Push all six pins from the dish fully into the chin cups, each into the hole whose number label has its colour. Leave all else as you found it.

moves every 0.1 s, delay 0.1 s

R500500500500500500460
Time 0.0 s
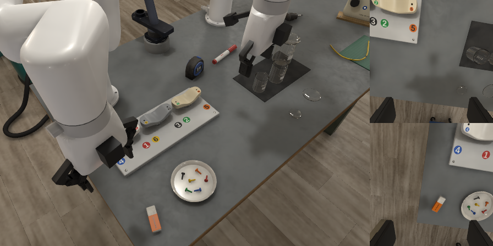C552 R461618313500600500567500574089e437525413 L544615388500600500567500574089e544534493

R502500499500497500460 L505498506500498500500
R504501497501493501460 L512495514500495500500
R512502494502488503460 L523493526500493500500
R520505491503484504460 L531495536500493500500
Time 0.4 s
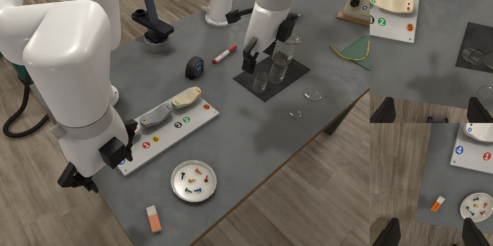C552 R462618312499600501562500578075e437525412 L547613391500600500564500577089e544533495

R531508489504482505460 L536498542500494500500
R537511489504482506460 L537499543500495500500
R544515491503482508463 L537500544500496500500
R547517494503482509500 L537500543500495500500
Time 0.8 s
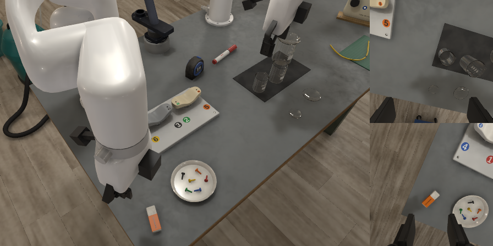C552 R474622308491599505541499591039e434525398 L561613408500600500557500582089e543527509

R549521498503483511500 L537500544501495500500
R550522501503484512500 L538501544501496500500
R549523505502486514500 L537501544500496500500
R546525508502487515500 L538502544500496500500
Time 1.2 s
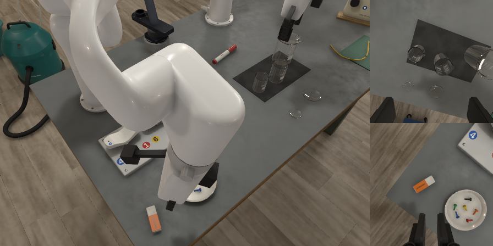C552 R494630308475597506520499598015e435531376 L576613425500600500553500585089e540525521

R541525512501488516500 L538502544500495500500
R535525515501489517500 L537502543501495500500
R529523517500490517500 L537502543501495500500
R525522520500490518500e544534489 L538502544501494500500
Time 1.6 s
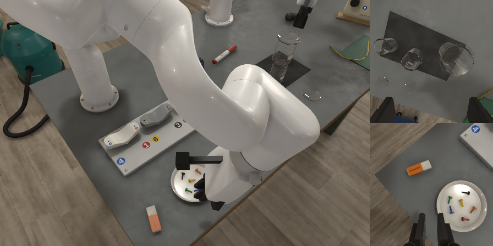C552 R509639312454589502504499600015e449544361 L591614443500600500547500588089e537524530

R518519519499492518500e541533495 L532502538500494500500
R513519520499493519500 L524501528500493500500
R507516519498493519500 L513501516500495500500
R503514517498494519500
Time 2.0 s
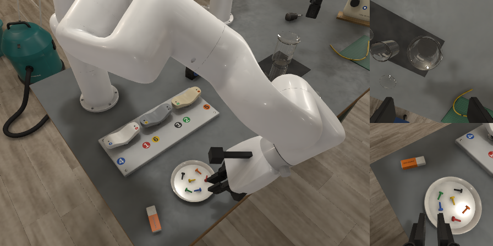C552 R516647320434575496493499600015e466557359 L603614456500600499539501592089e536525535

R500510512498496517500 L502500501
R499508508498497514500
R499504503498498509500 L500500500
hold
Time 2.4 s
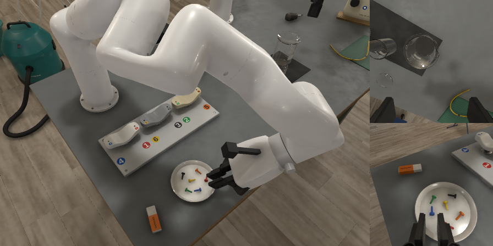C552 R516651324420559490488500599015e478568362 L604614457500600500538500592089e535525535

hold
hold
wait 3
R491504499
R482508498
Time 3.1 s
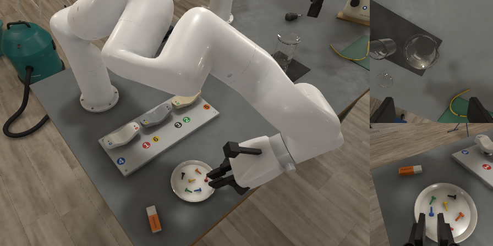C552 R516652325419557489487500599015e480569363 L603614457500600500538500592089e535525535

R478511496
R484512498
R491512499
R495512499
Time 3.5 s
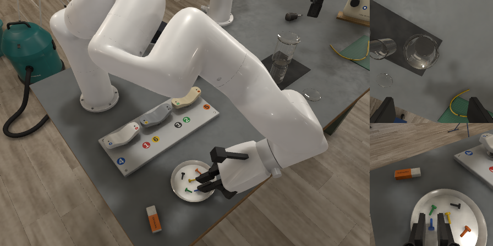C552 R509656324419557489487500599015e476566361 L603614457500600500538500592089e535525535

R498509500
R500507501e499504496
R501504500
R500503500
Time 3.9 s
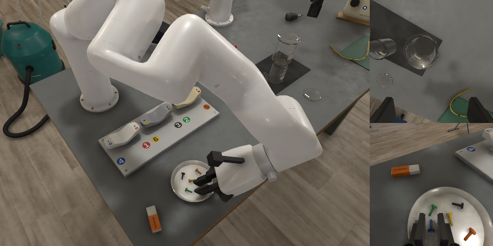C552 R508659324419557489487500599015e476567360 L603614457500600500538500592089e535525535

hold
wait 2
R500500500500499500484
hold
hold
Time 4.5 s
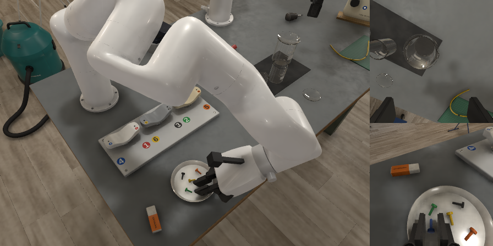C552 R508660324419557489487500599015e475568359 L603614457500600500538500592089e535525535

hold
hold
hold
hold
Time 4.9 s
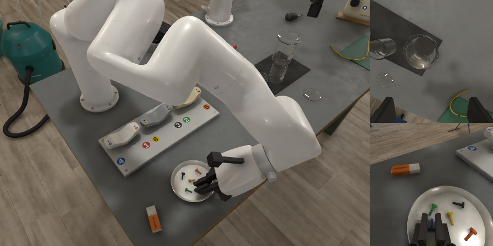C552 R508660324419557488486500599009e475568359 L603614457500600500538500592089e535525535

hold
hold
hold
R499497500503497498500
R498493500506494496500
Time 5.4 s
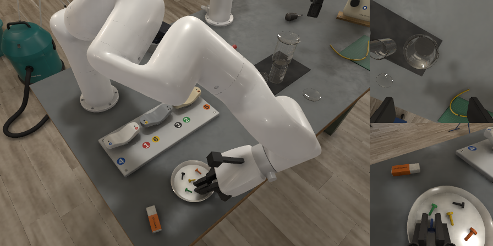C552 R508660324419557488486500599009e475568359 L603614457500600500538500592089e535525535

R495489500509490493500
R493488502512488492500
R488488503513487492500
R486487505513486492500
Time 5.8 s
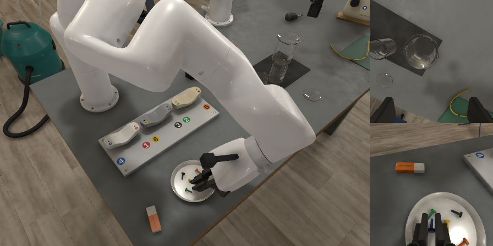C552 R506656324426566486471489595009e469559359 L603614457500600500538500592089e535525535

R482488507512486491500
R481489508512487491500
R477489508512487491500e461470513
R476490510513487491500
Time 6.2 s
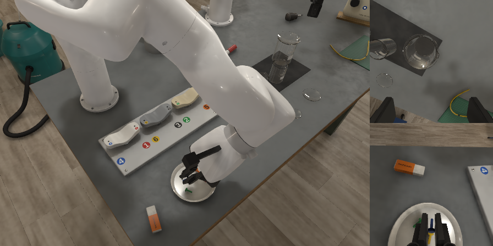C552 R499651327437576484452478585009e455546362 L603614457500600500538500592089e535525535

R474491511513486491500
R473491512513486491500
R471491513513487492500
R471492513513487492500
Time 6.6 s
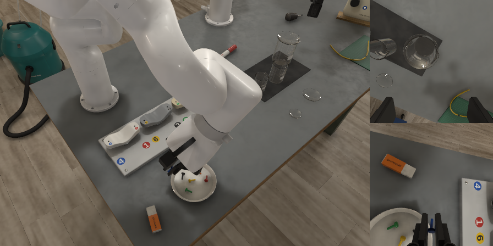C552 R488647331450585487434471569009e441534372 L603614457500600500538500592089e535525535

R470493514513486491500
R469494514513486491500
R468495513512487491500
R470496512512487491500
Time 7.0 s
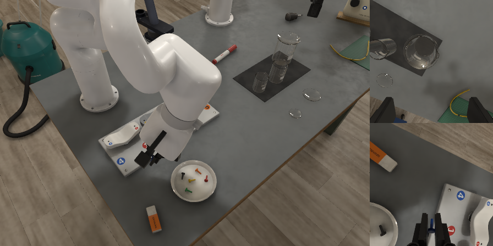C552 R476645337461592494419469549009e437526396 L603614457500600500538500592089e535525535

R470495512512487491500
R472495513512486491500
R472496513512486491500
R474498513512486491500
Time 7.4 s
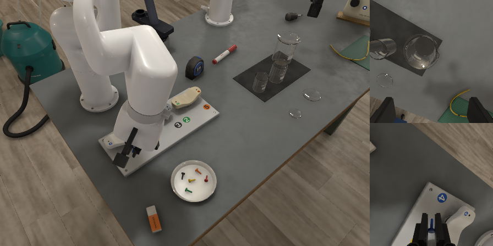C552 R464643342473596503408473528009e439526418 L603614457500600500538500592089e535525535

R476499512513486491500
R476500512513486492500
R478501511512486492500
R481501510512486492500
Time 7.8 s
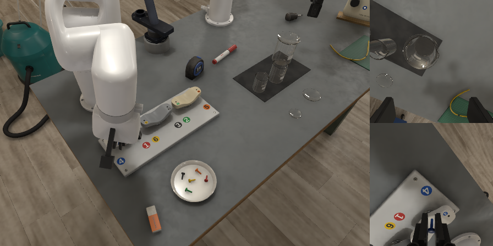C552 R455643347483597515402482506009e436527423 L603614457500600500538500592089e535525535

R484503508512486492500
R486503507512486492500
R489504505512486492500
R493505504512486492500
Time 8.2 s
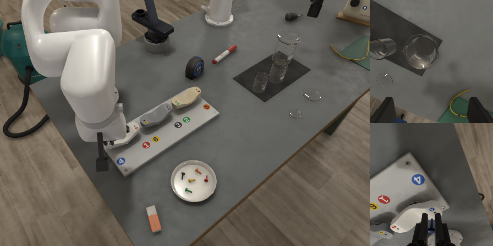C552 R448644351490595528401494484009e434526420 L603614457500600500538500592089e535525535

R496505502510489493500
R498504502507492495500
R500502500503496497500
hold
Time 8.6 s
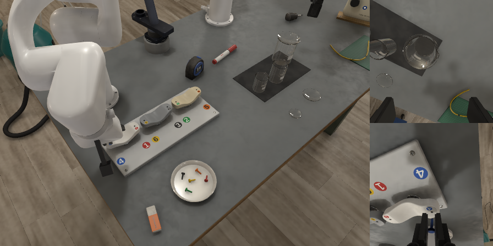C552 R447646351494592539405506470009e433525412 L603614457500600500538500592089e535525535

R500500500
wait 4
R500503500
R501506500
R501507501
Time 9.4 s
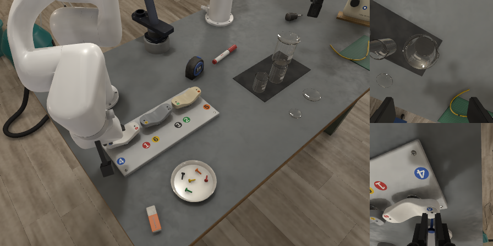C552 R447646351494592539405506470009e432525411 L603614457500600500538500592089e535525535

R500505500
R500503500
R500503500
R500504500
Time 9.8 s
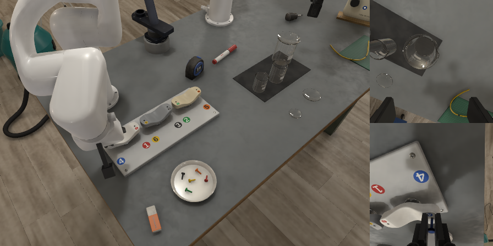C552 R447648352494592539405506470009e432525409 L603614457500600500538500592089e535525535

R500505500
R500506501
hold
hold
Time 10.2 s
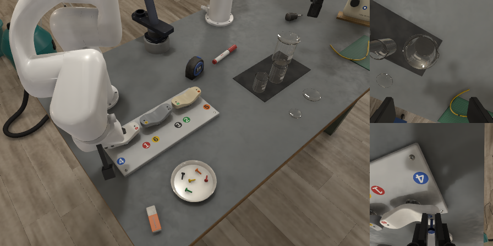C552 R447648351494592539405506470009e432525408 L603614457500600500538500592089e535525535

hold
R500502503497500499500
R499499503493500499500
R499498503489500499500
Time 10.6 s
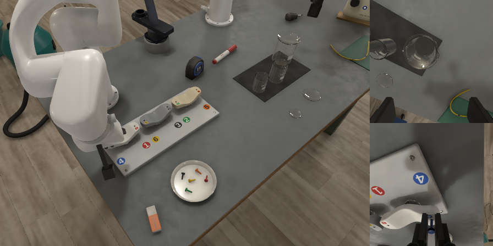C552 R447648351494592538405506470008e432525409 L603614457500600500538500592089e535525535

R500497502488500499500
hold
R500500500496500500500
R500502500
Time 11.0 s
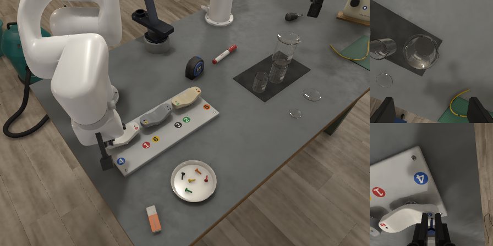C552 R447647352495597525405503469008e433526421 L603614457500600500538500592089e535525535

R500503500500500500500
R500504500
R500505501
R500504501
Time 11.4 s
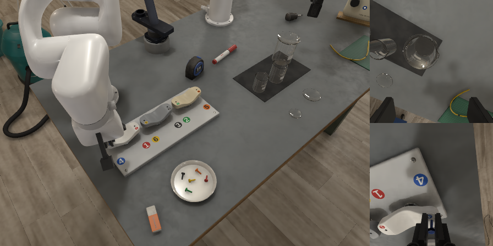C552 R447648352495597524405503469008e433526421 L603614457500600500538500592089e535525535

hold
hold
R500502501500500500510
R500502501500500500507
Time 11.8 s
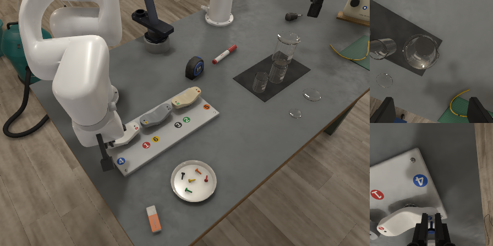C552 R447649352495597525405503469008e433526420 L603614457500600500538500592089e535525535

hold
R500500499
R500497500e504501506
R499491501
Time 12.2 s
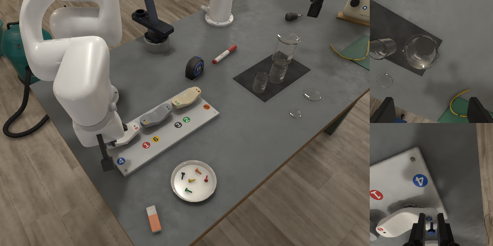C552 R447649352495597525405503469016e433526420 L603614457500600500538500592089e535525535

R499488504499500501500
R497489508
R497493512500500502500
R496497511
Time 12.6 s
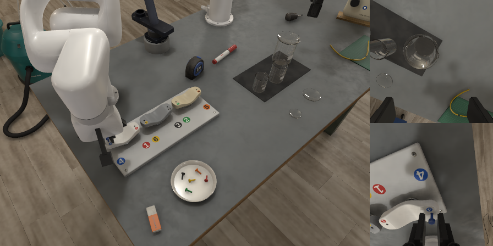C552 R447646354494597524405502469016e434527426 L603614457500600500538500592089e535525535

R497500508500500501500
R498500504
hold
R500500501
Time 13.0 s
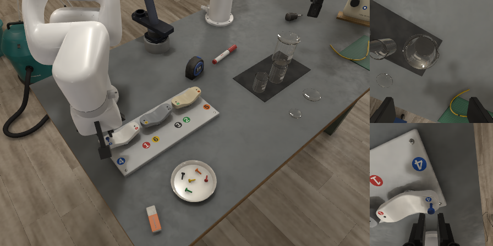C552 R445645357493597523405500469016e433529431 L603614457500600500538500592089e535525535

R500500500500500500484
hold
hold
hold
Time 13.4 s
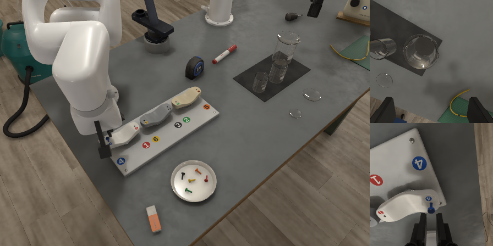C552 R445645357493597524405500469009e433529432 L603614457500600500538500592089e535525535

hold
hold
R500502500
R500505500
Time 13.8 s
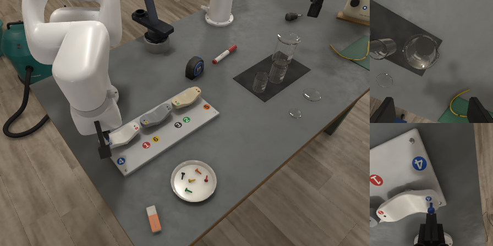C552 R445645357493597524405500469000e433529432 L603614457500600500538500592089e535525535

R500507501
R500508501
R500509501
R500508501
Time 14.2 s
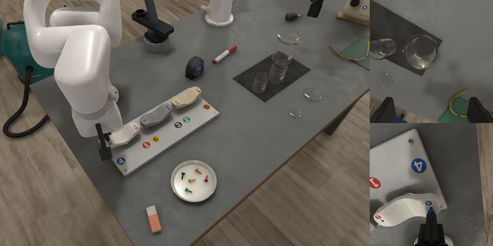C552 R445647357493597523405500469000e433528430 L603614457500600500538500592089e535525535

R500507501
hold
hold
R505498497499504500510
R512493491497508499500
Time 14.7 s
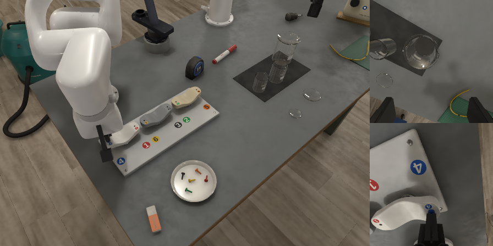C552 R445648357493597523405500470000e433528428 L603614457500600500538500592089e535525535

R526488481493512498500
R536487475491514498500
R544491472489513498500
R547495472488512498500
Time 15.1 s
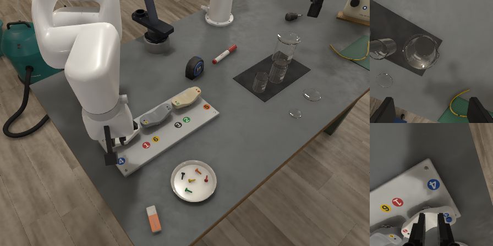C552 R456644349498599515401500486016e433528428 L603614457500600500538500592089e535525535

R549499473487510499500
R549501474485510500500
R547504478484509500500
R545505481482508500500e513499484
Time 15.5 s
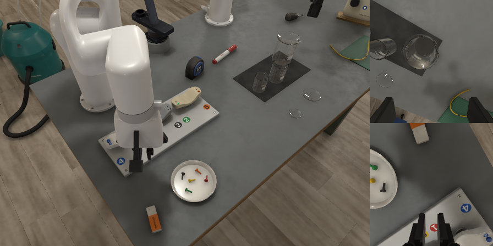C552 R475644339499600497400499501016e435526420 L603614457500600500538500592089e535525535

R541507484481507500500e515500486
R536507488481506501500
R529507493481505501500
R525508497480504501500
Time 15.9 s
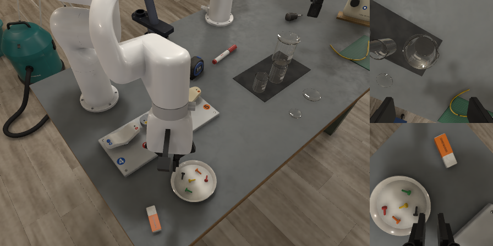C552 R491647333496596473401499511016e441526413 L603614457500600500538500592089e535525535

R518510501481504502500
R512511504481504503500
R506511506481503503500
R501510507481503503500
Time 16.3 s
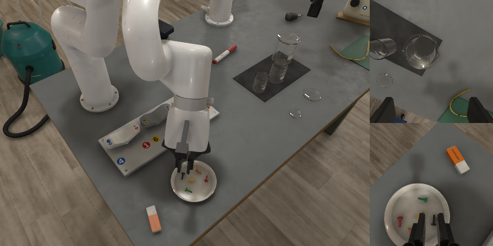C552 R498650333491586449401500517016e454531421 L603614457500600500538500592089e535525535

R499509507481502504500
R499508508482502504500
R496506506485502503500
R498503504489501502500
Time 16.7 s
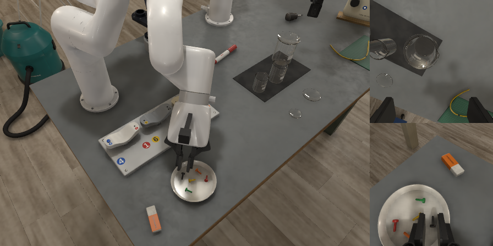C552 R498654336485570430402500520016e466546443 L603614457500600500538500592089e535525535

R499502502494500501500
hold
R500500500499500500500
hold
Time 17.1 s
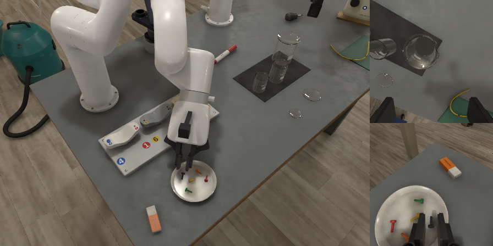C552 R497654337484565425402500521016e467554451 L603614457500600500538500592089e535525535

hold
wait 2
R500504497
R500508495
R499510495
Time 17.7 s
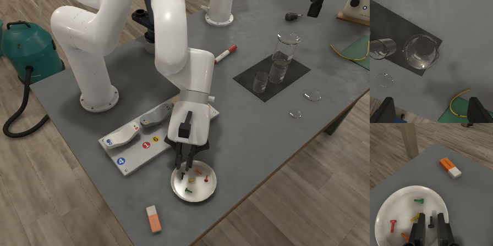C552 R497655337484564425402500521016e468554451 L603614457500600500538500592089e535525535

R500510497500500500500
R499509498
R499506499
R500504500
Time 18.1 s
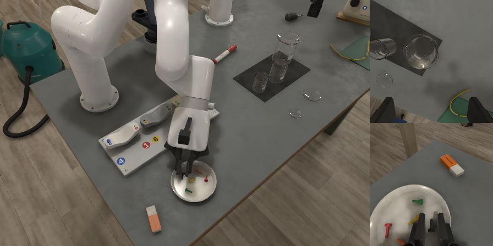C552 R497659335484564425402500521016e472557450 L603614457500600500538500592089e535525535

hold
R500501500
hold
R500500500500500500484
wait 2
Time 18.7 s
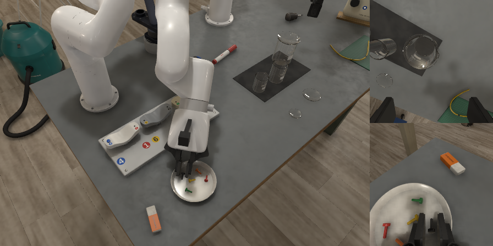C552 R497660335484564425402500521016e473558449 L603614457500600500538500592089e535525535

hold
hold
hold
hold
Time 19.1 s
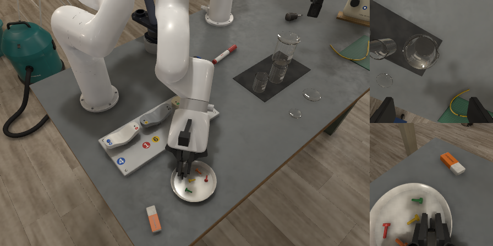C552 R497660335484564425402500521009e473558449 L603614457500600500538500592089e535525535

hold
hold
hold
R502496499504497502500
R504493497507494504500
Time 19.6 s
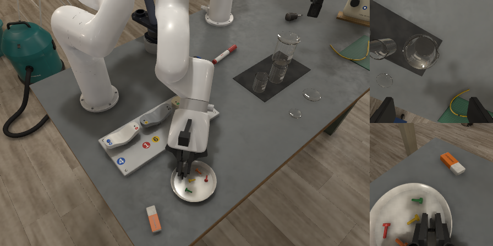C552 R497660335484564425402500521008e473558449 L603614457500600500538500592089e535525535

R506488496510491505500
R509487497512489507500
R510486499514488507500
R510487501514488507500
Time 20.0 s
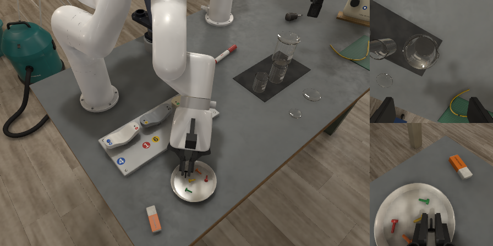C552 R499656334487572432401491509008e469547441 L603614457500600500538500592089e535525535

R509487505514488508500
R509488508514488508500
R508489512515487508500
R506490515515488508500e463477461
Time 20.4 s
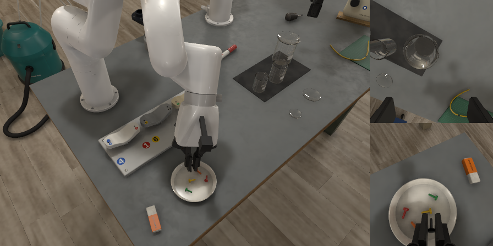C552 R503651336490583445402481489008e459534426 L603614457500600500538500592089e535525535

R503490518514488508500
R501491521514488508500
R498493524514488508500
R497494526514488509500
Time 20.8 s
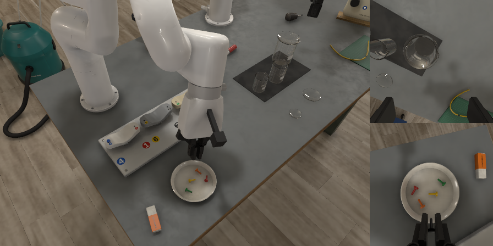C552 R505647342489591460409475468008e444526412 L603614457500600500538500592089e535525535

R495494529514488508500
R494494530514488508500
R492495532514488508500
R490496532514488508500
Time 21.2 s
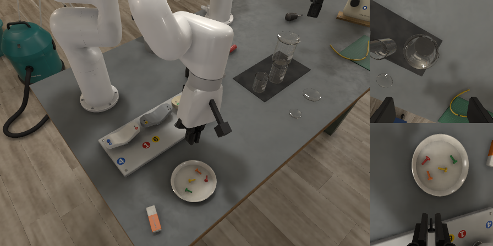C552 R503645353484596476419474448008e440526414 L603614457500600500538500592089e535525535

R489497533515488508500
R487499533515488508500
R487499533514488508500
R486500532514488508500
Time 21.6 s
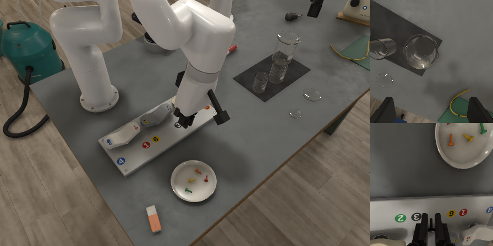C552 R498644366476597492432478430008e437526418 L603614457500600500538500592089e535525535

R485502530514488508500
R485503527515488508500
R486504525514488508500
R488505520514488508500
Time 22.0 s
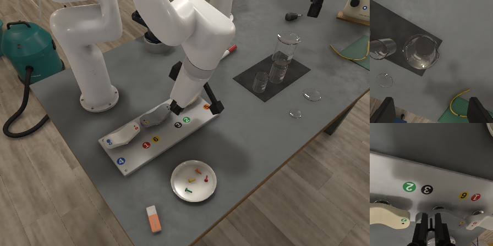C552 R492645378466594505448486416008e436526417 L603614457500600500538500592089e535525535

R491506514511490507500
R495504507509493505500
R499502503
R500501501502499501500
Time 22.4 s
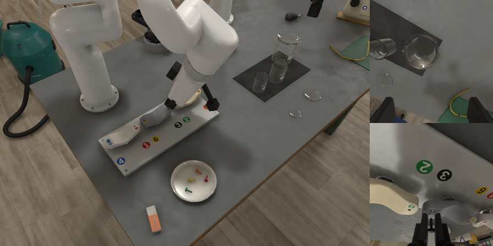C552 R489647385457589515461496408008e438525408 L603614457500600500538500592089e535525535

hold
hold
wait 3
R500501500
R499503500
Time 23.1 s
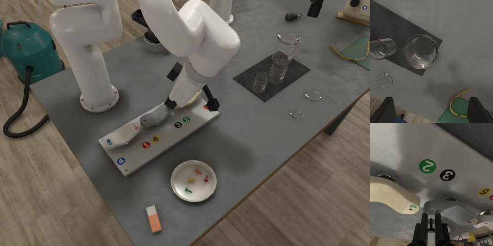C552 R489647385456588516462498408008e439525406 L603614457500600500538500592089e535525535

R499504500
R500504500
R501503500
R500503500
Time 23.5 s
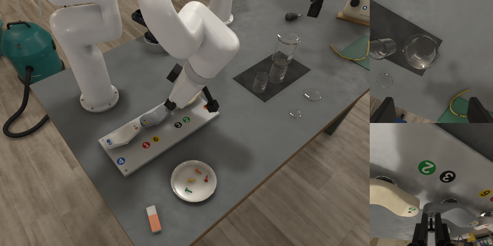C552 R488648385456588516462498408008e439525405 L603614457500600500538500592089e535525535

R500503500
R499504501
hold
R499502501
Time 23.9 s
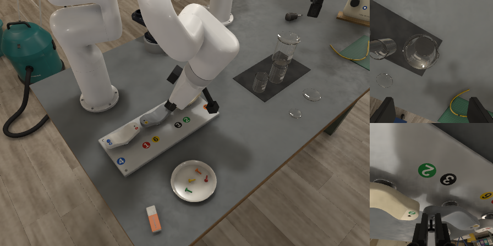C552 R489649385456588516462498408008e440525403 L603614457500600500538500592089e535525535

hold
hold
R499502500500500500510
R499502500500500500507
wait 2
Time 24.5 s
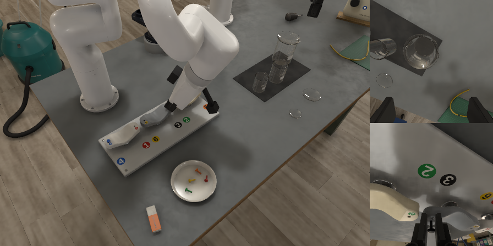C552 R488650385456588516462497408014e440525403 L603614457500600500538500592089e535525535

hold
hold
R499497501
R498491501501500500500
R496486502
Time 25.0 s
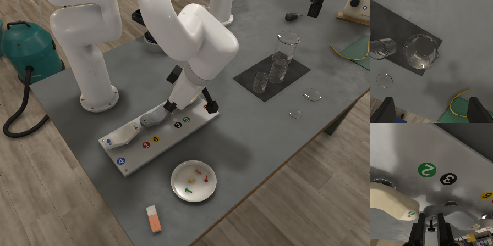C552 R488649385455588516462497408016e440525404 L603614457500600500538500592089e535525535

R494486502501500499500
R491491504502500499500
R490496504
R492500503e498501514
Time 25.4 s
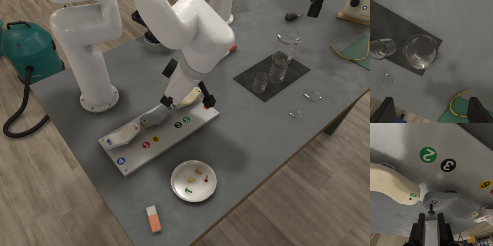C552 R485644386457588518462500408016e437525414 L603614457500600500538500592089e535525535

hold
R499500500
hold
R500500500500500500484
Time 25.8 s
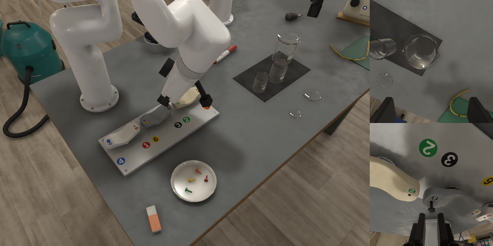C552 R484644387457588518462500408016e436526417 L603614457500600500538500592089e535525535

R500500500
hold
hold
hold
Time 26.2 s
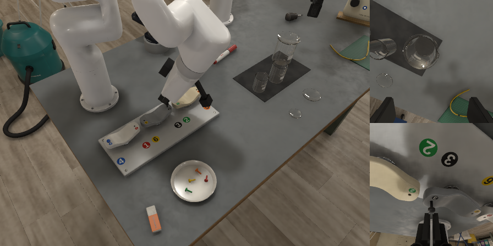C552 R484644387457588518462500408000e436526418 L603614457500600500538500592089e535525535

hold
R500502500
R500504500
R499507500
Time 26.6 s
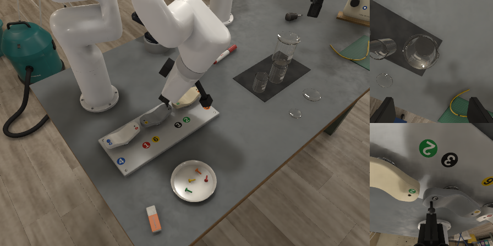C552 R484645387457588518462500408000e436526417 L603614457500600500538500592089e535525535

R500508500
R499509500
R499508500
R499506500
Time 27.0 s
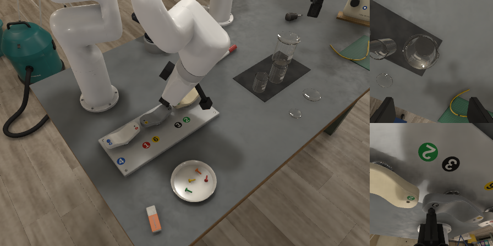C552 R484648387457588518462500408000e437525414 L603614457500600500538500592089e535525535

hold
hold
R502499498500498496510
R505495494500496491500
R511491485499494485500
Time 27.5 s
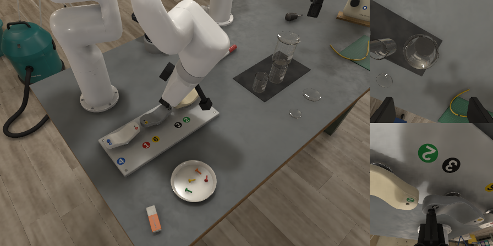C552 R484648387458589518462501407000e437525414 L603614457500600500538500592089e535525535

R515489478499493482500
R519489470499493481500
R521491466499493481500
R521495462499493481500
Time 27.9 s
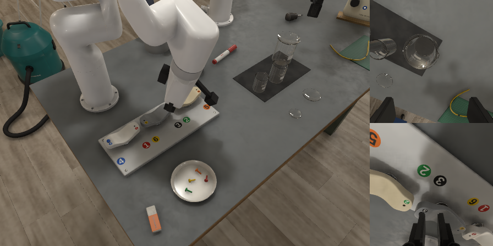C552 R490644379477596514472507404016e432527424 L603614457500600500538500592089e535525535

R521498460499493480500
R520500457499493480500
R519501457499493480500
R517503458499493481500
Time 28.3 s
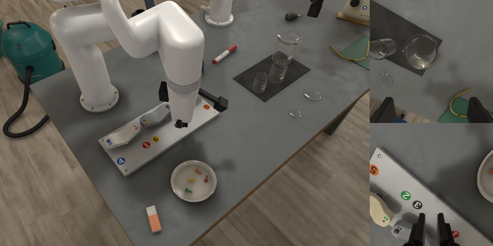C552 R498643363502599512484512402016e432525418 L603614457500600500538500592089e535525535

R514505459499493481500
R511506461499493480500
R508508463499493480500
R506508466499493480500
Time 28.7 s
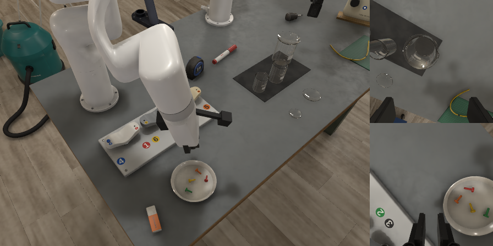C552 R504644346526596513498514401016e435525405 L603614457500600500538500592089e535525535

R503510469499493481500
R499510474499493481500
R497510479499493480500
R494510483499494480500
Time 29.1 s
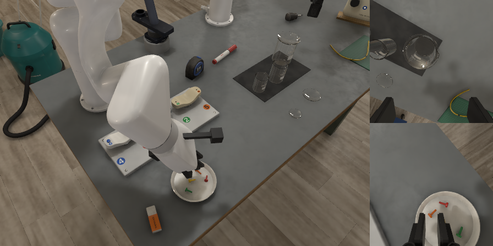C552 R505648334549586516512511401016e437526392 L603614457500600500538500592089e535525535

R492510487499493480500
R489511494499493480500
R489509497499493481500e488511470
R491508501499494484500
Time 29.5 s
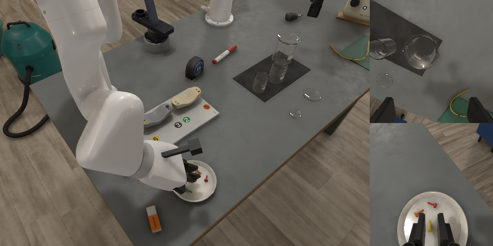C552 R502652329569570520523505403016e435530380 L603614457500600500538500592089e535525535

R494505501500495488500
hold
R498501500500499498500
hold
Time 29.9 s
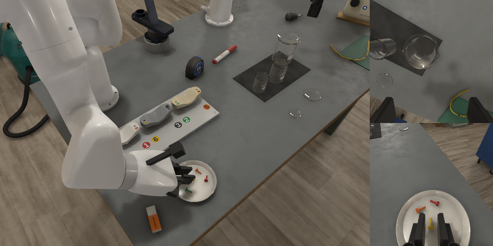C552 R499654329578558525530500405016e432533372 L603614457500600500538500592089e535525535

hold
hold
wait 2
R503505501
R505509502
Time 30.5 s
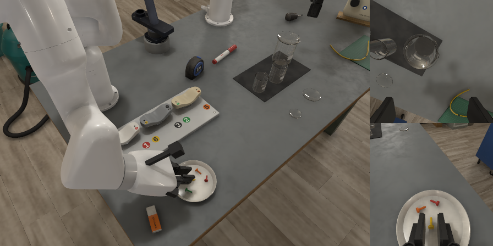C552 R499654329578558524530500405016e432533372 L603614457500600500538500592089e535525535

R506511503
R504509501
R502508501
R501507501
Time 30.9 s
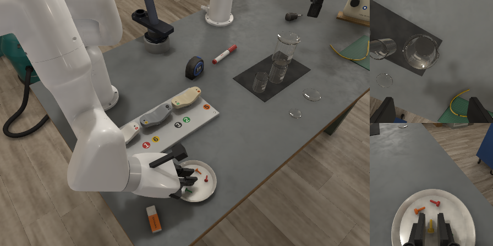C552 R501658330578558525530500405016e432535369 L603614457500600500538500592089e535525535

hold
R500502500
R500501500
R500501500500500500484
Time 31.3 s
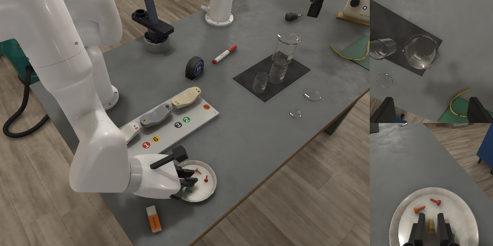C552 R501660330578558525530500405016e433536368 L603614457500600500538500592089e535525535

hold
hold
hold
hold
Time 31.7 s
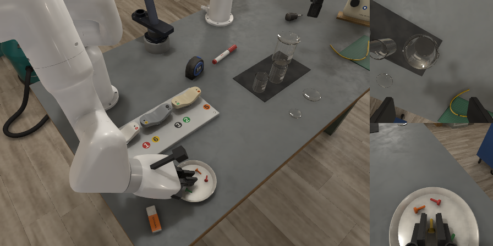C552 R501660330578558525530500405009e433536367 L603614457500600500538500592089e535525535

hold
hold
hold
hold
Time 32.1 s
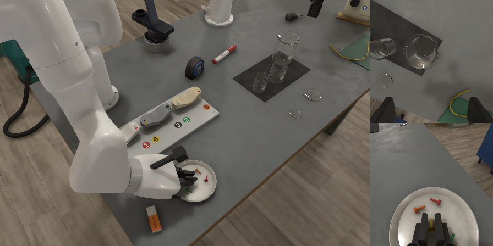C552 R501660330578558525530500405009e433536367 L603614457500600500538500592089e535525535

hold
R502495499499499504500
R505490498497498508500
R508485498494497513500
R507484500493497517500
R506483503491497518500
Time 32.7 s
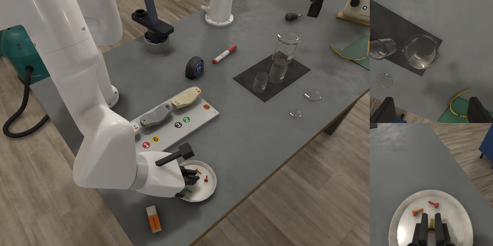C552 R503657329572566524532499405008e435533373 L603614457500600500538500592089e535525535

R503483506491497519500
R499485512492497518500
R496485516492496518500
R490488521492496518500
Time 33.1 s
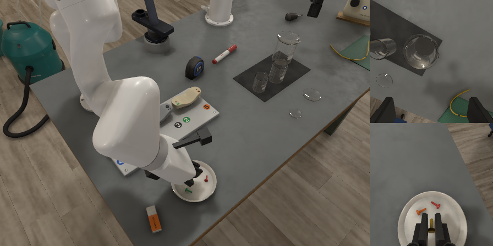C552 R504650331552583518537497407008e437528387 L603614457500600500538500592089e535525535

R487489524492497518500
R483490529492497519500
R479492533492496519500
R476494535492496518500
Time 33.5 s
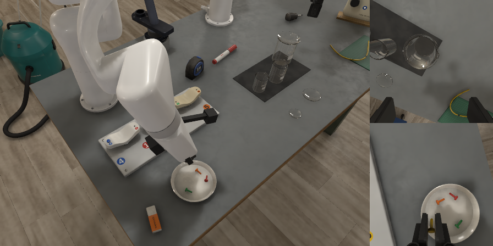C552 R499645341529595510542497409008e434525404 L603614457500600500538500592089e535525535

R472496537492496518500
R470498539492496518500
R469499538493497518500e486514554
R469501537493497519500e486517549
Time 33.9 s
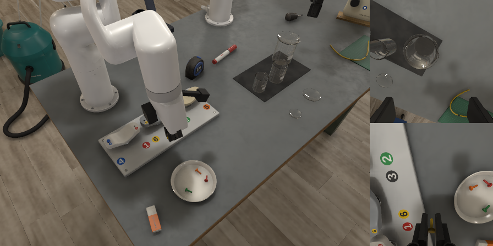C552 R489643356505600499548497412008e429527425 L603614457500600500538500592089e535525535

R470503536493497519500e485518542
R472505532493496519500
R476507528493497518500
R484507519494497515500
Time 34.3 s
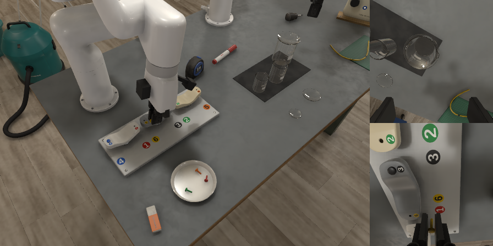C552 R477644369480597487552500414008e422534442 L603614457500600500538500592089e535525535

R491505512496498511500
R496503505499499506500
hold
hold
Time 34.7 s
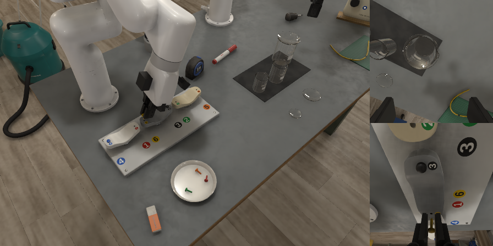C552 R472646375465592480554502416008e422535444 L603614457500600500538500592089e535525535

hold
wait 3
R500502501
R500504501
R499504501
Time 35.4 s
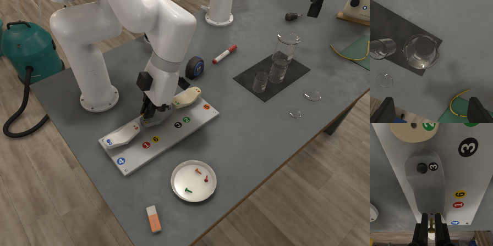C552 R472647375465592481554503416008e422534444 L603614457500600500538500592089e535525535

R500503500
R500503500
R500504500
R500504500
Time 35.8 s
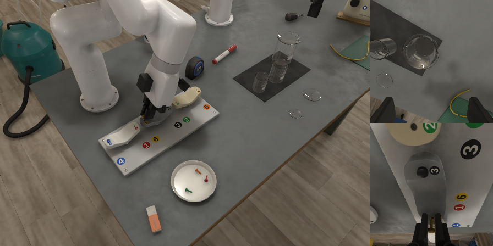C552 R472648375465592481554503416008e423534443 L603614457500600500538500592089e535525535

R499505500
hold
hold
hold
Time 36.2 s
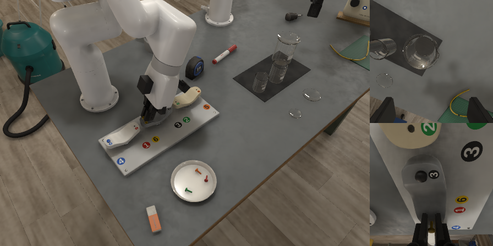C552 R472649375465592481554503416008e424533442 L603614457500600500538500592089e535525535

R499501500500500500510
R499501500500500500507
hold
hold
R501499500
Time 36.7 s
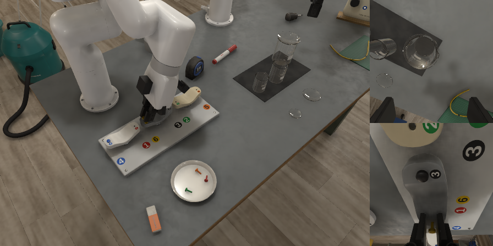C552 R471650375465592480554503416016e424533442 L603614457500600500538500592089e535525535

hold
R500496500
R499491499499500500500
R497488497
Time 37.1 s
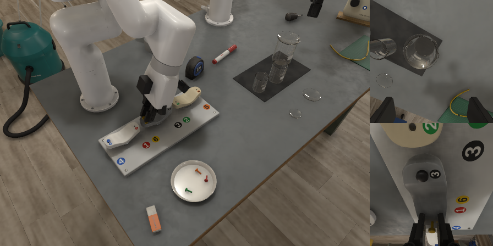C552 R472649375465592480554503416016e424533442 L603614457500600500538500592089e535525535

R493489495499500499500
R490493494
R490497494499500499500e494508511
R493499495
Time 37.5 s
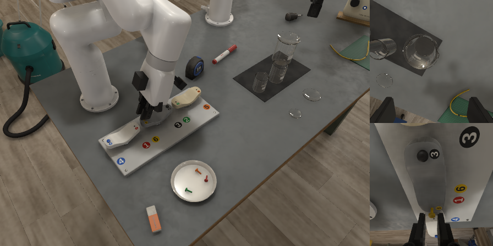C552 R469645373466592479554501416016e419536446 L603614457500600500538500592089e535525535

hold
R499500499
hold
R500500500500500500484
R500500500
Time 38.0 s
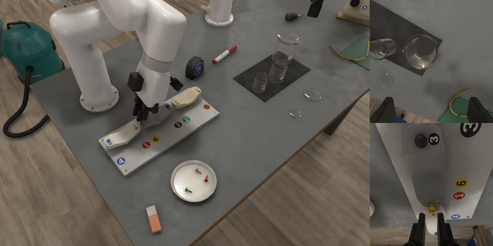C552 R467645372467592479554500416016e418538448 L603614457500600500538500592089e535525535

hold
hold
hold
hold
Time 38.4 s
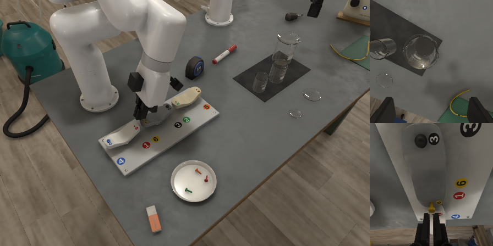C552 R467645372467592479554500416000e418538448 L603614457500600500538500592089e535525535

R500502500
R500504500
R500507500
R500507500
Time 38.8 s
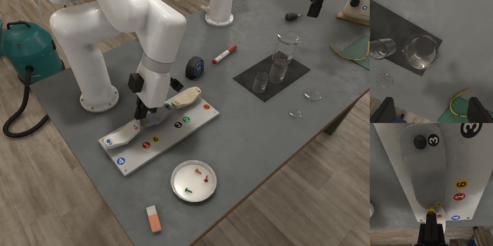C552 R467646372467592479554500416000e419537448 L603614457500600500538500592089e535525535

R499507500
R499507500
R499506500
hold
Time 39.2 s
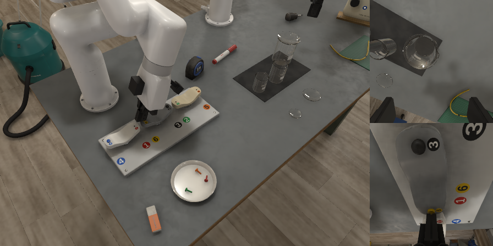C552 R467648372467592479554500416000e421536446 L603614457500600500538500592089e535525535

hold
R501501499502501497510
R502498497505502492500
R506493492508503487500
R510490488510503485500
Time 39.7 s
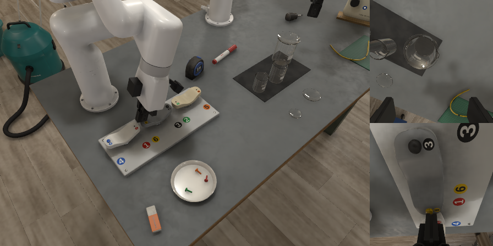C552 R468648371473595483553500415002e420536446 L603614457500600500538500592089e535525535

R514490484510504484500
R516492482510504484500
R517493479509505483500
R520493475509505482500
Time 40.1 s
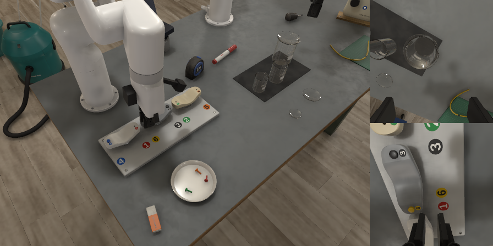C552 R474644365494600498549501413016e420533441 L603614457500600500538500592089e535525535

R520496473508506483500
R522497471508506483500
R522499470507507483500
R523500469506508483500
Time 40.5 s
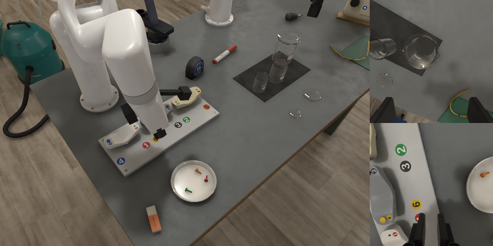C552 R482642354518598509542501409016e424527427 L603614457500600500538500592089e535525535

R523502469506509483500
R523502469505509483500
R521504469505511483500
R520505470504511484500
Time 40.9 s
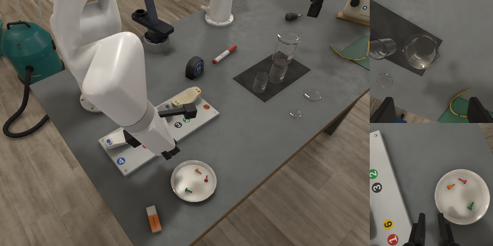C552 R491643341541590513530500405016e428524410 L603614457500600500538500592089e535525535

R518507472503512485500
R516508475502513485500
R513509479502514486500
R510509481501515486500
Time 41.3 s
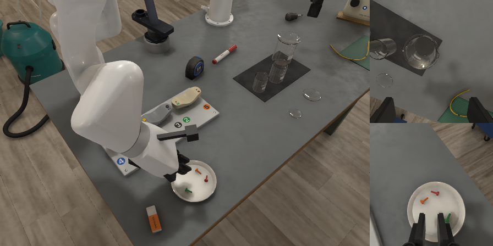C552 R497646330560579508513500401016e434525396 L603614457500600500538500592089e535525535

R507509485500516487500
R503510489499516489500
R500510494499516490500
R498510497499517491500
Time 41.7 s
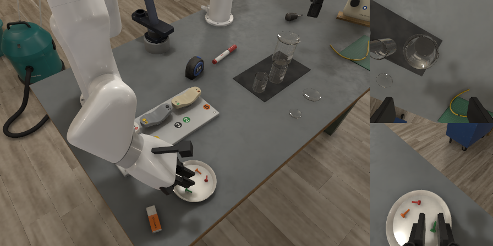C552 R500650324573568494492500400016e437527389 L603614457500600500538500592089e535525535

R495510501499518491500
R494508503498517493500
R494506503498515495500
R497504502498511496500
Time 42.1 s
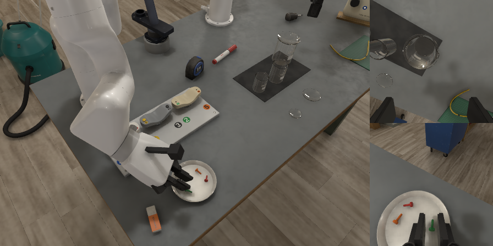C552 R498654324576560475469500405016e438528387 L603614457500600500538500592089e535525535

R499502501
R500501501500502499500
hold
R500500500
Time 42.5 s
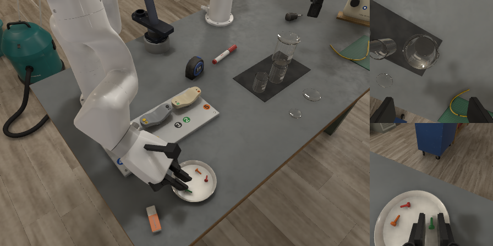C552 R497654325576557469462500408016e438528387 L603614457500600500538500592089e535525535

hold
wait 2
R502504499
R505508498
R505511498
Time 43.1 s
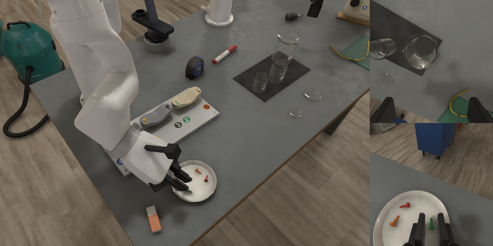C552 R497655324576557469462500408016e438528386 L603614457500600500538500592089e535525535

R504510498
R501508499e501504489
R501506500
R500504500
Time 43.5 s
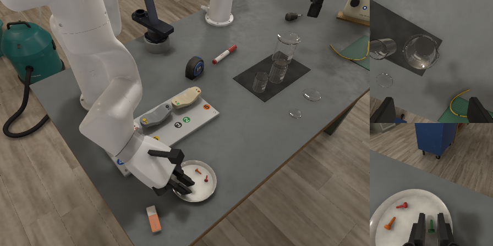C552 R499659324576557469462500408016e440530382 L603614457500600500538500592089e535525535

hold
hold
R499501500500500500484
hold
hold
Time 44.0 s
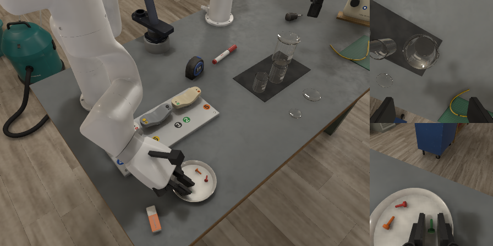C552 R499660324576557469462500407016e440530380 L603614457500600500538500592089e535525535

R500500500
hold
hold
hold
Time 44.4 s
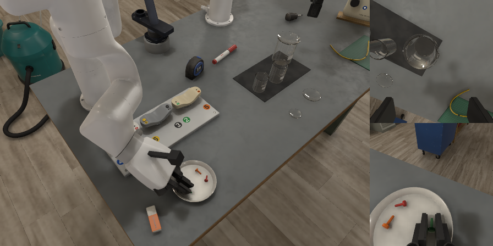C552 R499660324576557469462500407009e440531380 L603614457500600500538500592089e535525535

hold
hold
hold
R502496499501495501500
R504492499501490503500
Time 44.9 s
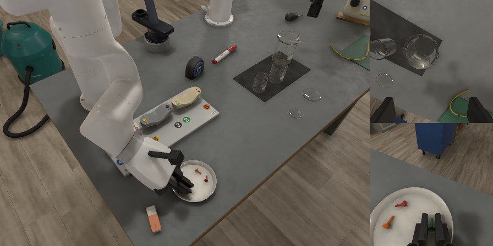C552 R499660324576557469462500407009e440531380 L603614457500600500538500592089e535525535

R507488498502485505500
R509487501502482506500
R511485504502481507500
R512485508502480509500
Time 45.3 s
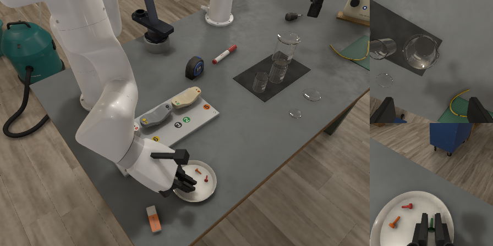C552 R501656323577562484479501402009e439530382 L603614457500600500538500592089e535525535

R512486514501481510500
R510487518501482511500
R509487525500482511500
R508487529499483512500
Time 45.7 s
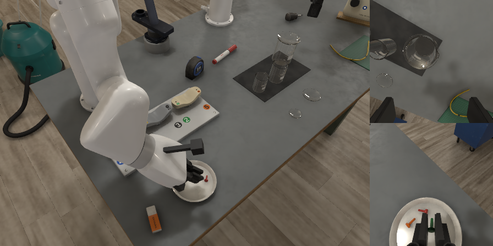C552 R505650328570572505505502400009e438528387 L603614457500600500538500592089e535525535

R505490534498484514500
R503491539497485515500
R500491541496486515500
R498492544496487515500
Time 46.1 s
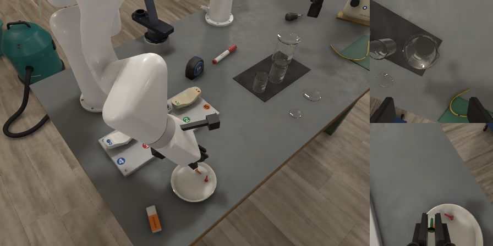C552 R508646341553583516527502404009e436525397 L603614457500600500538500592089e535525535

R495494545495487516500
R493496545494488517500
R491497545493490517500
R491498544492491517500
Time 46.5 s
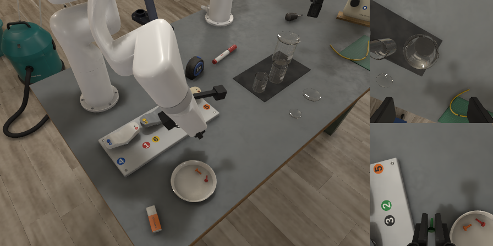C552 R506643359531594517543503410009e430525410 L603614457500600500538500592089e535525535

R489500542492491517500
R488501540492491517500
R487501536491492517500e493505523
R487503534490493517500e496505520
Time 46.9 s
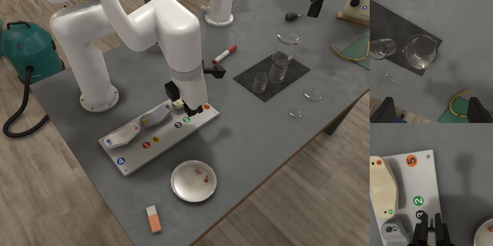C552 R502643376507599508553504415009e425526421 L603614457500600500538500592089e535525535

R488503529490494516500
R489504526490494516500
R490505521490494516500
R491506517490494516500
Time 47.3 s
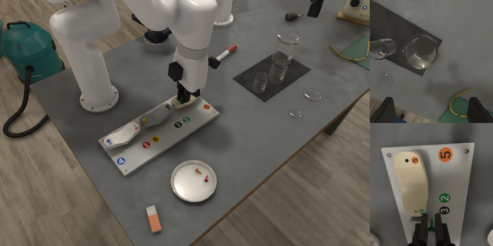C552 R497644388484599494559504420009e424527427 L603614457500600500538500592089e535525535

R494505511491495513500
R497504506493497509500
R499502503496498505500
hold
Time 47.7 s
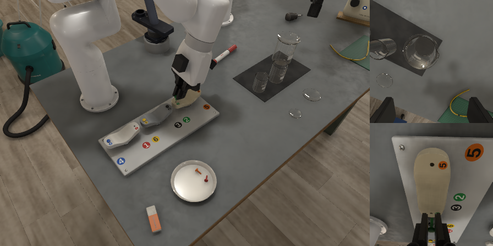C552 R494646393468593480564506423009e430526423 L603614457500600500538500592089e535525535

hold
hold
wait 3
R500502500
R500503500
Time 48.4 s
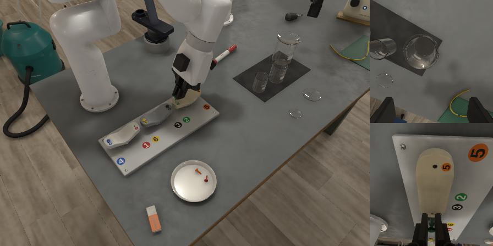C552 R494646393466592479564506424009e431526422 L603614457500600500538500592089e535525535

R499504500
R500504500
R500504500
R500503500
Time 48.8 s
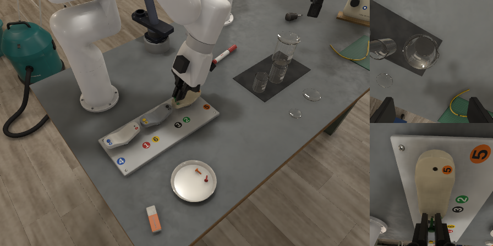C552 R494648393466592479564506423009e432526421 L603614457500600500538500592089e535525535

R500503500
R499505500
hold
hold
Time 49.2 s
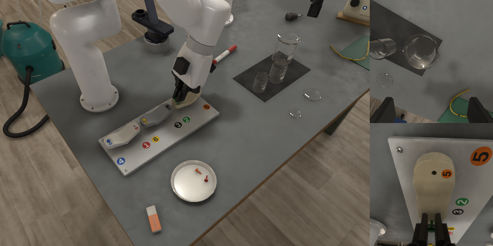C552 R494649393466592479564506423009e433526420 L603614457500600500538500592089e535525535

hold
R499501500500500500510
R499501500500500500507
hold
hold
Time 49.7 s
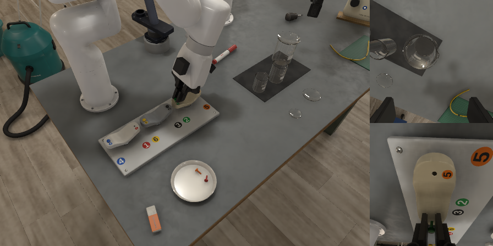C552 R494650393466592479564506424011e433526420 L603614457500600500538500592089e535525535

hold
hold
R500498500502501497500
R500494500506501491500
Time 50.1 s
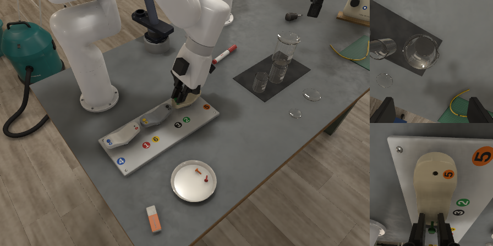C552 R494650393466592479564506424016e433526419 L603614457500600500538500592089e535525535

R498491499509501485500
R498492497510501482500
R496495496511501483500
R496496495511500483500
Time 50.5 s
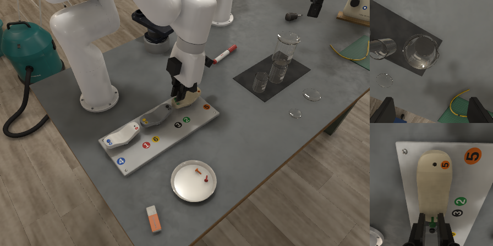C552 R493647393482598488564503423016e421528429 L603614457500600500538500592089e535525535

R497497497509500486500 L500500500
hold
R500500500
hold
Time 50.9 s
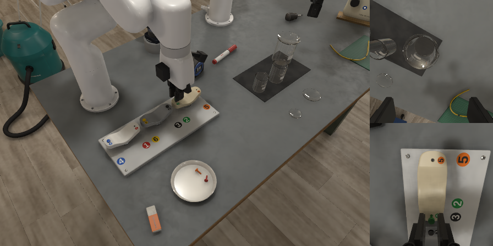C552 R492646392500600500564500423016e411531432 L603614457500600500538500592089e535525535

R500500500500500500484
R500500500
hold
hold
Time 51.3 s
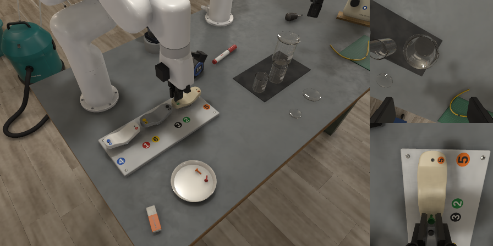C552 R492646392500600500564500423007e411531432 L603614457500600500538500592089e535525535

hold
hold
R500502500
R500504500
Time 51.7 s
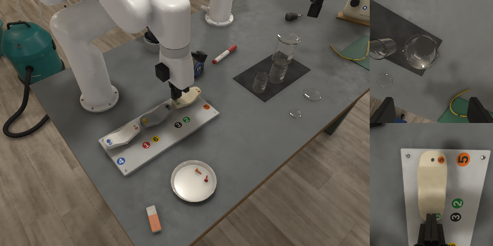C552 R492646392500600500564500423000e411531432 L603614457500600500538500592089e535525535

R499507500
R500507499
R500508500
R500508500
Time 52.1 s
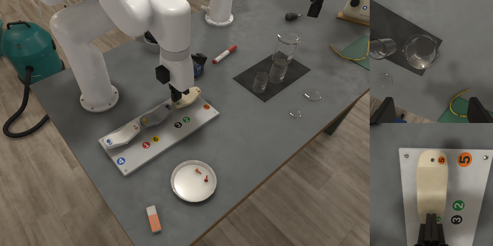C552 R492648392500600500564500423000e412530430 L603614457500600500538500592089e535525535

R499507500
hold
R500502500
R500500500
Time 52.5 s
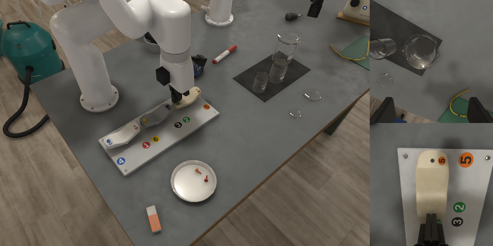C552 R492649392500600500564500423000e414529429 L603614457500600500538500592089e535525535

hold
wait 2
R503495496503498498516
R508490489507495496500
R516487477511492494500
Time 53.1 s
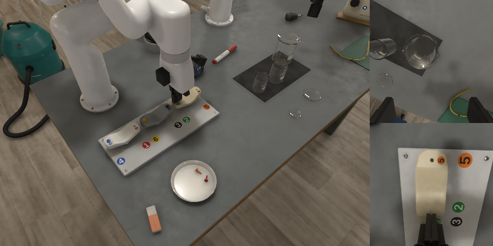C552 R493648391502600502565501424000e414529429 L603614457500600500538500592089e535525535

R522488467513491493500
R525490457513491492500
R525493454512491492500
R524497452512492493500
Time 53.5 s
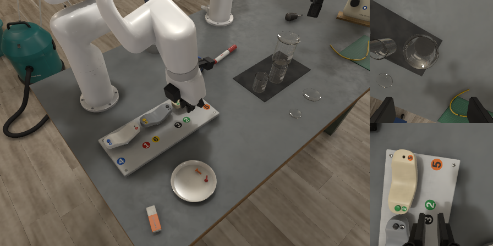C552 R502644377510597520575506434016e422525418 L603614457500600500538500592089e535525535

R523500450512492493500
R521502450511492493500
R519504450511492493500
R518505450512491492500
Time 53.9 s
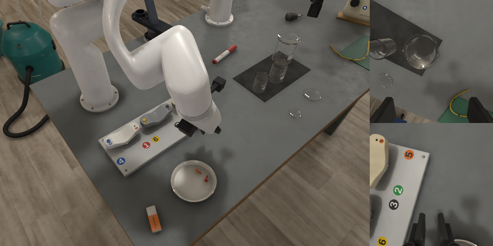C552 R510644357516592537583508444016e437526398 L603614457500600500538500592089e535525535

R515508449514491492500
R511509453514490492500
R507511458514490492500
R501512466514490491500
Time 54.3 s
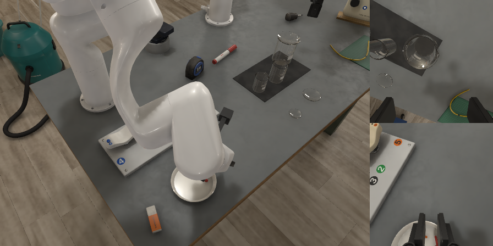C552 R516647338519581555590508457016e450534377 L603614457500600500538500592089e535525535

R497513473515490491500
R493513481515490491500
R491512489514490491500
R491510496511492493500
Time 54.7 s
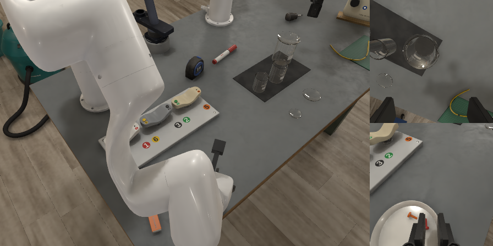C552 R514652328519566572596504472016e454549358 L603614457500600500538500592089e535525535

R493507500509494495500
R497503501
R499501501502499499500
hold
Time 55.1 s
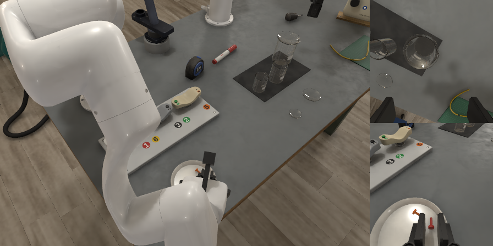C552 R512654328517558580598500479016e454557351 L603614457500600500538500592089e535525535

hold
hold
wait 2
R501504503
R501508505
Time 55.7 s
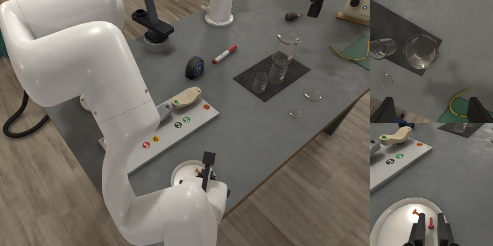C552 R512654328518557580598500479016e454557351 L603614457500600500538500592089e535525535

R501511506
R501510504
R501508502
R500507501
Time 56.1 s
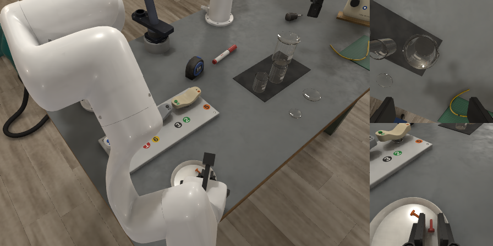C552 R512658330518557580598500479016e455558351 L603614457500600500538500592089e535525535

hold
R499503500
R500501500
R500501500500500500484
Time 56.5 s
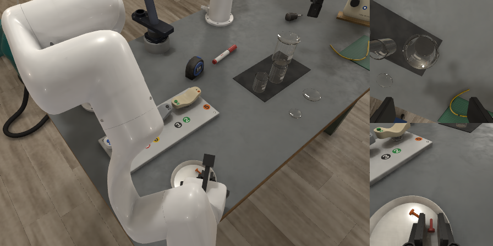C552 R512660330518557580598500479016e455559350 L603614457500600500538500592089e535525535

hold
hold
hold
hold
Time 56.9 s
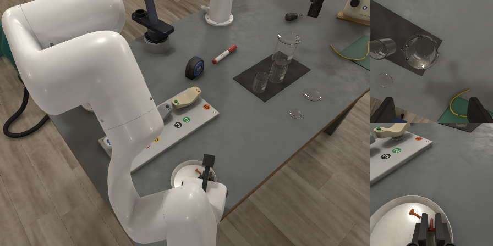C552 R512660330517557580598500479009e455559350 L603614457500600500538500592089e535525535

hold
hold
hold
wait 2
R501497500499503503500
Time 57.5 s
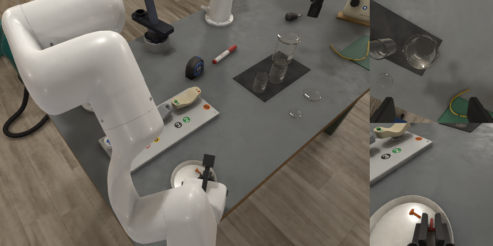C552 R512660330517557580598500479008e455559350 L603614457500600500538500592089e535525535

R503493499497506506500
R504489498495510509500
R504488497494512511500
R503488498493514513500
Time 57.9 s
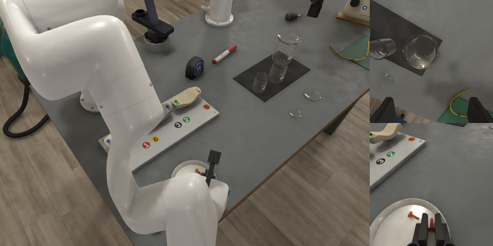C552 R513657329520562576595508469008e455555353 L603614457500600500538500592089e535525535

R502488499493514513500
R499488500493514513500
R497489503493513513500
R495489505493513513500
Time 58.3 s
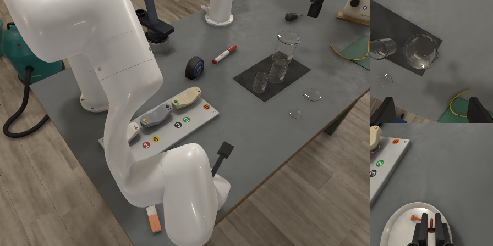C552 R513653329521573565584521450008e454547361 L603614457500600500538500592089e535525535

R493490507493513513500
R488492507494514513500
R487491509494513512500
R485492512493513513500
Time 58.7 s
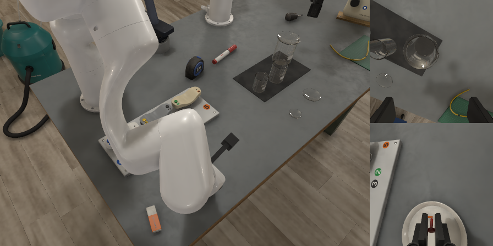C552 R510649332519581555569529433008e452538371 L603614457500600500538500592089e535525535

R483492514493513513500
R481494516493513513500
R478495516494513513500
R477494518494513513500
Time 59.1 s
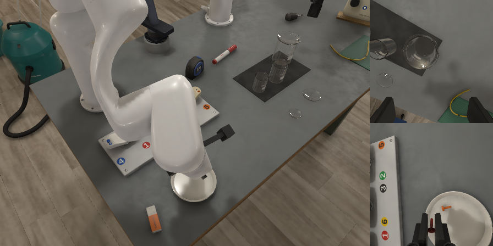C552 R503646337513589544549533420008e447531382 L603614457500600500538500592089e535525535

R475495519493513514500
R474496520493513514500
R474497521494513513500
R473498522494513513500
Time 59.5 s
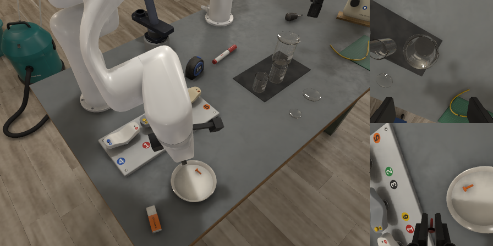C552 R493644345503594535527532409008e439527393 L603614457500600500538500592089e535525535

R472498522494513513500
R472499522493513514500
R472500521493513513500
R474501522494513514500
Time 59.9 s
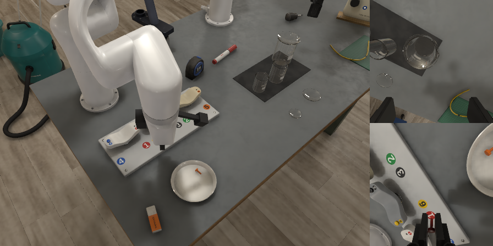C552 R482643354492596526504527404008e430525403 L603614457500600500538500592089e535525535

R474502521494514514500
R476502519494513513500
R476504518494513513500
R480504515494513513500
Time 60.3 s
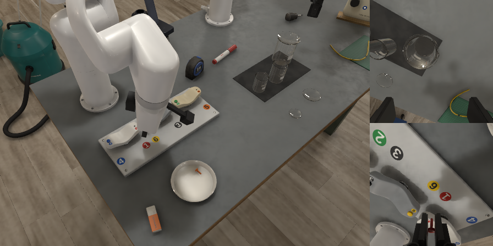C552 R472644362479596521482517403008e424525411 L603614457500600500538500592089e535525535

R484505512494513513500
R490504508495511511500
R494504505497507508500
R498502502498504505500
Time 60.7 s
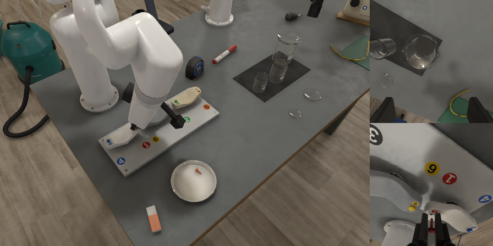C552 R466646366467593518465506407008e423525414 L603614457500600500538500592089e535525535

hold
hold
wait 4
R500502500
R500503500
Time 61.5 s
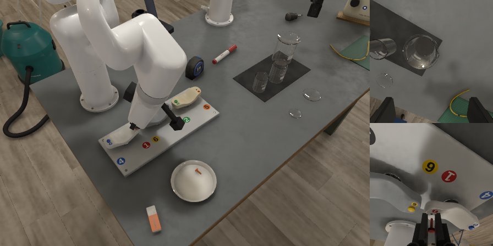C552 R465646366464592518462503407008e425525413 L603614457500600500538500592089e535525535

R500504501
R500503500
R500503500
R500503500
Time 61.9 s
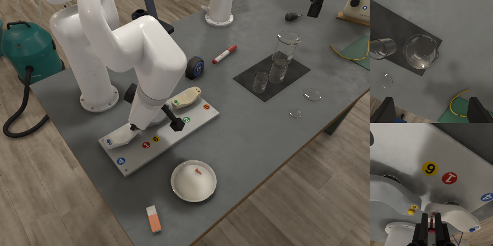C552 R466648367464592518462503407008e426525412 L603614457500600500538500592089e535525535

R500504500
R499505501
R499504501
hold
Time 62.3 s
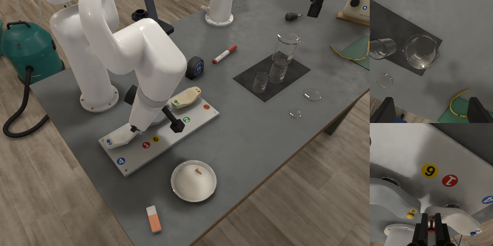C552 R466649366465592518462503407008e426525411 L603614457500600500538500592089e535525535

hold
R499501501501500500510
R499501501501500500507
hold
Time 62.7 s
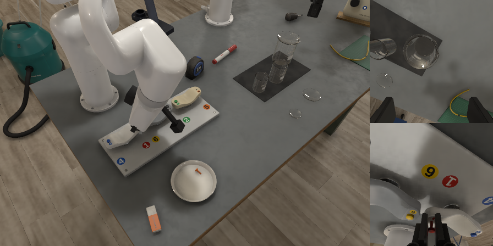C552 R466649367465592518462504407010e426525411 L603614457500600500538500592089e535525535

hold
R499498500
R498492501499500500500
R496488502498500501500
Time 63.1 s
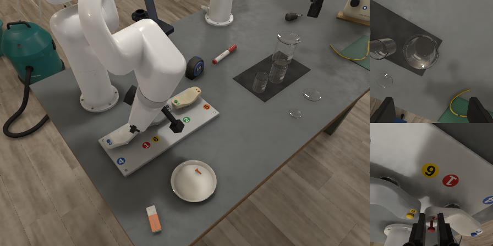C552 R465649367465592518462504407016e426525411 L603614457500600500538500592089e535525535

R493488503498500501500
R490492504499500501500
R490496503499500500500
R493499503499500501500
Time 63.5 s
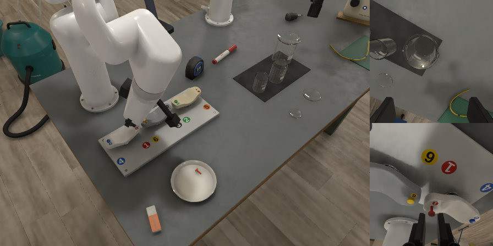C552 R462645368464592516462501407016e421525416 L603614457500600500538500592089e535525535

R496501502
hold
R500500500500500500500
R500500500500500500484
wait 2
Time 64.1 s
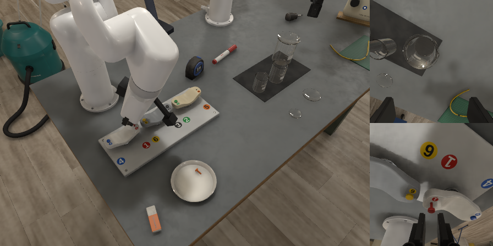C552 R461645369463592515462500407016e420526418 L603614457500600500538500592089e535525535

hold
hold
hold
R500501500
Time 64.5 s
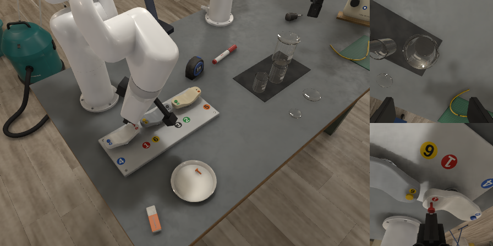C552 R461645369463592515462500407000e420526418 L603614457500600500538500592089e535525535

R500504500
R500507500
R500507500
R500507500
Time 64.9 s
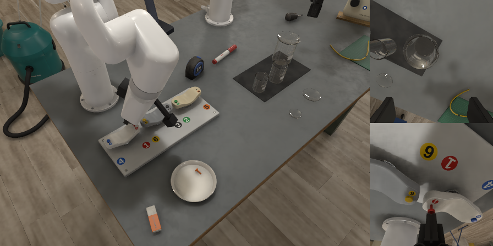C552 R461646368463592515462500407000e421525417 L603614457500600500538500592089e535525535

R500507500
R499506500
hold
R499504500
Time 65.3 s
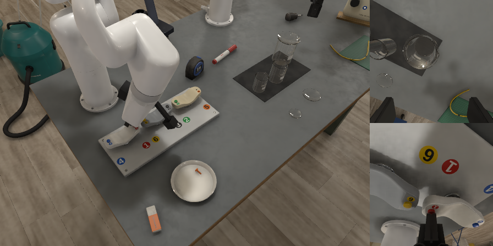C552 R461648368463592515462500407000e422525416 L603614457500600500538500592089e535525535

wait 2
R499491498499501498500 L500500499500495500460
R498479494498502496540 L499500498501490501460
R498465482496504494540 L498500497501485501460
R497461472496505494540 L498500496501482502460
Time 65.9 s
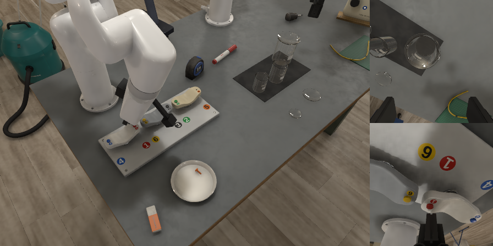C552 R461644367466593514461500408000e418526420 L603614457500600500532500595085e536525535

R496462463496504494540 L497501494501480502460
R494467458497504494540 L496501493501480502460
R494473454497504494540 L494502491501480502460
R494476451497504494540 L493502490500480502464
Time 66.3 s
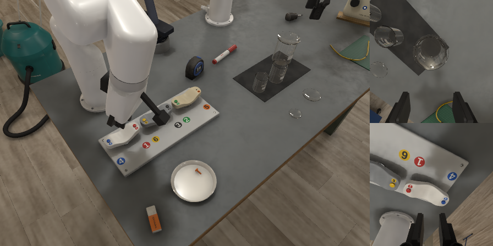C552 R459630354475596511456499410025e414528425 L602615455497600501506499600052e537524532

R494480451497503495540 L492503489500480502500
R493481450497504495540 L492503488500480502500
R493484449497504495537 L490503486500480502500
R493485449496504494500 L488504484499481502500
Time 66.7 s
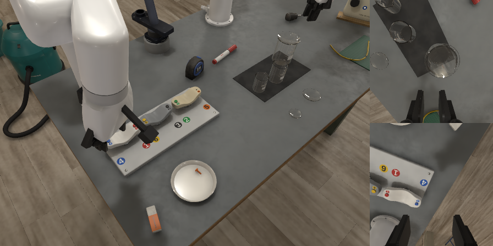C552 R456621335483598509451499413060e419526418 L599616450494600500477498597016e538524530

R494487448495504493500 L488504483499480502500
R493488449495505492500 L487506482499480502500
R495492461495505492500 L485505480499480502500
R496495476496504493500 L484505479498480502500
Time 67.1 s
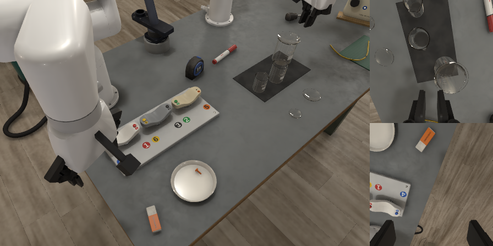C552 R454616314493600504446500416089e424525408 L594618444492600498452498588016e539524528

R498498489497503495500 L482506478498480502500
L481507477498480502500
L480508475498480502500
L479508472497480502500
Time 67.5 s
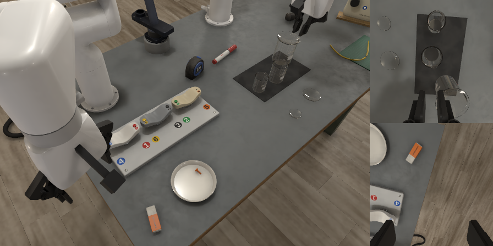C552 R452614307500600500442500418089e424524406 L587620435490599493429498571016e540525525

L476509470497481502500
L475509470496481501500
L474509468496480501500
L472510467496480501500
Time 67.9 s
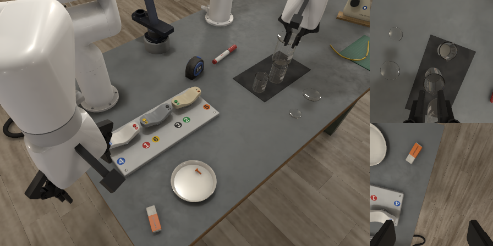C552 R452615308500600500442500418089e424524407 L578623423491599487413498549016e541525521

L471510464495480501500
L469511463494481500500
L468512461494480500500
L466512460494481500500
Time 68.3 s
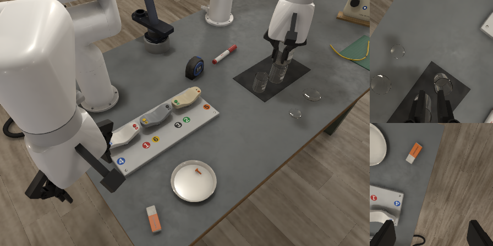C552 R452615308500600500442500418089e424524407 L567627409494598479403499523016e543526515

L465512459493481500500
L463513458493482499500
L464514458493482499500
L463514457492482498500
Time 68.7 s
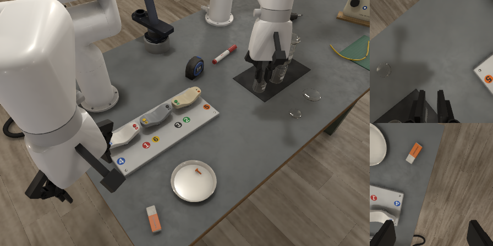C552 R452615308500600500442500418089e424524407 L553633393501596471400500497016e545529504

L463514458492483498500
L462513457492484497500
L463514458492485497500
L463514459491485496500
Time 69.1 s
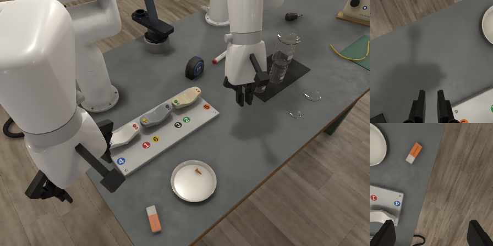C552 R452615308500600500442500418089e424524407 L538638376511592463404500473016e540536490

L464514459490485495500
L463514459489485494500
L466513461489486493500
L467513463489487493500
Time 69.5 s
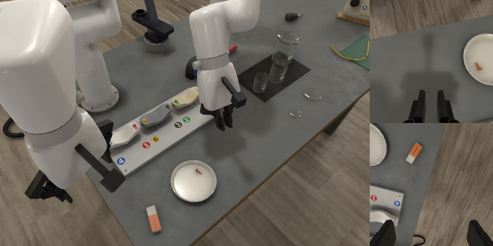C552 R452614308500600500442500418089e424524407 L523644360524586456412500453016e528547477

L471512467489487492500
L474512470489488492500
L478510476489489491500
L482508479489490490500
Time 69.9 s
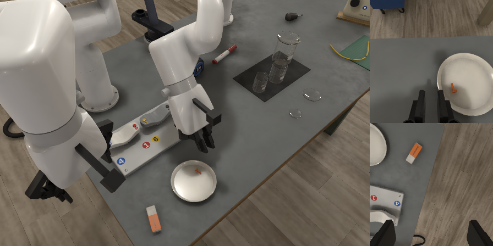C552 R452615308500600500442500418089e424524407 L511650347540577450421500438016e513562469

L485507486489491490500
L490507490490492490500
L494504494491494491500
L497502497493495493500
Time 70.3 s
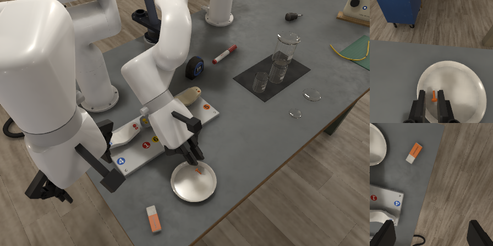C552 R452615308500600500442500418089e424524407 L505653340555564446430500428016e504578467

hold
hold
hold
hold
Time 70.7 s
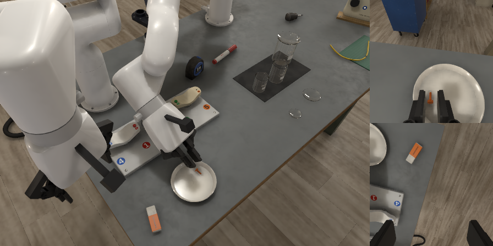C552 R452615308500600500442500418089e424524407 L504654340561557445433499425016e501583467

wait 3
L503504498
L505508496500501500500
L506512497
L503510498
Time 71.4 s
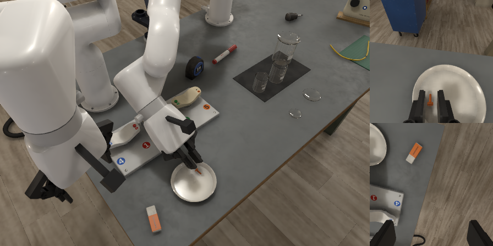C552 R452615308500600500442500418089e424524407 L505655339561557445433500426016e502584466

L501507498
L502506498
L501505500
hold
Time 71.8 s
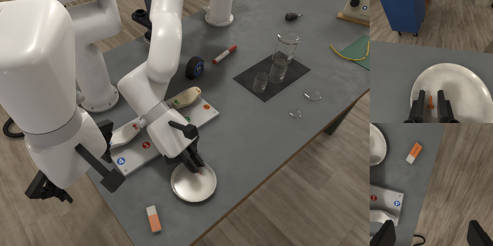C552 R452615308500600500442500418089e424524407 L506659338560557445433500426016e502587465

L499500500
hold
L500501500500500500484
hold
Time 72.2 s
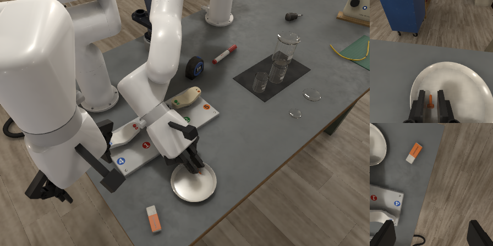C552 R452615308500600500442500418089e424524407 L506659338560557444433500426016e502587465

L500500500
hold
hold
hold
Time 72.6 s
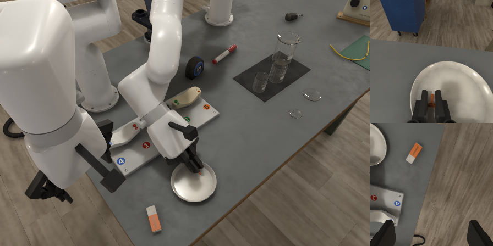C552 R452615308500600500442500418089e424524407 L506660338560557445433500426009e502587465

hold
hold
L503495499503499503500
L507490498506498507500
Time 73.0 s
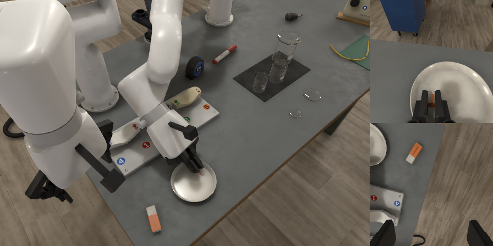C552 R452615308500600500442500418089e424524407 L506659338560557445433500426008e502587465

L513483498509497512500
L515484503511497515500
L518483509513497515500
L519483514513497516500
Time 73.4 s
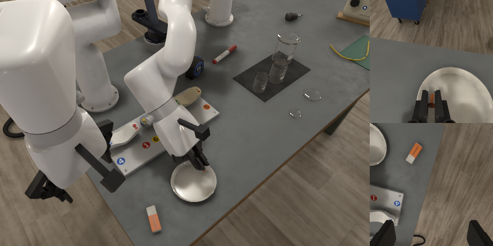C552 R452615308500600500442500418089e424524407 L510654338554570453435499424008e509581463

L517484521513497516500
L516486528513496516500
L512488535513496516500
L510489540513496516500
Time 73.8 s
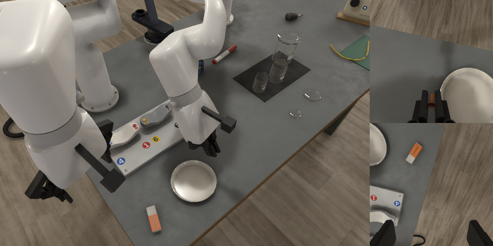C552 R452615308500600500442500418089e424524407 L517648346539587468439498421008e518568465

L506491545514496516500
L503492549514496516500
L499494551514496516500
L497495553514496516500
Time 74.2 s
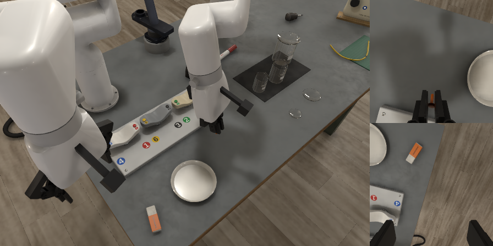C552 R452615308500600500442500418089e424524407 L520644362520597485443499418008e527554471

L495498554514496516500
L492500553513496516500
L488501551513495516500
L487503548514495516500
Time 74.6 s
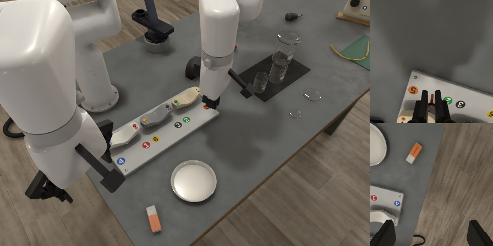C552 R452615308500600500442500418089e424524407 L518642383500600503448502415009e534543480

L486506541514495516500
L487507535513496515500
L489508524511496513500
L493506514508497510500
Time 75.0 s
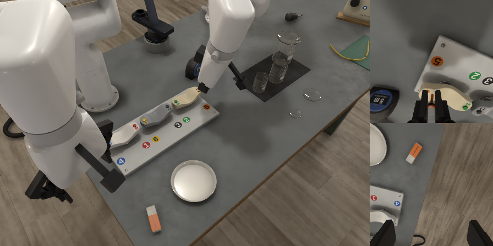C552 R452615308500600500442500418089e424524407 L513644399478596519453507412009e538540484

L498505505505498506500
L499502502
hold
hold
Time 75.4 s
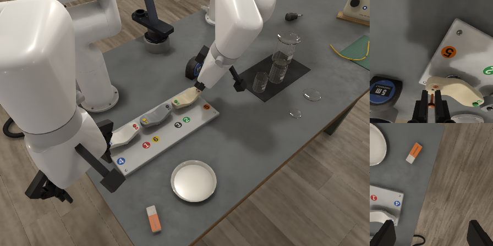C552 R452615308500600500442500418089e424524407 L511646403469592525454509411009e540541482

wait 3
L501502501
L501504501
L501505501
L501504500
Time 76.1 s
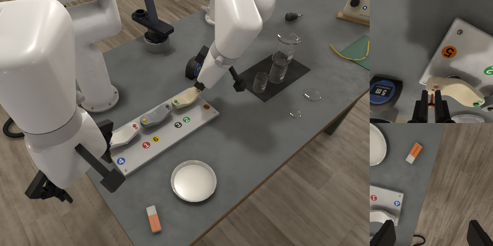C552 R452615308500600500442500418089e424524407 L511646403469592525454509412009e540541482

L500503499
L500503500
L500504500
L500504501
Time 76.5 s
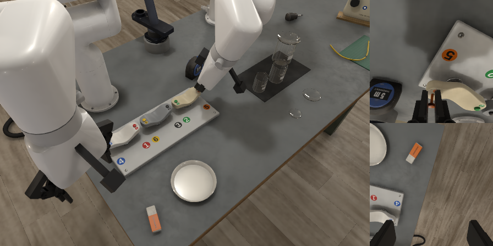C552 R452615308500600500442500418089e424524407 L511648403469592525454509411009e540542482

L500504501
hold
hold
L500501501501500500510
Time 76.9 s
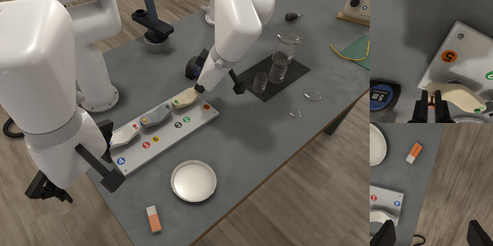C552 R452615308500600500442500418089e424524407 L511649403469592525454508411009e540542482

L500501501501500500507
hold
hold
L500497499497501496500
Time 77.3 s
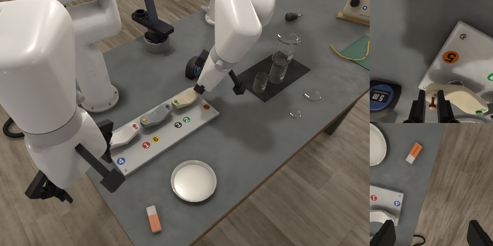C552 R452615308500600500442500418089e424524407 L511649403469592526455509411016e540542481

L500494500492501491500
L497492501488502487500
L496493502487501485500
L494495503487501484500
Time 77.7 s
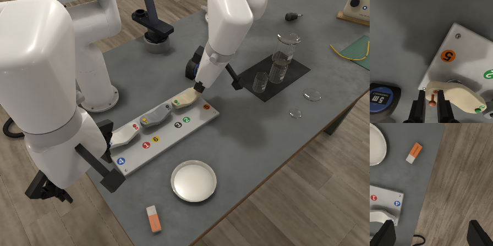C552 R452615308500600500442500418089e424524407 L511647403479596518454506411016e538538486

L493496503487500484500
L495498503489500487500
hold
hold
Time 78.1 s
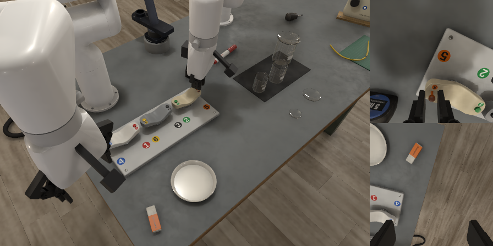C552 R452615308500600500442500418089e424524407 L509646404498600502454501411016e533534494

hold
L499500500500500500484
hold
hold
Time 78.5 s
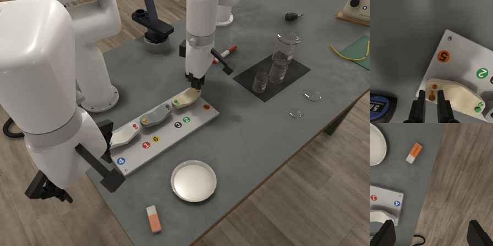C552 R452615308500600500442500418089e424524407 L509646404500600500454500411016e532533494

hold
hold
hold
L500501500
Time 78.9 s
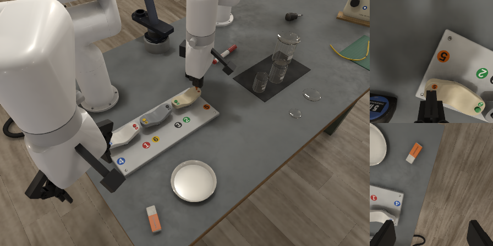C552 R452615308500600500442500418089e424524407 L509646404500600500454500411000e532533494

L500504500
L500507500
L500509501
L500509501
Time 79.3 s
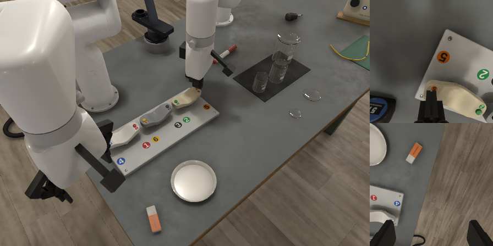C552 R452615308500600500442500418089e424524407 L509647404500600500454500411000e532534494

L500508501
L500507501
hold
hold
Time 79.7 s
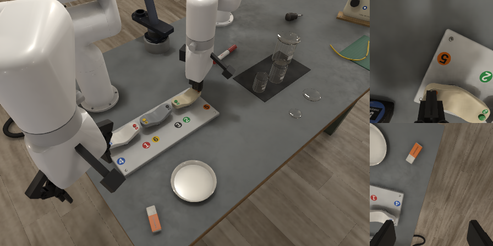C552 R452615308500600500442500418089e424524407 L509649404500600500454500411000e532534492

L501490499500500500510
L504476497500500500540
L508458491499500500540
L512452489500500500540
L512457489500500500540
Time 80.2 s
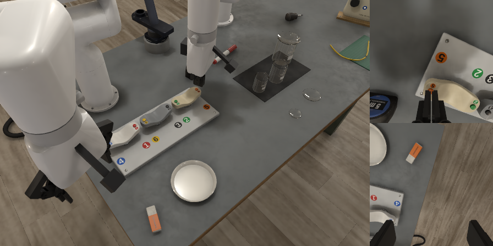C552 R452615308500600500442500418089e424524407 L510641403500600499454499411005e533533496

L510467490500500500540
L506484495501501500540
L503493498501500500540
L501499500501500500540
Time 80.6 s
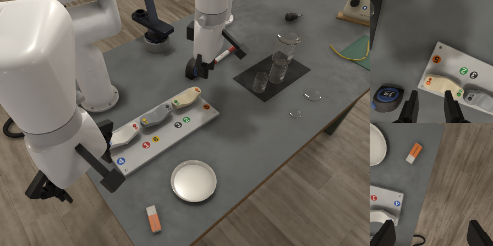C552 R452615308500600500442500418089e424524407 L514628399500600499454499411039e534531499

L499500500500500500540
L500499499499500500532
L500500500
hold
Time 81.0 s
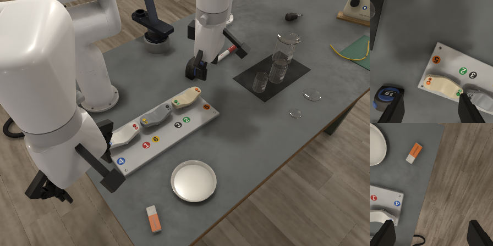C552 R452615308500600500442500418089e424524407 L514628399500600499454499411075e534531499

hold
hold
hold
hold
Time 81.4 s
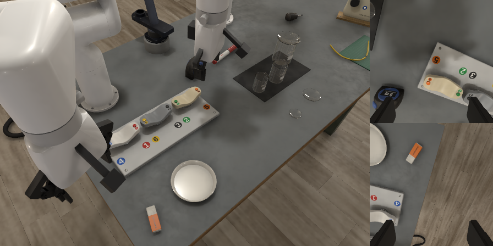C552 R452615308500600500442500418089e424524407 L514628399500600499454499411089e534531499

hold
hold
hold
hold
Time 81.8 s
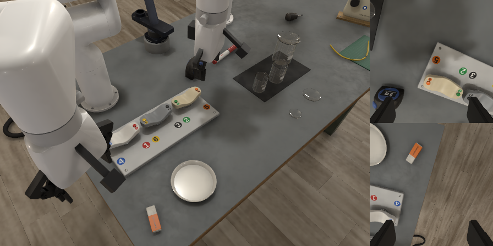C552 R452615308500600500442500418089e424524407 L514628399500600499454499411089e534531499

hold
hold
hold
hold
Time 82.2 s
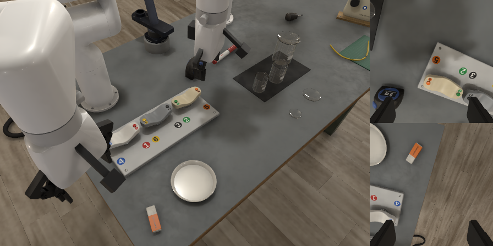C552 R452615308500600500442500418089e424524407 L514628399500600499454499411089e534531499

done
